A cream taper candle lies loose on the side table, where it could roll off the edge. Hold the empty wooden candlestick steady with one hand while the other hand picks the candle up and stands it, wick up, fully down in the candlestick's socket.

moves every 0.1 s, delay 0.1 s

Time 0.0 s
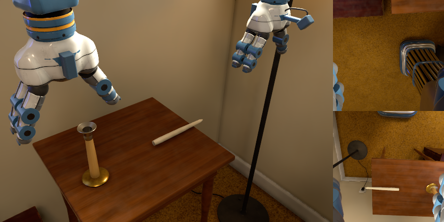C533 R557565414500600500421500439115t500428616i515570617m485570617e618481376 L466558346500600500579500561115t500572616i515429617m485429617e525487299

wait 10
R500501500 L500501500
R500504500e500505500 L500504500e500505500
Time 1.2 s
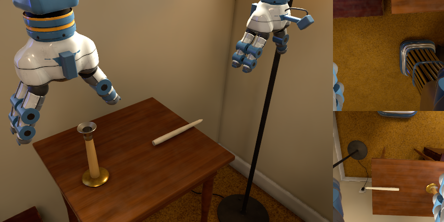C533 R557565414500600500421500439115t500428616i515570617m485570617e618481376 L466558346500600500579500561115t500572616i515429617m485429617e525487299

R500509500e500510500 L500509499e500510500
R501514499e501515500 L501514499e500515500
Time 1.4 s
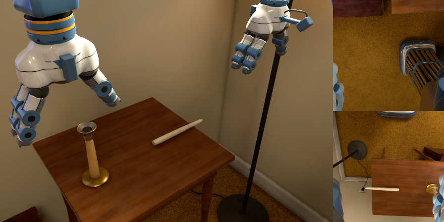C533 R557567414500600500421500439115t500428616i515570617m485570617e618483376 L465561346500600500579500561115t500572616i515429617m485429617e525489299

R501518499e501518500 L501518500e500518500
R500521500e499520500 L500522500e500520500
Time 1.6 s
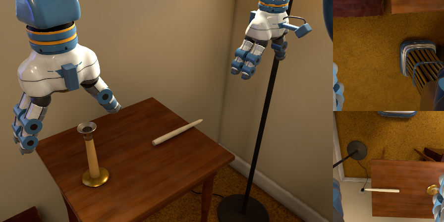C533 R558571414500600500421500439115t500428616i515570617m485570617e618487376 L466565346500600500579500561115t500572616i515429617m485429617e525493299

R500525500e498521501 L500525500e499521501
R500523500e499521501 L500523500e500521500
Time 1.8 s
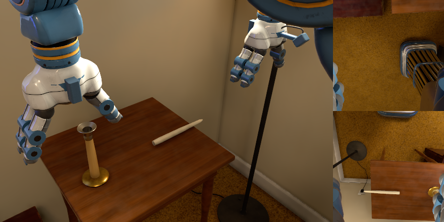C533 R557575414500600500421500439115t500428616i515570617m485570617e617489376 L466569346500600500579500561115t500572616i515429617m485429617e525495299

R500521500e500521500 L500520499e500521500
R501519500e500520500 L500519499e500520499
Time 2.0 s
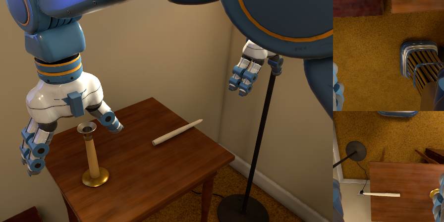C533 R557582414500600500421500439115t500428616i515570617m485570617e617496376 L465575346500600500579500561115t500572616i515429617m485429617e525502300

R501520499e500520500 L501520500e500520500
R500520499e500520500 L501521500e500520500
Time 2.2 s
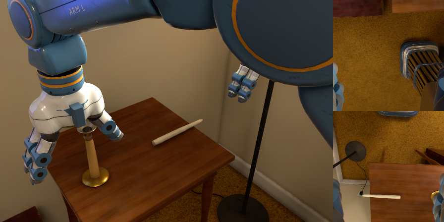C533 R558586414500600500421500439115t500428616i515570617m485570617e617501376 L466580346500600500579500561115t500572616i515429617m485429617e525507299

R500519500e500520500 L500519500e500520500
R500518500e500520500 L500517500e500520500
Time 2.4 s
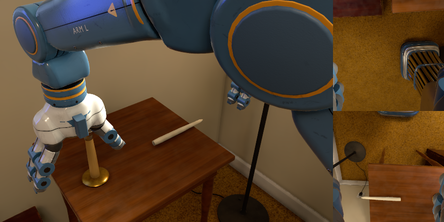C533 R557591414500600500421500439115t500428616i515570617m485570617e617505376 L465584346500600500579500561115t500572616i515429617m485429617e525511299

R500520500e500520500 L500519500e500520500
R500519500e500520500 L500520500e500520500
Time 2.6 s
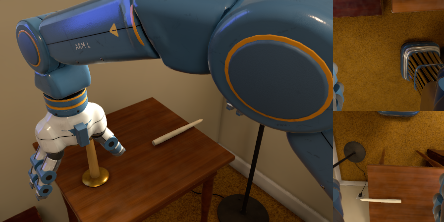C533 R557595414500600500421500439115t500428616i515570617m485570617e617510376 L465588346500600500579500561115t500572616i515429617m485429617e525516299

R500520500e500520500 L500520499e500520500
R500519499e501520500 L501519499e501520500
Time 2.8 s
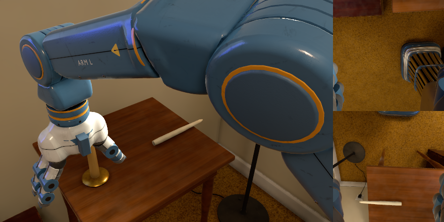C533 R557600414500600500421500439115t500428616i515570617m485570617e617514376 L465593346500600500579500561115t500572616i515429617m485429617e525520299

R501520499e501520500 L501519500e501520500
R501520500e500520500 L500520500e500520500
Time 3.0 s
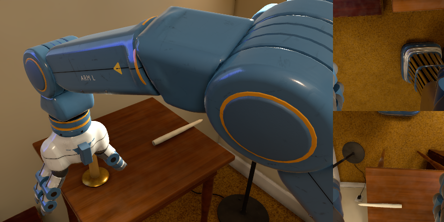C533 R557603414500600500421500439115t500428616i515570617m485570617e617517376 L466596346500600500579500561115t500572616i515429617m485429617e525522299

R500520500e499520500 L500521500e499520500
R500520500e500520500 L500520499e500520500
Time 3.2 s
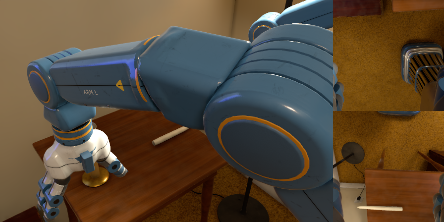C533 R557609414500600500421500439115t500428616i515570617m485570617e617523376 L466602346500600500579500561115t500572616i515429617m485429617e525529299

R500519500e500520500 L500519499e500520500
R501519500e500520500 L500518500e500520500
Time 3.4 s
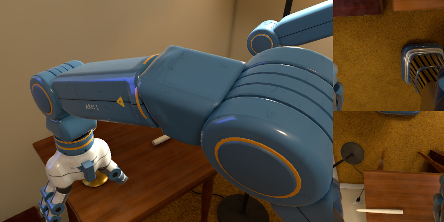C533 R557612414500600500421500439115t500428616i515570617m485570617e617525376 L465605346500600500579500561115t500572616i515429617m485429617e525531300

R500519499e500520499 L500519500e500520500
R500519499e500520500 L501520500e500520500
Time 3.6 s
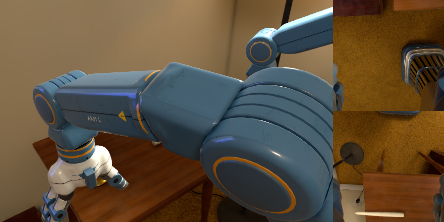C533 R557618414500600500421500439115t500428616i515570617m485570617e617532376 L465611346500600500579500561115t500572616i515429617m485429617e525538299

R500519500e501520500 L501519500e500520500
R500518500e501520500 L500517500e501520500
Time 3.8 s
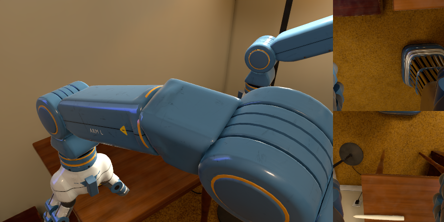C533 R557622414500600500421500439115t500428616i515570617m485570617e617537376 L466615346500600500579500561115t500572616i515429617m485429617e525542299

R500514500e502519499 L500514500e501520499
R501509500e502514499 L500510499e501514499
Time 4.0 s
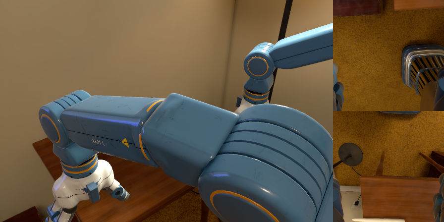C533 R557625414500600500421500439115t500428616i515570617m485570617e618541376 L466619346500600500579500561115t500572616i515429617m485429617e525547299

R501505500e500506499 L500505499e500507500
Re499501500
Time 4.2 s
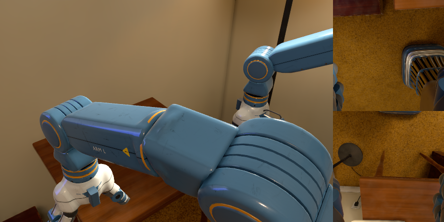C533 R558626414500600500421500439115t500428616i515570617m485570617e618543376 L466620346500600500579500561115t500572616i515429617m485429617e525549299

hold
hold
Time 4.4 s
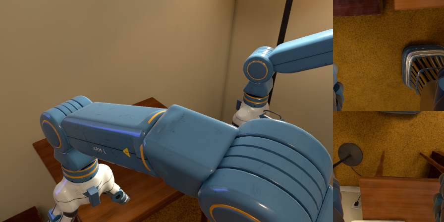C533 R558627414500600500421500439115t500428616i515570617m485570617e618542376 L465620346500600500579500561115t500572616i515429617m485429617e525548299

hold
hold
R499502508500503502500t500504500i500495500m500495500 L500502508503500502500t500495500i500506500m500506500
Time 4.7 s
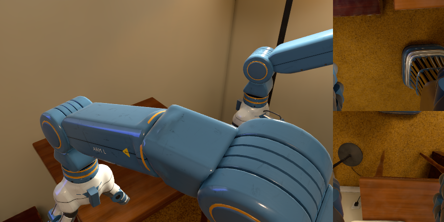C533 R558627414500600500421500439115t500428616i515570617m485570617e618542376 L465620346500600500579500561115t500572616i515429617m485429617e525548299

R497504519501507504500t500511500i500489500m500489500 L499503517507501504500t500489500i500511500m500511500
R496506530501512506500t500511500i500489500m500489500 L498505526510501506500t500488500i500512500m500512500
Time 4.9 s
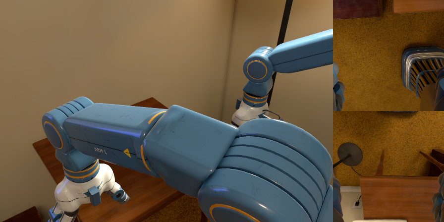C533 R557628418497600500418498443111t500432617i515566618m485566618e617543377 L465621350497600505579499561111t500568617i515435618m485435618e525548299

R495507536501515508500t500510499i500490499m500490499 L496507531513501508500t500489499i500510499m500510499
R494509538501516508500t500510499i500490499m500490499 L496508533514501509500t500490499i500510499m500510499
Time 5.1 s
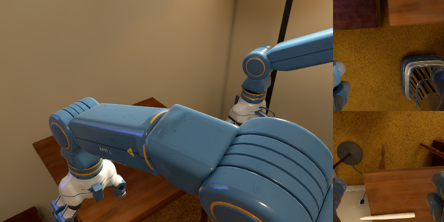C533 R556629424493600501414495450099t500438617i515560618m485560618e617544379 L465622355493599512580499560099t500562616i515440618m485440618e525548300

R494509538501516508500t500511500i500489500m500489500 L496507532514501509500t500489500i500511500m500511500
R494509536502516509500t500512499i500488499m500488499 L496508531514502509500t500488500i500512500m500512500
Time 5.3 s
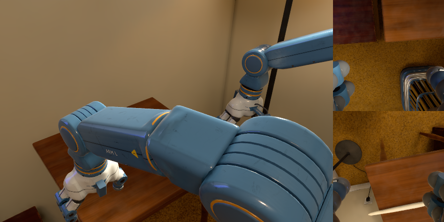C533 R554631434486599503408488464086t500445616i515553617m485553617e615549384 L463624364485596524580498559085t500555616i515447617m485447617e525548300

R495509535502516509500t500512497i500488497m500488497 L496509529514502510500t500488500i500512500m500512500
R495509533501516509500t500512495i500488495m500488495 L497509528515501510500t500498500i500502500m500502500
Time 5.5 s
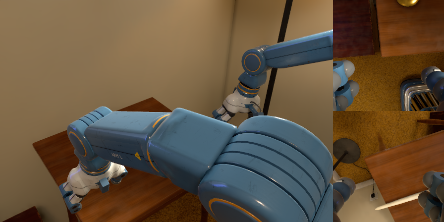C533 R553633442480598507405483475072t500452615i515546617m485546617e614551388 L462626370478591534582498558072t500548616i515453617m485453617e525548300

R494510532501515509500t500513493i500487493m500487493 L497509527515501509500t500491499i500508499m500508499
R494510531502515509500t500512494i500489494m500489494 L496510526515501509500t500496500i500504500m500504500
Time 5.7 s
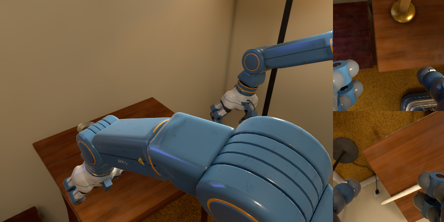C533 R552635448476597509404478484062t500457613i515541614m485541614e614553389 L462628375474587542582497557069t500546616i515455617m485455617e525549301

R494510529502516508500t500503499i500498499m500498499 L496510524515502509500t500494500i500505500m500505500
R494511527502516508500t500500499i500500499m500500499 L497510523514502509500t500487497i500511498m500511498
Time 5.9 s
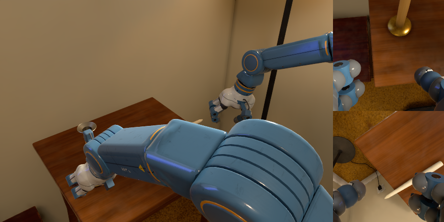C533 R550637455471595513404472495048t500464609i515535611m485535611e613556392 L461630381469580551583496556062t500543616i515458617m485458617e523550301

R494511526502516509500t500503499i500497499m500497499 L497511522514501509500t500499500i500501500m500501500
R494511525501516509500t500505497 L497512521515501509500t500502500
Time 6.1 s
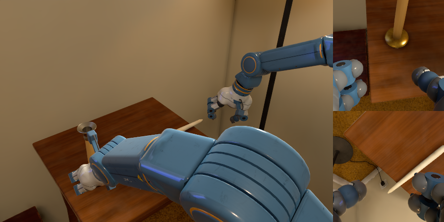C533 R549641462466592519407464509049t500463609i515535611m485535611e611560396 L460633387463570562584496554050t500536615i515463616m485463616e520553302

R494511524501516509500t500500499i500499499m500499499 L496512518515501509500i500496501m500496501
R494511522502516509500t500502499i500497499m500497499 L496512517514501510500
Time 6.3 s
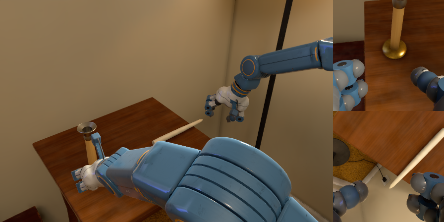C533 R547642466464590523410460518044t500466608i515533610m485533610e611562397 L459635390460562567584496553055t500539615i515461617m485461617e517556301

R494512521502516508500i500499500m500499500 L497512517514502510500
R494512520501515508500t500501500 L498512516514502509500
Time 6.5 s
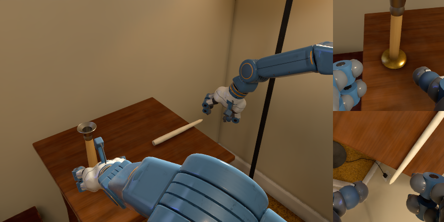C533 R546646472461587530418452531043t500466608i515532609m485532609e608566399 L458638395456549575586498552059t500541616i515460617m485460617e510564301

R494512519501515509500 L497513514515501509500e480531502
R495512517502516509500 L498514513515502509500e481533504
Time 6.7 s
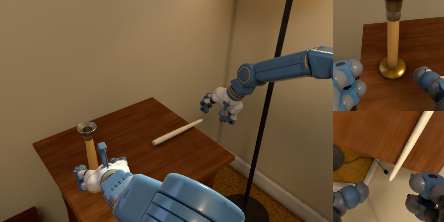C533 R544648476459585534423448537043t500467608i515532610m485532610e607568400 L458640398454541579586498551059t500542616i515460617m485460617e508567300

R495513516502516508500 L498514512514502509500e482536504
R493513514502516508500 L497514510514501509500
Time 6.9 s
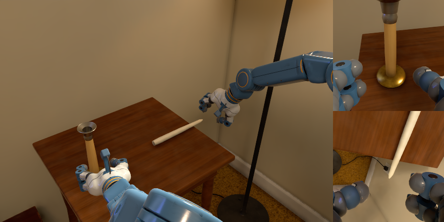C533 R543651479458582540432443546043t500467608i515532610m485532610e606571401 L457644401453529584587498549059t500542616i515460617m485460617e504574301

R493513513501515508500 L497515509514501509500
R495512511501513508500 L498512508513501508500
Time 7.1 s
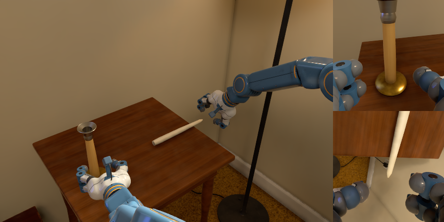C533 R541655483459578547444438555043t500467608i515532610m485532610e602576401 L456648404452513587588499548059t500542616i515460617m485460617e499587303

R496511509501511506500 L498512505510501506500
R496512508501507503500 L499511504507501504500
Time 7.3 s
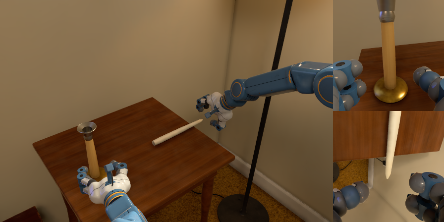C533 R540657485459576551452435559043t500467608i515532610m485532610e599578401 L456650405452504588588500548059t500542616i515460617m485460617e497594304

R494512507 L499511503504501502500
R497508505 L500506502
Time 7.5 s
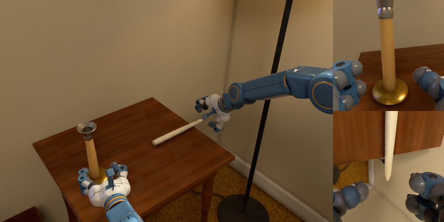C533 R539660487460576552454434560043t500467608i515532610m485532610e598582402 L456653406453500588588500547059t500542616i515460617m485460617e496598305

L500501500
hold
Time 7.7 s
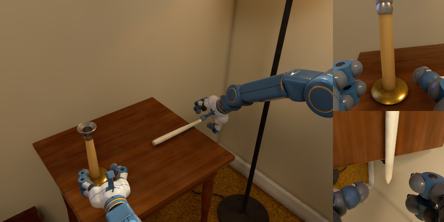C533 R539661488460576552454434560043t500467608i515532610m485532610e598583402 L456653406453500588588500547059t500542616i515460617m485460617e496599305

hold
R498504503499499501500t500503500i500497500m500497500 L497500506
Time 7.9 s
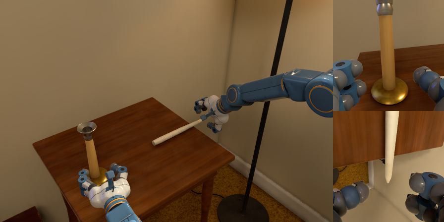C533 R539661488460575552454434559043t500467608i515532610m485532610e598583402 L456653406453500588588500547059t500542616i515460617m485460617e496599305

R496509506498497502500t500505500i500495500m500495500 L493499513
R493514510498496504500t500505500i500495500m500495500 L490499521
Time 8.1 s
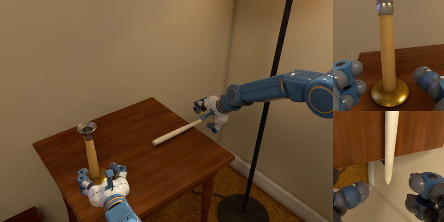C533 R538663489458576550453435560039t500469608i515530610m485530610e599586404 L454653408453500588588500547059t500542616i515460617m485460617e496600307

R491517512497496504500t500501499i500498499m500498499 L488498525t500498500i500503500m500503500
R492516511498497503500t500504498i500496498m500496498 L488499523t500495500i500505500m500505500
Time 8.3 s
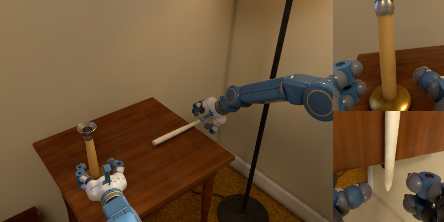C533 R536665491455575548454434559035t500471608i515528610m485528610e599589406 L452653413453500588588500547059t500542616i515460617m485460617e497601309

R493514509499498502500t500501500i500499500m500499500 L490499519
R494510507t500504499i500497499m500497499 L492499514t500495500i500505500m500505500
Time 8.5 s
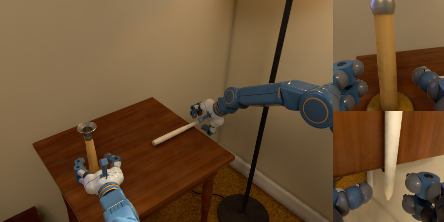C533 R534670494452575546453434560032t500472607i515527609m485527609e600599409 L449653418453500588588500547053t500539616i515463617m485463617e498605314

R495508505t500505498i500496499m500496499 L495499510t500497500i500502500m500502500
R496506503t500499501i500501501m500501501 L497499505t500497499i500503499m500503499
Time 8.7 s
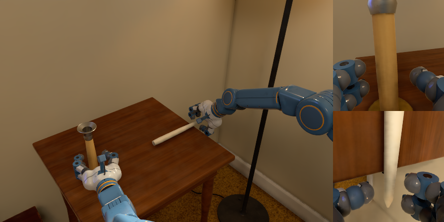C533 R533671495452575545453435560030t500473607i515526609m485526609e600602410 L448653421453500588588500547050t500537616i515465617m485465617e498606315

R498504502t500499501i500501501m500501501 Lt500498500i500502500m500502500
Lt500497499i500503499m500503499
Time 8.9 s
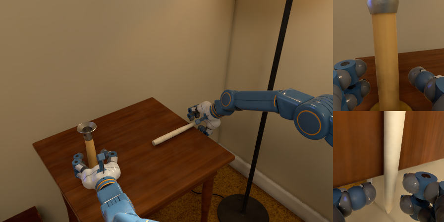C533 R532673495452575545454434560029t500474607i515526609m485526609e599607410 L447653421453500588588500547047t500535615i515466617m485466617e499607317

R500500500t500499501 Lt500493499i500506499m500506499
Lt500499500i500501500m500501500
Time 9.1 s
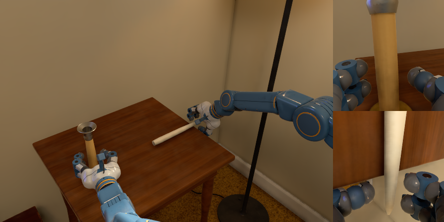C533 R532673496452575545454434559030t500473608i515526609m485526609e599607410 L447653421453500588588500547043t500533615i515468617m485468617e499607317

Lt500497500i500503500m500503500
Rt500503500i500497500m500497500 Lt500500501i500501501m500501501
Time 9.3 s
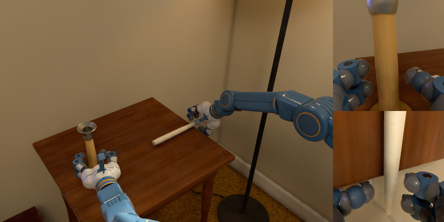C533 R532673496452575545454434559030t500473608i515526609m485526609e599607410 L447653421453500588588500547039t500531615i515469617m485469617e499607317

Rt500505500i500495500m500495500 Lt500497501i500504501m500504501
Rt500505500 Lt500497501
Rt500505500i500495500m500495500 Lt500496500i500505500m500505500
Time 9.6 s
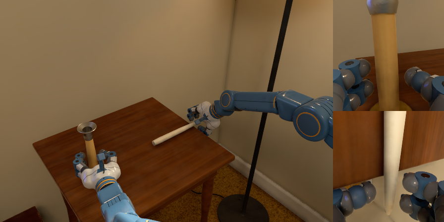C533 R532673496452575545454434559024t500476608i515523610m485523610e599607410 L447653421453500588588500547036t500530616i515471618m485471618e499607317

Rt500505500i500495500m500495500 Lt500495500i500506500m500506500
Rt500505500i500495500m500495500 Lt500495500i500506500m500506500
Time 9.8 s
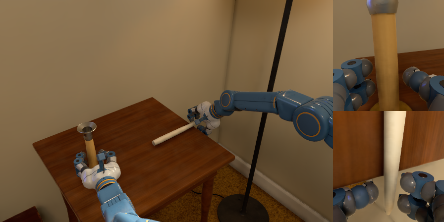C533 R532673496452575545454434559019t500479608i515521610m485521610e599607410 L447653421453500588588500547032t500528616i515474618m485474618e499607317

Rt500505500i500495500m500495500 Lt500495500i500505500m500505500
Rt500505500i500495500m500495500 Lt500495500i500506500m500506500
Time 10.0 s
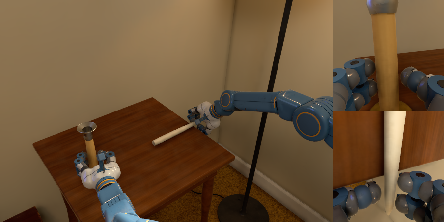C533 R532673496452575545454434559014t500481608i515518610m485518610e599607410 L447653421453500588588500547026t500525616i515477618m485476618e499607317

Rt500505500i500495500m500495500 Lt500495500i500506500m500501500
Rt500505500i500497500m500494501 Lt500498500i500506499
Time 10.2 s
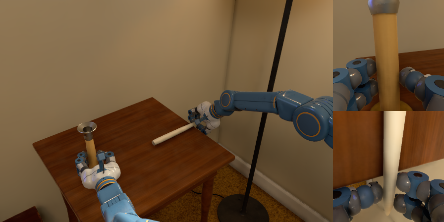C533 R532673496452575545454434559010t500484608i515516610m485516610e599607410 L447653421453500588588500547023t500523616i515478618m485478618e499607317

Rt500500499i500500499 Lt500496498i500504498m500505498
Rt500503497i500496497m500497497 Lt500492496i500507496m500509496
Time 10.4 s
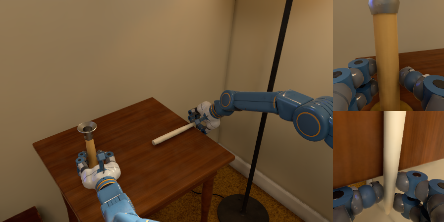C533 R532673496452575545454434559009t500484609i515516611m485514612e599607410 L447653421453500588588500547022t500523616i515479618m485477618e499607317

Rt500507494i500493495m500495494 Lt500488493i500510494m500512494
Rt500510492i500491494m500494493
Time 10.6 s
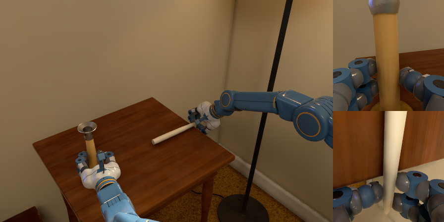C533 R532673496452575545454434559008t500484608i515516610m485514611e599607410 L447653421453500588588500547021t500522616i515479618m485479618e499607317

Rt500509494i500492495m500494495 Lt500488494i500510495m500511495
R503499497 L501496499
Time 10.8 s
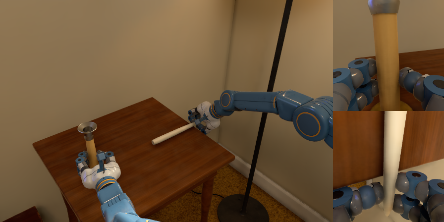C533 R532673496452575545454434559007t500485607i515515609m485514609e599607410 L447653422453500588588500547020t500522615i515480617m485479617e499607317

R505499494499500500500 L502492498
R508498489497500498500 L505488495
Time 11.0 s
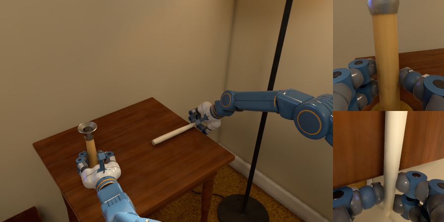C533 R533673495452575545454435560006t500485607i515515609m485514609e599605410 L447652421453500588588500547020t500521615i515480617m485479617e499607316

R512498485495500496500 L509487491
R515497480494499495500 L514487487
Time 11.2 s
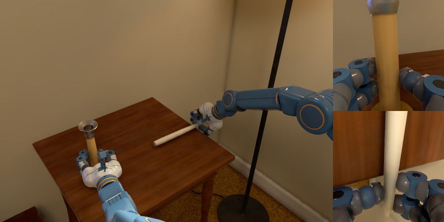C533 R535673492454577543452437562006t500485607i515515609m485514609e600602410 L449650420453500588588500547020t500521615i515480617m485479617e498604315

R517498477493499495500 L518490483
R519499476493500495500 L520494482
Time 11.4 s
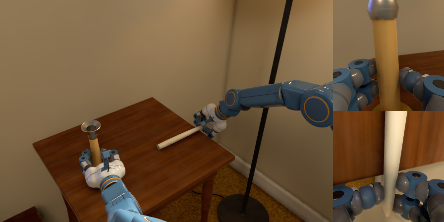C533 R540672486457582538449443565006t500485607i515515609m485514609e601592408 L453647416453500588588500547019t500521615i515480617m484479617e498598311

R519499475494500495500e501473491 L520498482
R519499475494500495500 L520501482
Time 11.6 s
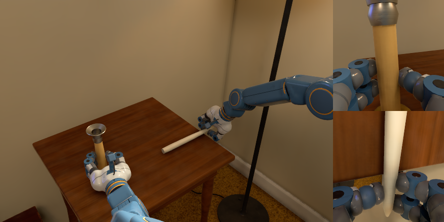C533 R544672481460585534447448568006t500485607i515515609m485514609e602586407 L458647412453500588588500547019t500521615i515480617m484479617e498595308

R519500476493500494500 L519504482
R517501480493500495500 L517506485
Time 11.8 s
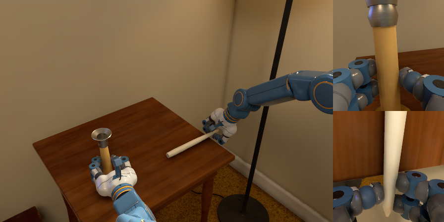C533 R547672477463587531446452569006t500485607i515515609m485514609e602584406 L461647409453500588588500547019t500521615i515480617m484479617e498594307

R513500483495500496500 L513508488
R510501487496500496500 L509509493
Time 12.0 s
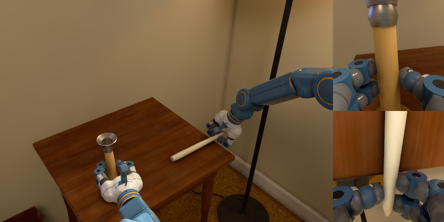C533 R550673473465590527445458572006t500485607i515515609m485514609e602580404 L465649406453500588588500547019t500521615i515480617m484479617e497593305

R507500491497500497500 L506509496
R505501493 L503508498
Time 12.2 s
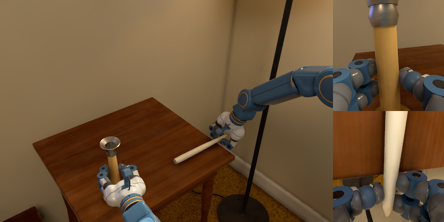C533 R552673470468592524444461573006t500485607i515515609m485514609e603578403 L466651405453500588588500547019t500521615i515480617m485479617e497593304

R504501495499499499500 L501508498
L501508498
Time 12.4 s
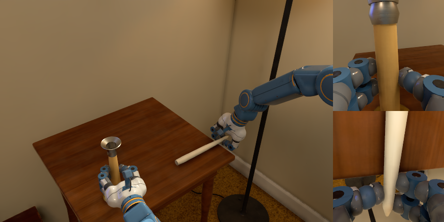C533 R554673469469592523443462573006t500485607i515515609m485514609e603577403 L466651404453499588588500547019t500521615i517480617m486479617e497595304

hold
R500500500
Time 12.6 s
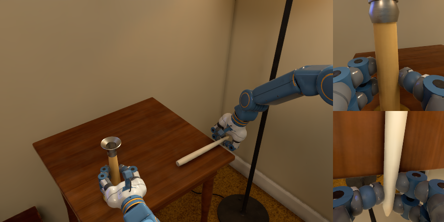C533 R554673469469592523443462573006t500485607i515515609m485514609e603577403 L467651404453499588588500547019t500521615i517480617m487479617e497595304

hold
Rt500506497i500494497m500495497 Li497511495m497511495
Rt500502499i500498499m500498499
Rt500499500i500501500m500501500
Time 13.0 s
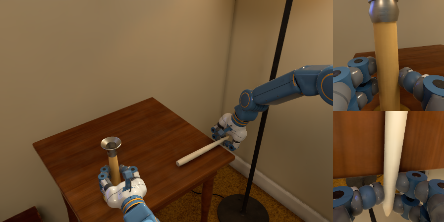C533 R554673469469592523443462573007t500485607i515515609m485514609e603577403 L467651404453499588588500547019t500521615i517480617m487479617e497595304

hold
Rt500498499i500502499m500502499
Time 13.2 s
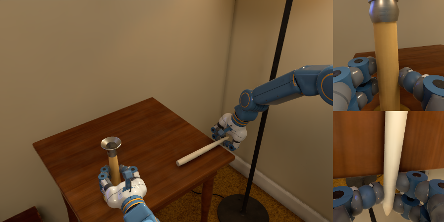C533 R554673469469592523443462573009t500484608i515517610m485515610e603577403 L467651404453499588588500547019t500521615i517480618m487479618e497595304

Rt500498499i500502499m500502499
Rt500494500i500506500m500506500 Lm496511495
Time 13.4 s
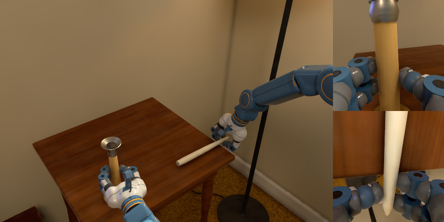C533 R554673469469592523443462573011t500483608i515517609m485516609e603577403 L467651404453499588588500547019t500521615i517480618m487479618e497595304

Rt500489500i500511500m500510500
Rt500491500i500508500
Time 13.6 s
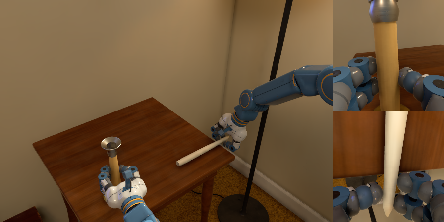C533 R554673469469592523443462573019t500479607i515521609m485519609e603577403 L467651404453499588588500547019t500521615i517480618m487479618e497595304

Rt500494500i500505500m500506500
Ri500501500
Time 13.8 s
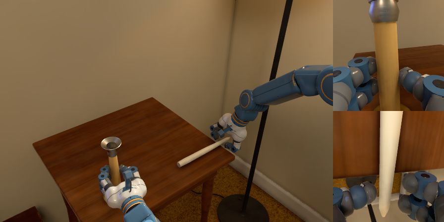C533 R554673469469592523443462573028t500474607i515526609m485524609e603577403 L467651404453499588588500547019t500521615i517480618m487479618e497595304

hold
R500499499t500497500i500502500m500503500 Li496511495m495511495
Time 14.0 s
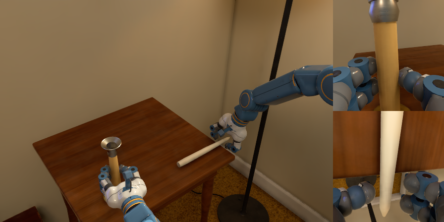C533 R554673469469592523443462573029t500473607i515526609m485525609e603577403 L467651404453499588588500547019t500521615i517480618m487479618e497595304

R502493498 L500506499
R503485496t500497500i500503500m500503500 L500505499
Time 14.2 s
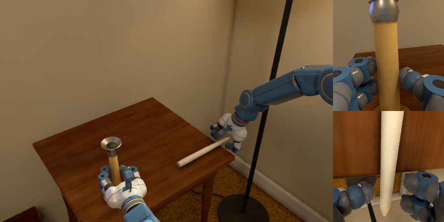C533 R554672468469592523443462573032t500472608i515527609m485526609e603576402 L467651404453499588588500547019t500521615i517480618m486479618e497595304

R500477491497501496500t500495500i500505500m500505500 L500504499
R494472486495502493500
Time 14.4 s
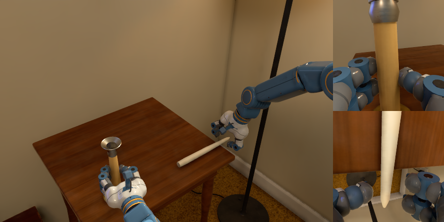C533 R555667466471593522442465574035t500470608i515528609m485528609e603572400 L467651404453499588588500547019t500521615i517480618m486479618e497595304

R480472480493502490500 L500504499
R467475476492501489500
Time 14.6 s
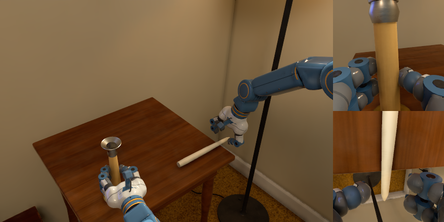C533 R553662463475595519442470576040t500468608i515530609m485530609e601571398 L467651404453499588588500547019t500521615i517480618m485479618e497595304

R458482474493501489500
R456488475493501490500
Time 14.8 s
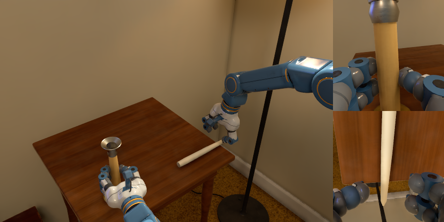C533 R544657458484598513440480577041t500467608i515531609m485531609e595572393 L467651404453499588588500547019t500521615i517480618m485479618e497594304

R460496478494501492500 Lt501489494i496511494m497511495
R466502482495501493500
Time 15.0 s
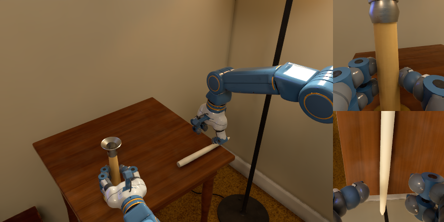C533 R533655451492599508440489579042t500467608i515531609m485531609e586582390 L467651404453499588588500547019t500521615i517480618m485479618e497594304

R476508487497501496500
R487511492498501498500
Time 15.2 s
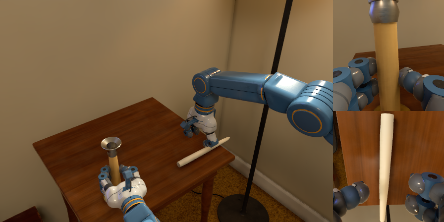C533 R527656448497600505440494580042t500467608i515531609m485531609e583590391 L467651404453499588588500547019t500521615i517480618m485479618e497594304

R494507497
hold
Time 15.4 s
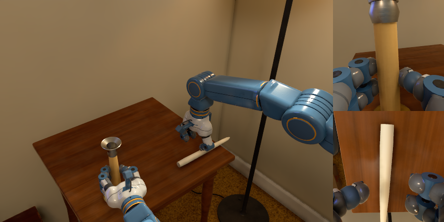C533 R526658447497600504440495580042t500467608i515531609m485531609e582592391 L467651404453499588588500547019t500521615i516480618m485479618e497594304

hold
hold
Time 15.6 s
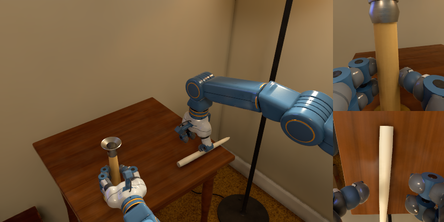C533 R526658447497600504440495580042t500467608i515531609m485531609e582594391 L467651404453499588588500547019t500521615i516480618m485479618e497594304

R500505499 Lt501489495i495510495
R501510499t500502499i500498499m500498499
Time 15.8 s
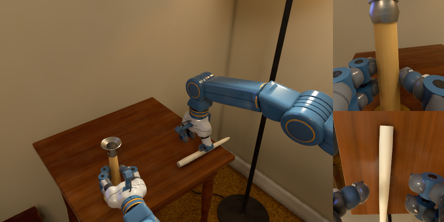C533 R526659447497600504440495580042t500467608i515531609m485531609e582594391 L467651404453499588588500547019t500521615i516480618m485479618e497594304

R501516499499500500500t500502500i500498500m500498500
R501519498499500499500i500499500
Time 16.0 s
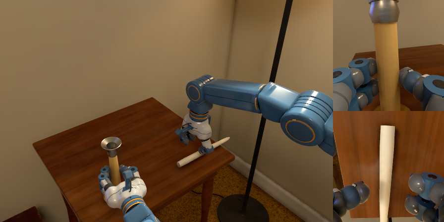C533 R526662447497600504440495580040t500468607i515531609m485530609e582595391 L467651404453499588588500547019t500522616i515480618m485479618e497594304

R501519499t500504498i500496499m500496499
R501517499t500500501i500500501m500499500
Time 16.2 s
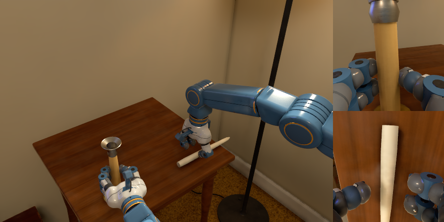C533 R526666447498600503440496580038t500469607i515530609m485529609e581597391 L467651404453499588588500547019t500522616i515480618m485479618e497594304

R501513500t500503499i500497499m500497499
R500509500t500500502i500500501m500500501
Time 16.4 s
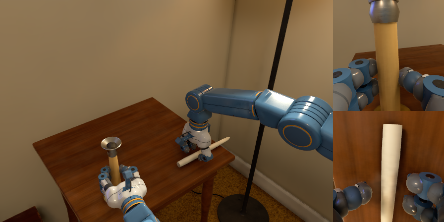C533 R526669446498600503440496580036t500470607i515529609m485528609e581597391 L467651404453499588588500547019t500522616i515480618m485479618e497594304

R499507500t500501500i500499500m500499500
R500505500t500500501i500500501m500501501
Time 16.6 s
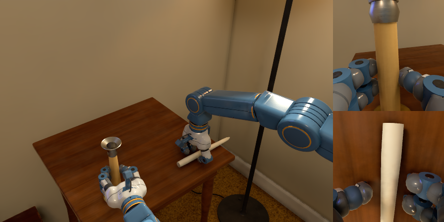C533 R526671447498600503440496580035t500470607i515528609m485528609e581598392 L467651404453499588588500547019t500522616i515480618m485479618e497594304

R500502500
hold
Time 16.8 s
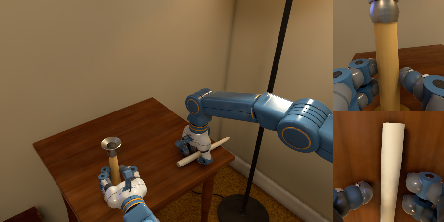C533 R526671447498600503440496580035t500471608i515529610m485528609e581599392 L467651404453499588588500547019t500522616i515480618m485479618e497594304

Rt500499501
hold
Rt500502501i500497500m500497500
Rt500505500i500495500m500495500
Ri500495500m500495500
Rt500505500i500494500m500495500
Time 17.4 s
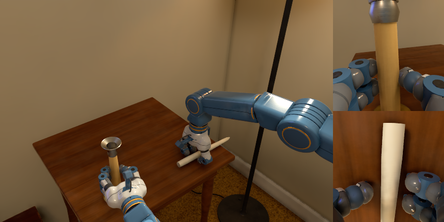C533 R526671446498600503440496580030t500473608i515526610m485526610e581599392 L467651404453499588588500547019t500522616i515480618m485479618e497594304

Rt500505501i500494500m500495500
Rt500504501i500494500m500495500
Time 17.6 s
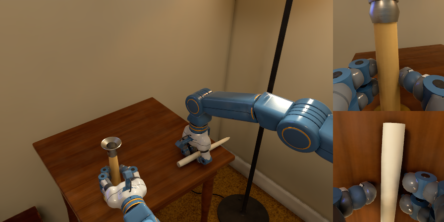C533 R526671446498600503440496580026t500475608i515524610m485524610e581599392 L467651404453499588588500547019t500522616i515480618m485479618e497594304

Rt500505500i500494499m500495499
Rt500505500i500494500m500495500 Lt501489494i498510494m496510494
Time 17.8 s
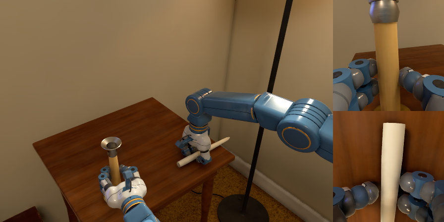C533 R526671446498600503440496580021t500478608i515521610m485522610e581599392 L467651404453499588588500547019t500522616i515480618m485479618e497594304

Rt500505500i500494500m500495500
Rt500501499i500499499m500499499
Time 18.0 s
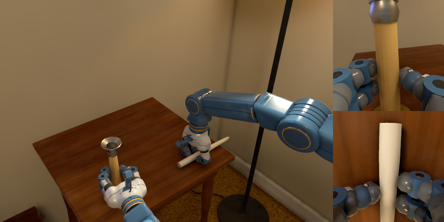C533 R526671446498600503440496580016t500480608i515518610m485519610e581599392 L467651404453499588588500547019t500522616i515480617m485480618e497594304

Rt500504497i500497497m500497498
Rt500506495i500494495m500495496
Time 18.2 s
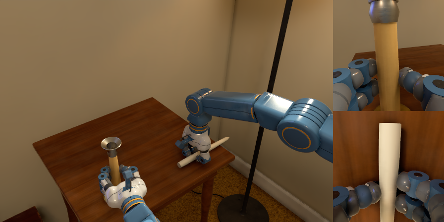C533 R526671447498600503440496580015t500480609i515517611m485519610e581599392 L467651404453499588588500547019t500521615i515480617m485479617e497594304

R500500500t500507495i500493495m500494496
R499494500t500508495m500494496
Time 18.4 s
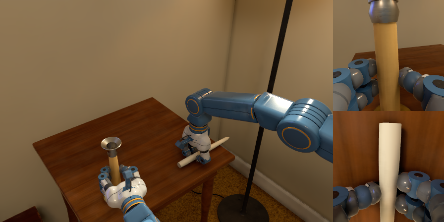C533 R526672446498600503440496580014t500481607i515517609m485518609e581599392 L467651404453499588588500547019t500521615i515480617m485479617e497594304

R498485499500499500500
R497475498t500507496
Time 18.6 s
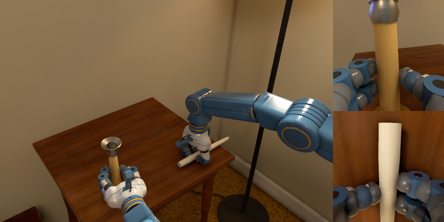C533 R526671447498600503440496580014t500481607i515517609m485518609e581599392 L467651404453499588588500547019t500521615i515480617m485479617e497594304

R495468497502497500500
R492465495506492501500
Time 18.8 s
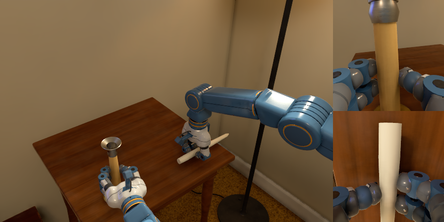C533 R526666446498600503440496580013t500482607i515517609m485518609e581596391 L467651404453499588588500547019t500521615i515480617m485479617e497594304

R489465493510488501500
R487465492512486501500e495468473
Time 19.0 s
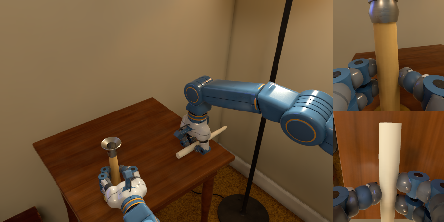C533 R523656445496600509433491574014t500481607i515517609m485518609e581586386 L467651404453499588588500547019t500521615i515480617m485479617e497594304

R486466491512486501500
R484467490512486501500
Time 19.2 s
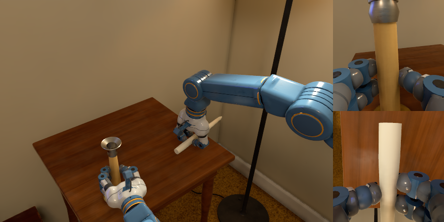C533 R521648443494598518426483565014t500481607i515517609m485518609e580580380 L467651404453499588588500547019t500521615i515480617m485479617e497594304

R482467489512485501500
R480468488513485501500
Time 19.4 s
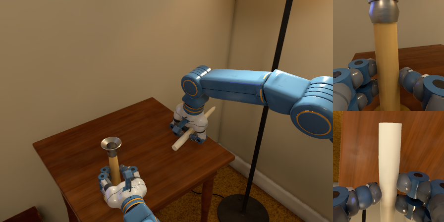C533 R518643441491597524421479558014t500481607i515517609m485518609e580577378 L467651404453499588588500547019t500521615i515480617m485479617e497594304

R479469487513486502500
R479470487512486502500
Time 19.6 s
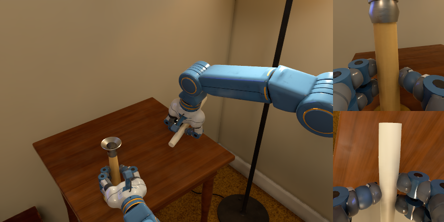C533 R512634438486593534414471543013t500481607i515517609m485518609e580571370 L467651404453499588588500547019t500521615i515480617m485479617e497594304

R478471487512486501500
R477473486512486501500
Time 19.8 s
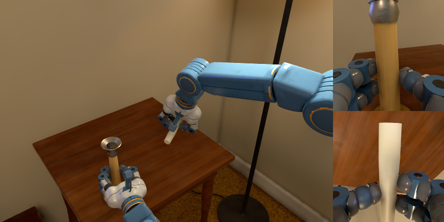C533 R508628435480589540411467530013t500481607i515517609m485518609e580568366 L467651404453499588588500547019t500521615i515480617m485479617e497594304

R476474485512485501500
R476476486512485501500
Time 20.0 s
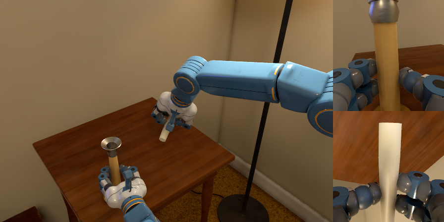C533 R504623432476586545409465520013t500481607i515517609m485518609e580567364 L467651404453499588588500547019t500521615i515480617m485479617e497594304

R476477486512486502500
R476478486512486502500
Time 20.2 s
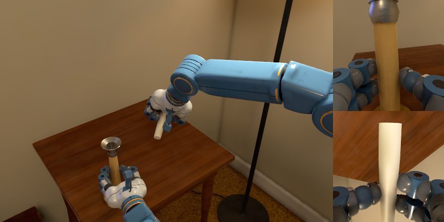C533 R497616428469581550407462503013t500481607i515517609m485518609e580565359 L467651404453499588588500547019t500521615i515480617m485479617e497594304

R476480485512486502500
R477483486512485502500
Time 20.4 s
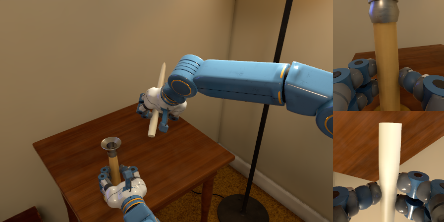C533 R492612425462575554408461489013t500481607i515517609m485518609e580564357 L467651404453499588588500547019t500521615i515480617m485479617e497594304

R478484486512485501500
R478485487512486501500
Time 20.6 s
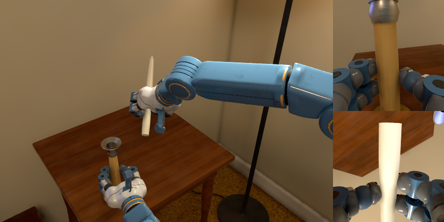C533 R487608422455570556411462475013t500481607i515517609m485518609e580564355 L467651404453499588588500547019t500521615i515480617m485479617e497594304

R478487487512486502500
R479490488512486502500
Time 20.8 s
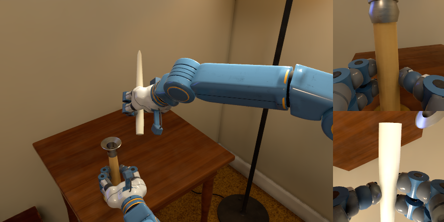C533 R482605419448564557415464462013t500481607i515517609m485518609e579564353 L467651404453499588588500547019t500521615i515480617m485479617e497594304

R480491488512485501500
R481492489512485501500
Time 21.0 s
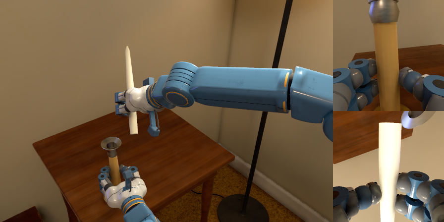C533 R479603417443560556418466453013t500481607i515517609m485518609e579564353 L467651404453499588588500547019t500521615i515480617m485479617e497594304

R483494490512486502500 Lt501489494m496510495
R484496490512486502500
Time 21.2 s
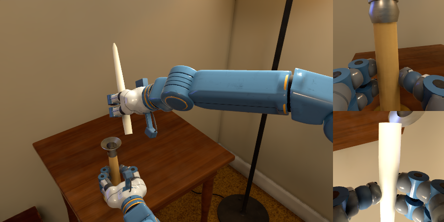C533 R475601415436554555425470441013t500481607i515517609m485518609e579564352 L467651404453499588588500547019t500521615i515480617m485479617e497594304

R485497491512485502500
R487499493511485502500
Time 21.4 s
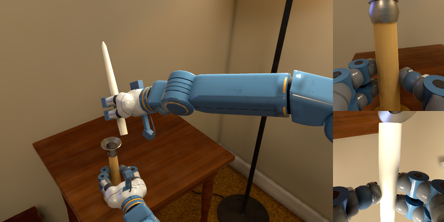C533 R470600412428547551434477428013t500481607i515517609m485518609e579564353 L467651404453499588588500547019t500521615i515480617m485479617e497594304

R488501493511486501500
R489502494512486501500
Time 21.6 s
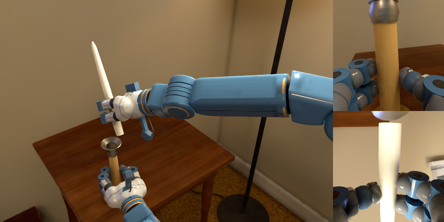C533 R467600410422542546443482420013t500481607i515517609m485518609e579564355 L467651404453499588588500547019t500521615i515480617m485479617e497594304

R491503495512485502500
R494504497510487502500
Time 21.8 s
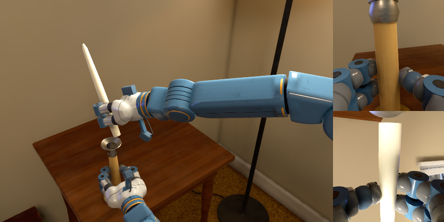C533 R465601409417537541453490413013t500481607i515517609m485518609e580564357 L467651404453499588588500547019t500521615i515480617m485479617e497594304

R495504497508490501500
R495508497506493501500
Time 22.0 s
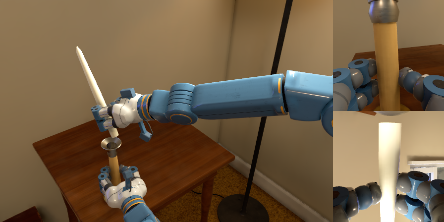C533 R464602408413533536461496408013t500481607i515517609m485518609e580565360 L467651404453499588588500547019t500521615i515480617m485479617e497594304

R496511498503496501500
R498508499501498500500
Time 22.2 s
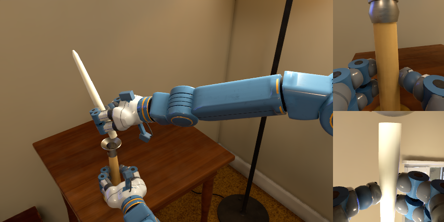C533 R463604408411531533465499406013t500481607i515517609m485518609e579566361 L467651404453499588588500547019t500521615i515480617m485479617e497594304

hold
R500499500
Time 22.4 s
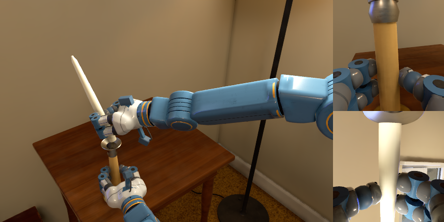C533 R463605407411531532466500406013t500481607i515517609m485518609e579566361 L467651404453499588588500547019t500521615i515480617m485479617e497594304

hold
hold
R499500499
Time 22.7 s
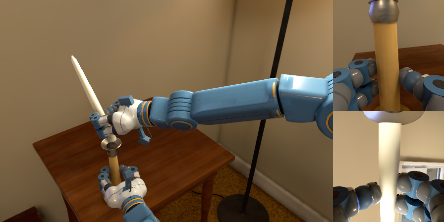C533 R463605407411531532466500406013t500481607i515517609m485518609e579566361 L467651404453499588588500547019t500521615i515480617m485479617e497594304

R497501499
R497503499
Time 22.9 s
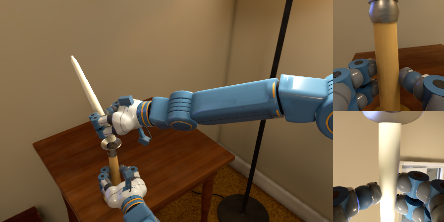C533 R462605407410531532466500406013t500481607i515517609m485518609e579567361 L467651404453499588588500547019t500521615i515480617m485479617e497594304

R499504500
R500504500
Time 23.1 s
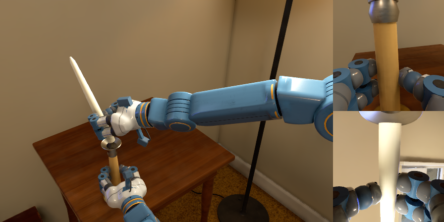C533 R462606407411531532466500406013t500481607i515517609m485518609e579567361 L467651404453499588588500547019t500521615i515480617m485479617e497594304

R499503500
R498503500
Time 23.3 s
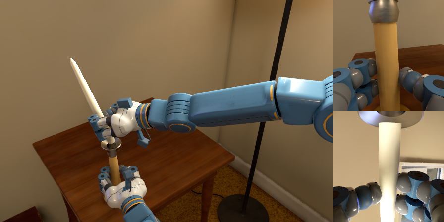C533 R462607407411531532466500406013t500481607i515517609m485518609e579567361 L467651404453499588588500547019t500521615i515480617m485479617e497594304

R498502501
R498502501
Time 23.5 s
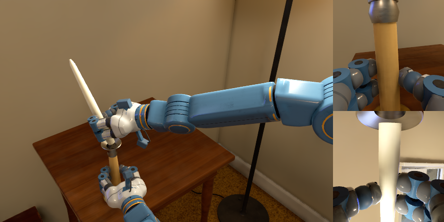C533 R461608407411531532466500406013t500481607i515517609m485518609e578568361 L467651404453499588588500547019t500521615i515480617m485479617e497594304

R498502501
R499502501500500501500
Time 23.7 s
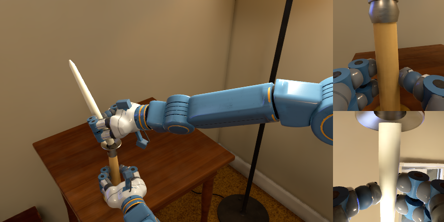C533 R461608407411531532466500406013t500481607i515517609m485518609e578569361 L467651404453499588588500547019t500521615i515480617m485479617e497594304

R500503500501500502500
R502503499502500505500
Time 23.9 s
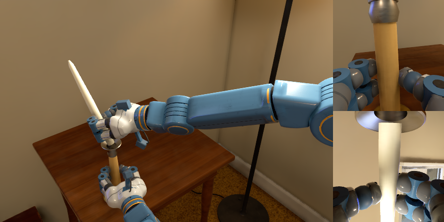C533 R461609407410529532466500406013t500481607i515517609m485518609e577569360 L467651404453499588588500547019t500521615i515480617m485479617e497594304

R504502498502500507500
R505501498502500508500i499494497m500493496
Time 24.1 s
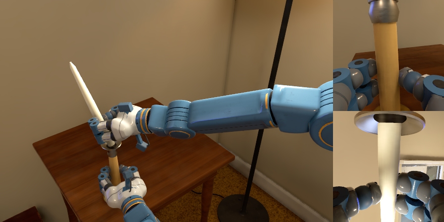C533 R462609407409524533466500406013t500481607i515517609m485518609e576569356 L467651404453499588588500547019t500521615i515480617m485479617e497594304

R505501499502500508500
R505501499502500508500e497502491
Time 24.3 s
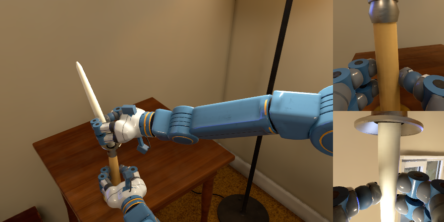C533 R463609407407518533466499406013t500481607i515517609m485518609e575570353 L467651404453499588588500547019t500521615i515480617m485479617e497594304

R505501499502500508500
R505502499502500508500
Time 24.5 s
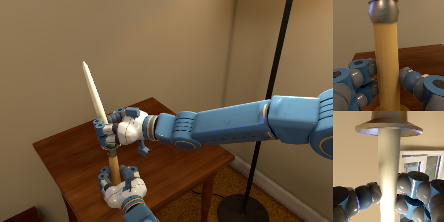C533 R464609406406512533467498406013t500481607i515517609m485518609e575570352 L467651404453499588588500547019t500521615i515480617m485479617e497594304

R504503499502500507500
R504504499502500506500
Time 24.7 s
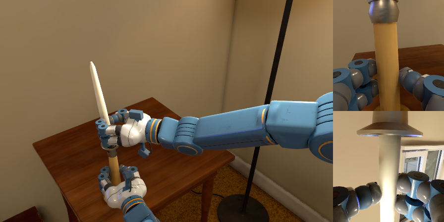C533 R465610406406508533467498406013t500481607i515517609m485518609e574571351 L467651404453499588588500547019t500521615i515480617m485479617e497594304

R504504499501501506500
R503505499501501505500
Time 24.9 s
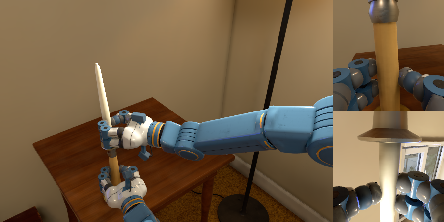C533 R466611406406503533467497406013t500481607i515517609m485518609e573572350 L467651404453499588588500547019t500521615i515480617m485479617e497594304

R501505500501500503500
R500504500
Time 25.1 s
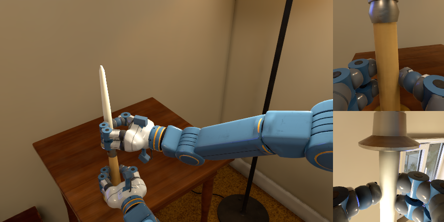C533 R467612406406500534466497406013t500481607i515517609m485518609e573573349 L467651404453499588588500547019t500521615i515480617m485479617e497594304

R500503500
R500503500
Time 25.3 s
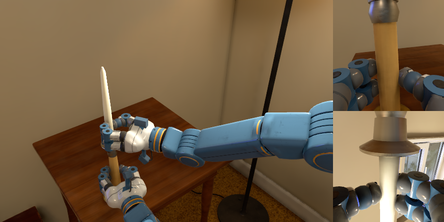C533 R467613406406499533467497406013t500481607i515517609m485518609e572574349 L467651404453499588588500547019t500521615i515480617m485479617e497594304

hold
R500501500
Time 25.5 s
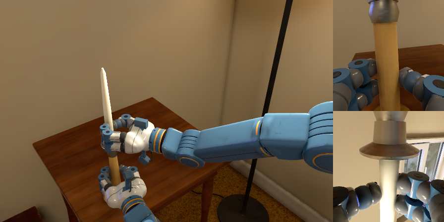C533 R467613406406499534467497406013t500481607i515517609m485518609e572574349 L467651404453499588588500547019t500521615i515480617m485479617e497594304

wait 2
Rt500505497i500495497m500495497
Rt500502499i500498499m500498499
Rt500499500i500501500m500501500
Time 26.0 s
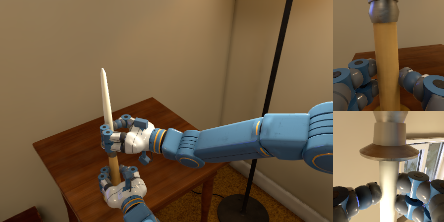C533 R467613406406499534467497406014t500481607i515517609m485518609e572574349 L467651404453499588588500547019t500521615i515480617m485479617e497594304

Rt500499500
Rt500498500i500502500m500502500
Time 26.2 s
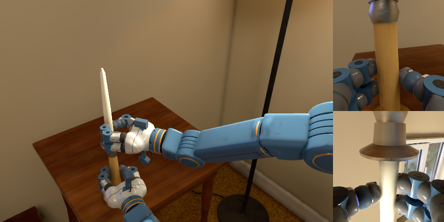C533 R467613406406499534467497406015t500481608i515518609m485519609e572574349 L467651404453499588588500547019t500521615i515480617m485479617e497594304

Rt500498500i500502500m500502500
Rt500495500i500506500m500505500
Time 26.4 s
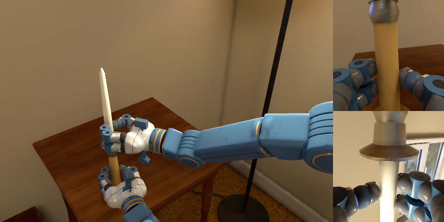C533 R467613406406499534467497406017t500480608i515519610m485520609e572574349 L467651404453499588588500547019t500521615i515480617m485479617e497594304

Rt500492500i500508500m500507500
hold
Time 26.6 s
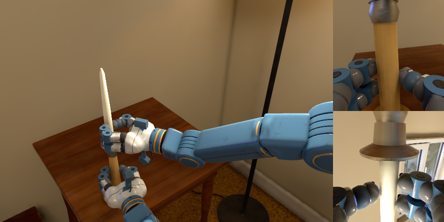C533 R467613406406499534467497406022t500477608i515521609m485522609e572574349 L467651404453499588588500547019t500521615i515480617m485479617e497594304

Rt500496500
hold
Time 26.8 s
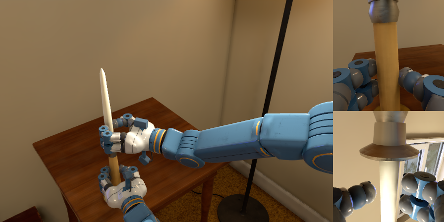C533 R467613406406499534467497406029t500473608i515525609m485525609e572574349 L467651404453499588588500547019t500521615i515480617m485479617e497594304

hold
Rt500498500i500502500m500502500
R501501499t500492500i500508500m500508500
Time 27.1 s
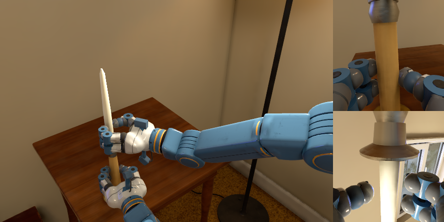C533 R467613406406499534467497406033t500472608i515527610m485527609e572574349 L467651404453499588588500547019t500521615i515480617m485479617e497594304

R504501499t500487504i500513504m500513504
R507500498t500488504i500512504m500512504
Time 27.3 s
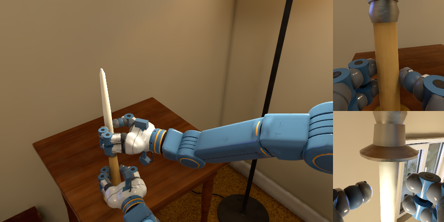C533 R468614406406499534466497406043t500466608i515532610m485532610e572574349 L467651404453499588588500547019t500521615i515480617m485479617e497594304

R510499496
R515499494 Lt501489494i498510495m497510496
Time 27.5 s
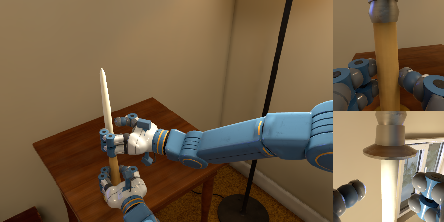C533 R469614405406499534466497406054t500461611i515538613m485537613e572573348 L467651404453499588588500547019t500521615i515480617m485479617e497594304

R520499493
R522498492
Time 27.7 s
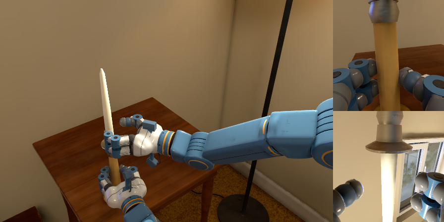C533 R474613403406499534466497406059t500459612i515540613m485540613e575569346 L467651404453499588588500547019t500521615i515480617m485479617e497594304

R522497491
R522497492
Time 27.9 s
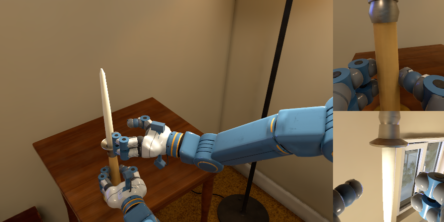C533 R478613402406499534466497406059t500458612i515540613m485540613e576567345 L467651404453499588588500547019t500521615i515480617m485479617e497594304

R521497492
R519496493
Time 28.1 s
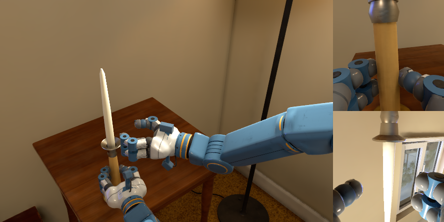C533 R483612400406499534466497406059t500458612i515540613m485540613e578564343 L467651404453499588588500547019t500521615i515480617m485479617e497594304

R516495495
R511495496
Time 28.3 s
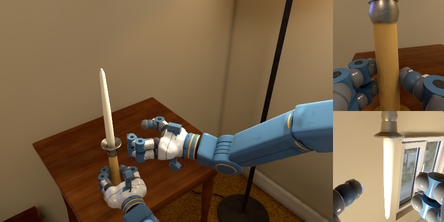C533 R487611399406499534466497406059t500458612i515540613m485540613e580561342 L467651404453499588588500547019t500521615i515480617m485479617e497594304

R507496497
R504498499
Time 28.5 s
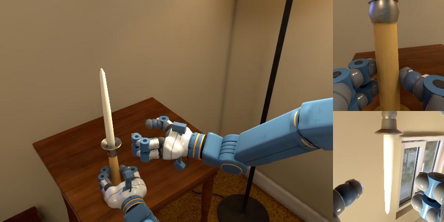C533 R490610398406499534467497406059t500458612i515540613m485540613e583558341 L467651404453499588588500547019t500521615i515480617m485479617e497594304

hold
R500500500
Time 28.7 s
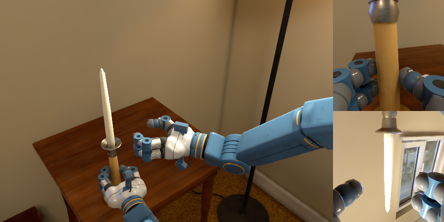C533 R490610398406499534466497406059t500458612i515540613m485540613e583558341 L467651404453499588588500547019t500521615i515480617m485479618e497594304

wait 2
L500500500
L499496501
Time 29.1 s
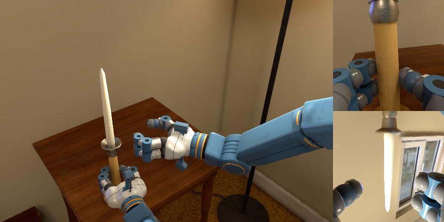C533 R490610398406499534466497406059t500458612i515540613m485540613e583558341 L467651404453500588588500547019t500521615i515480617m484479618e497594304

L494491505
L490486509
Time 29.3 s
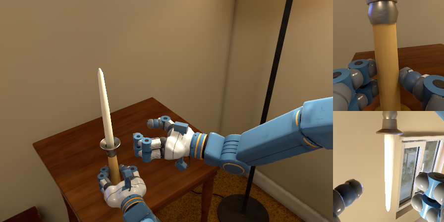C533 R490610398406499534466497406059t500458612i515540613m485540613e583558341 L466650404453500588588500547019t500521615i514479617m483480617e497594304

L483487515i500511495m500509496
L477490520
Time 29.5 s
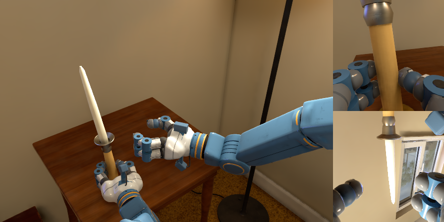C533 R490610398406499534466497406059t500458612i515540613m485540613e583558341 L462647408453500588588500547019t500521615i513479617m482480617e498593306

L474495522
L474499522
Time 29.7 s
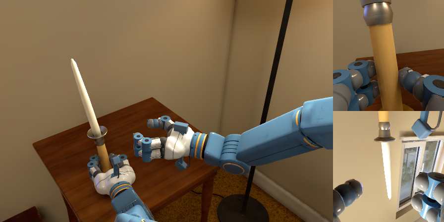C533 R490610398406499534466497406059t500458612i515540613m485540613e583558341 L457646412453500588588500547019t500521615i513479618m483480617e498594307

L478502520
L482506515
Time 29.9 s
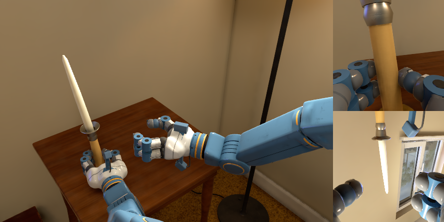C533 R490610398406499534466497406059t500458612i515540613m485540613e583558341 L452646417453500588588500547019t500521615i513479618m483480617e498597310

L488509510
L493510506
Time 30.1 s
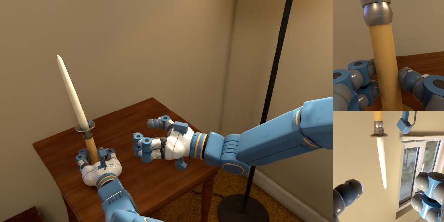C533 R490610398406499534466497406059t500458612i515540613m485540613e583558341 L448649420453500588588500547019t500521615i513479618m483480617e498603314

L497508503i501512494m502509496
L499505501
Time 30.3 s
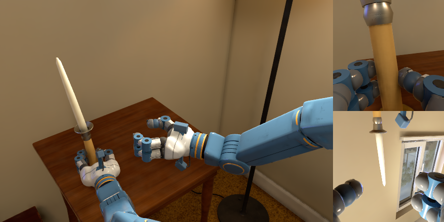C533 R490610398406499534466497406059t500458612i515540613m485540613e583558341 L447650421453500588588500547019t500521615i514479617m483480617e498606316

L499505500
hold
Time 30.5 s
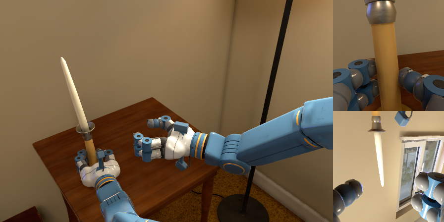C533 R490610398406499534466497406059t500458612i515540613m485540613e583558341 L447651421453500588588500547019t500521615i515480617m485480618e498606316

hold
hold
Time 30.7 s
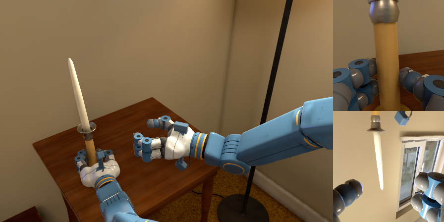C533 R490610398406499534466497406059t500458612i515540613m485540613e583558341 L447651421453500588588500547019t500521615i515480617m485480618e498606316

L500499500
hold
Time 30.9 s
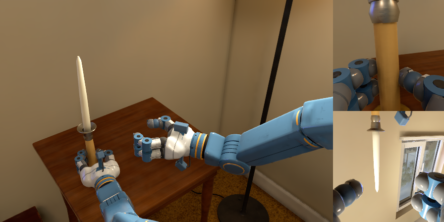C533 R490610398406499534466497406059t500458612i515540613m485540613e583558341 L447651421453500588588500547019t500521615i515480617m485480618e498606316

hold
hold
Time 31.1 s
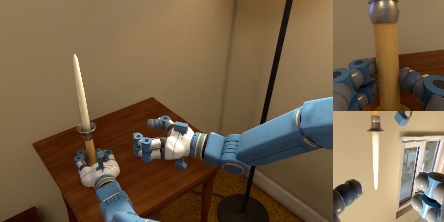C533 R490610398406499534466497406059t500458612i515540613m485540613e583558341 L447651421453500588588500547019t500521615i515480617m485479618e498606316

L500500500t500490495i499509496m499509496
Lt500495498i500504498m500504498
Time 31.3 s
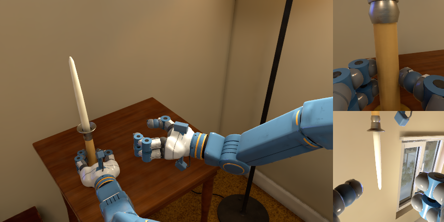C533 R490610398406499534466497406059t500458612i515540613m485540613e583558341 L447651421453500588588500547019t500521615i515480617m485480618e498606316

Lt500501500i500499500m500499500
Lt500501500
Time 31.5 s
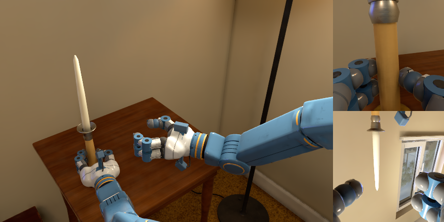C533 R490610398406499534466497406059t500458612i515540613m485540613e583558341 L447651421453500588588500547021t500522615i515479617m485479618e498606316

Lt500502500i500498500m500498500
Lt500502500i500498500m500498500
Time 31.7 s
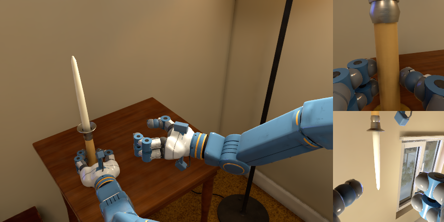C533 R490610398406499534466497406059t500458612i515540613m485540613e583558341 L447651421453500588588500547023t500524616i515478617m485478618e498606316

Lt500504500i500496500m500496500
Lt500510500i500491500m500491500
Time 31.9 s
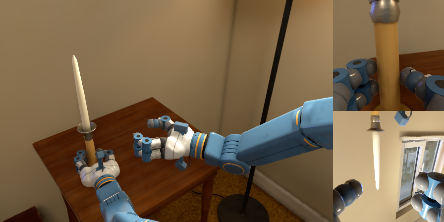C533 R490610398406499534466497406059t500458612i515540613m485540613e583558341 L447651421453500588588500547026t500525616i515477617m485477618e498606316

Lt500509500
Lt500506500i500493500
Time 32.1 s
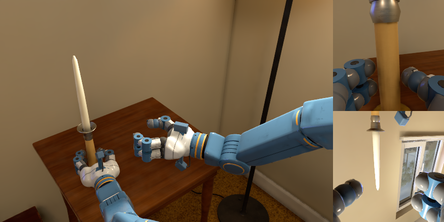C533 R490610398406499534466497406059t500458612i515540613m485540613e583558341 L447651421453500588588500547036t500531616i515472617m485472618e498606316

hold
hold
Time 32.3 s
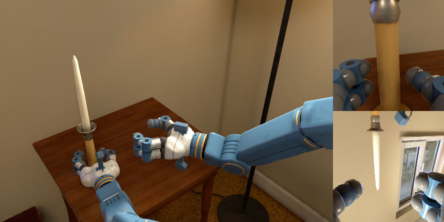C533 R490610398406499534466497406059t500458612i515540613m485540613e583558341 L447651421453500588588500547040t500533616i515470617m485470618e498606316

hold
L502500496t500506500i500493500m500494499
L504501491t500509500i500491500m500491499
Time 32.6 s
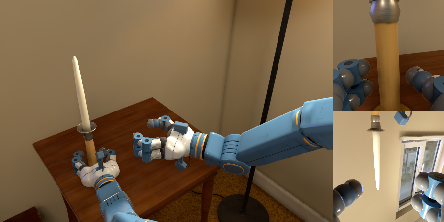C533 R490610398406499534466497406059t500458612i515540613m485540613e583558341 L447651421453500588588500547042t500533616i515469617m485468618e498606315

L507500485
L510499480m500494500
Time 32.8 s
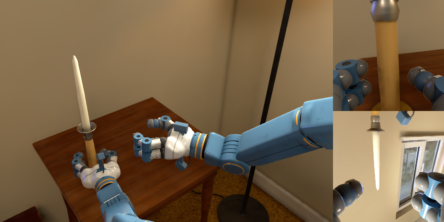C533 R490610398406499534466497406059t500458612i515540613m485540613e583558341 L448652419453500588588500547052t500538616i515464617m485464617e497604313

L514497475i500497500
L516496470
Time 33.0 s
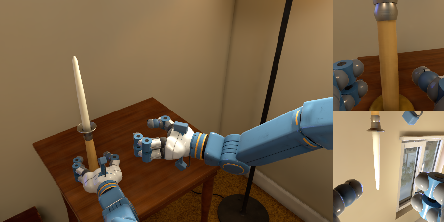C533 R490610398406499534466497406059t500458612i515540613m485540613e583558341 L450651415453500588588500547057t500541616i515461617m485461617e497603311

L515495470
L513494474
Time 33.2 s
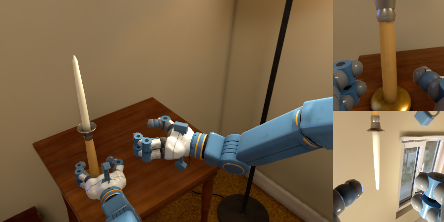C533 R490610398406499534466497406059t500458612i515540613m485540613e583558341 L454650407453500588588500547059t500542616i515460617m485460617e496597304

L510494481
L507494487
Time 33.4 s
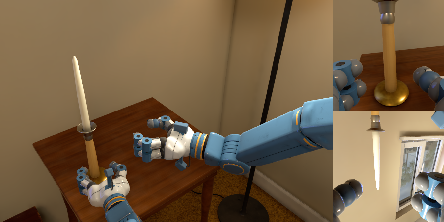C533 R490610398406499534466497406059t500458612i515540613m485540613e583558341 L457649402453500588588500547059t500542616i515460617m485460617e496594300

L505496493
L502498497
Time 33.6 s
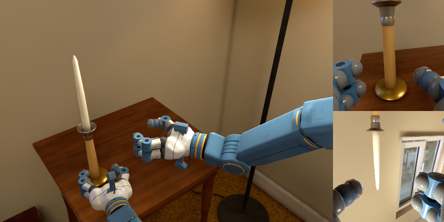C533 R490610398406499534466497406059t500458612i515540613m485540613e583558341 L458648399453500588588500547059t500542616i515460617m485460617e496592299

hold
hold
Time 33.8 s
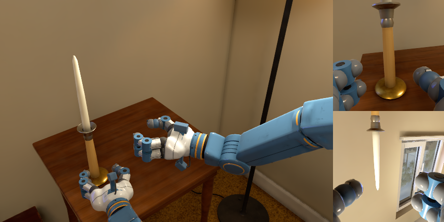C533 R490610398406499534466497406059t500458612i515540613m485540613e583558341 L458648399453500588588500547059t500542616i515460617m485460617e496592299

hold
hold
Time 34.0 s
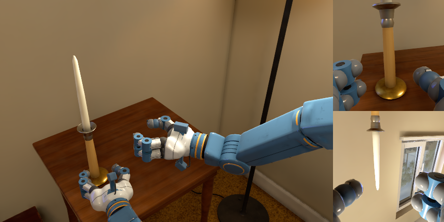C533 R490610398406499534466497406059t500458612i515540613m485540613e583558341 L458648399453500588588500547059t500542616i515460617m485460617e496592299

hold
hold
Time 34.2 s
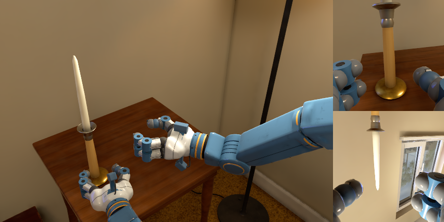C533 R490610398406499534466497406059t500458612i515540613m485540613e583558341 L458648399453500588588500547059t500542616i515460617m485460617e496592299

hold
hold
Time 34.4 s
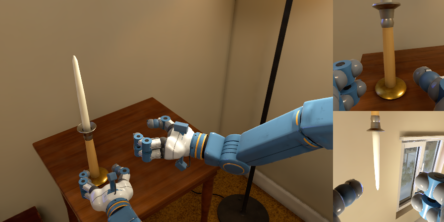C533 R490610398406499534466497406059t500458612i515540613m485540613e583558341 L458648399453500588588500547059t500542616i515460617m485460617e496592299

done
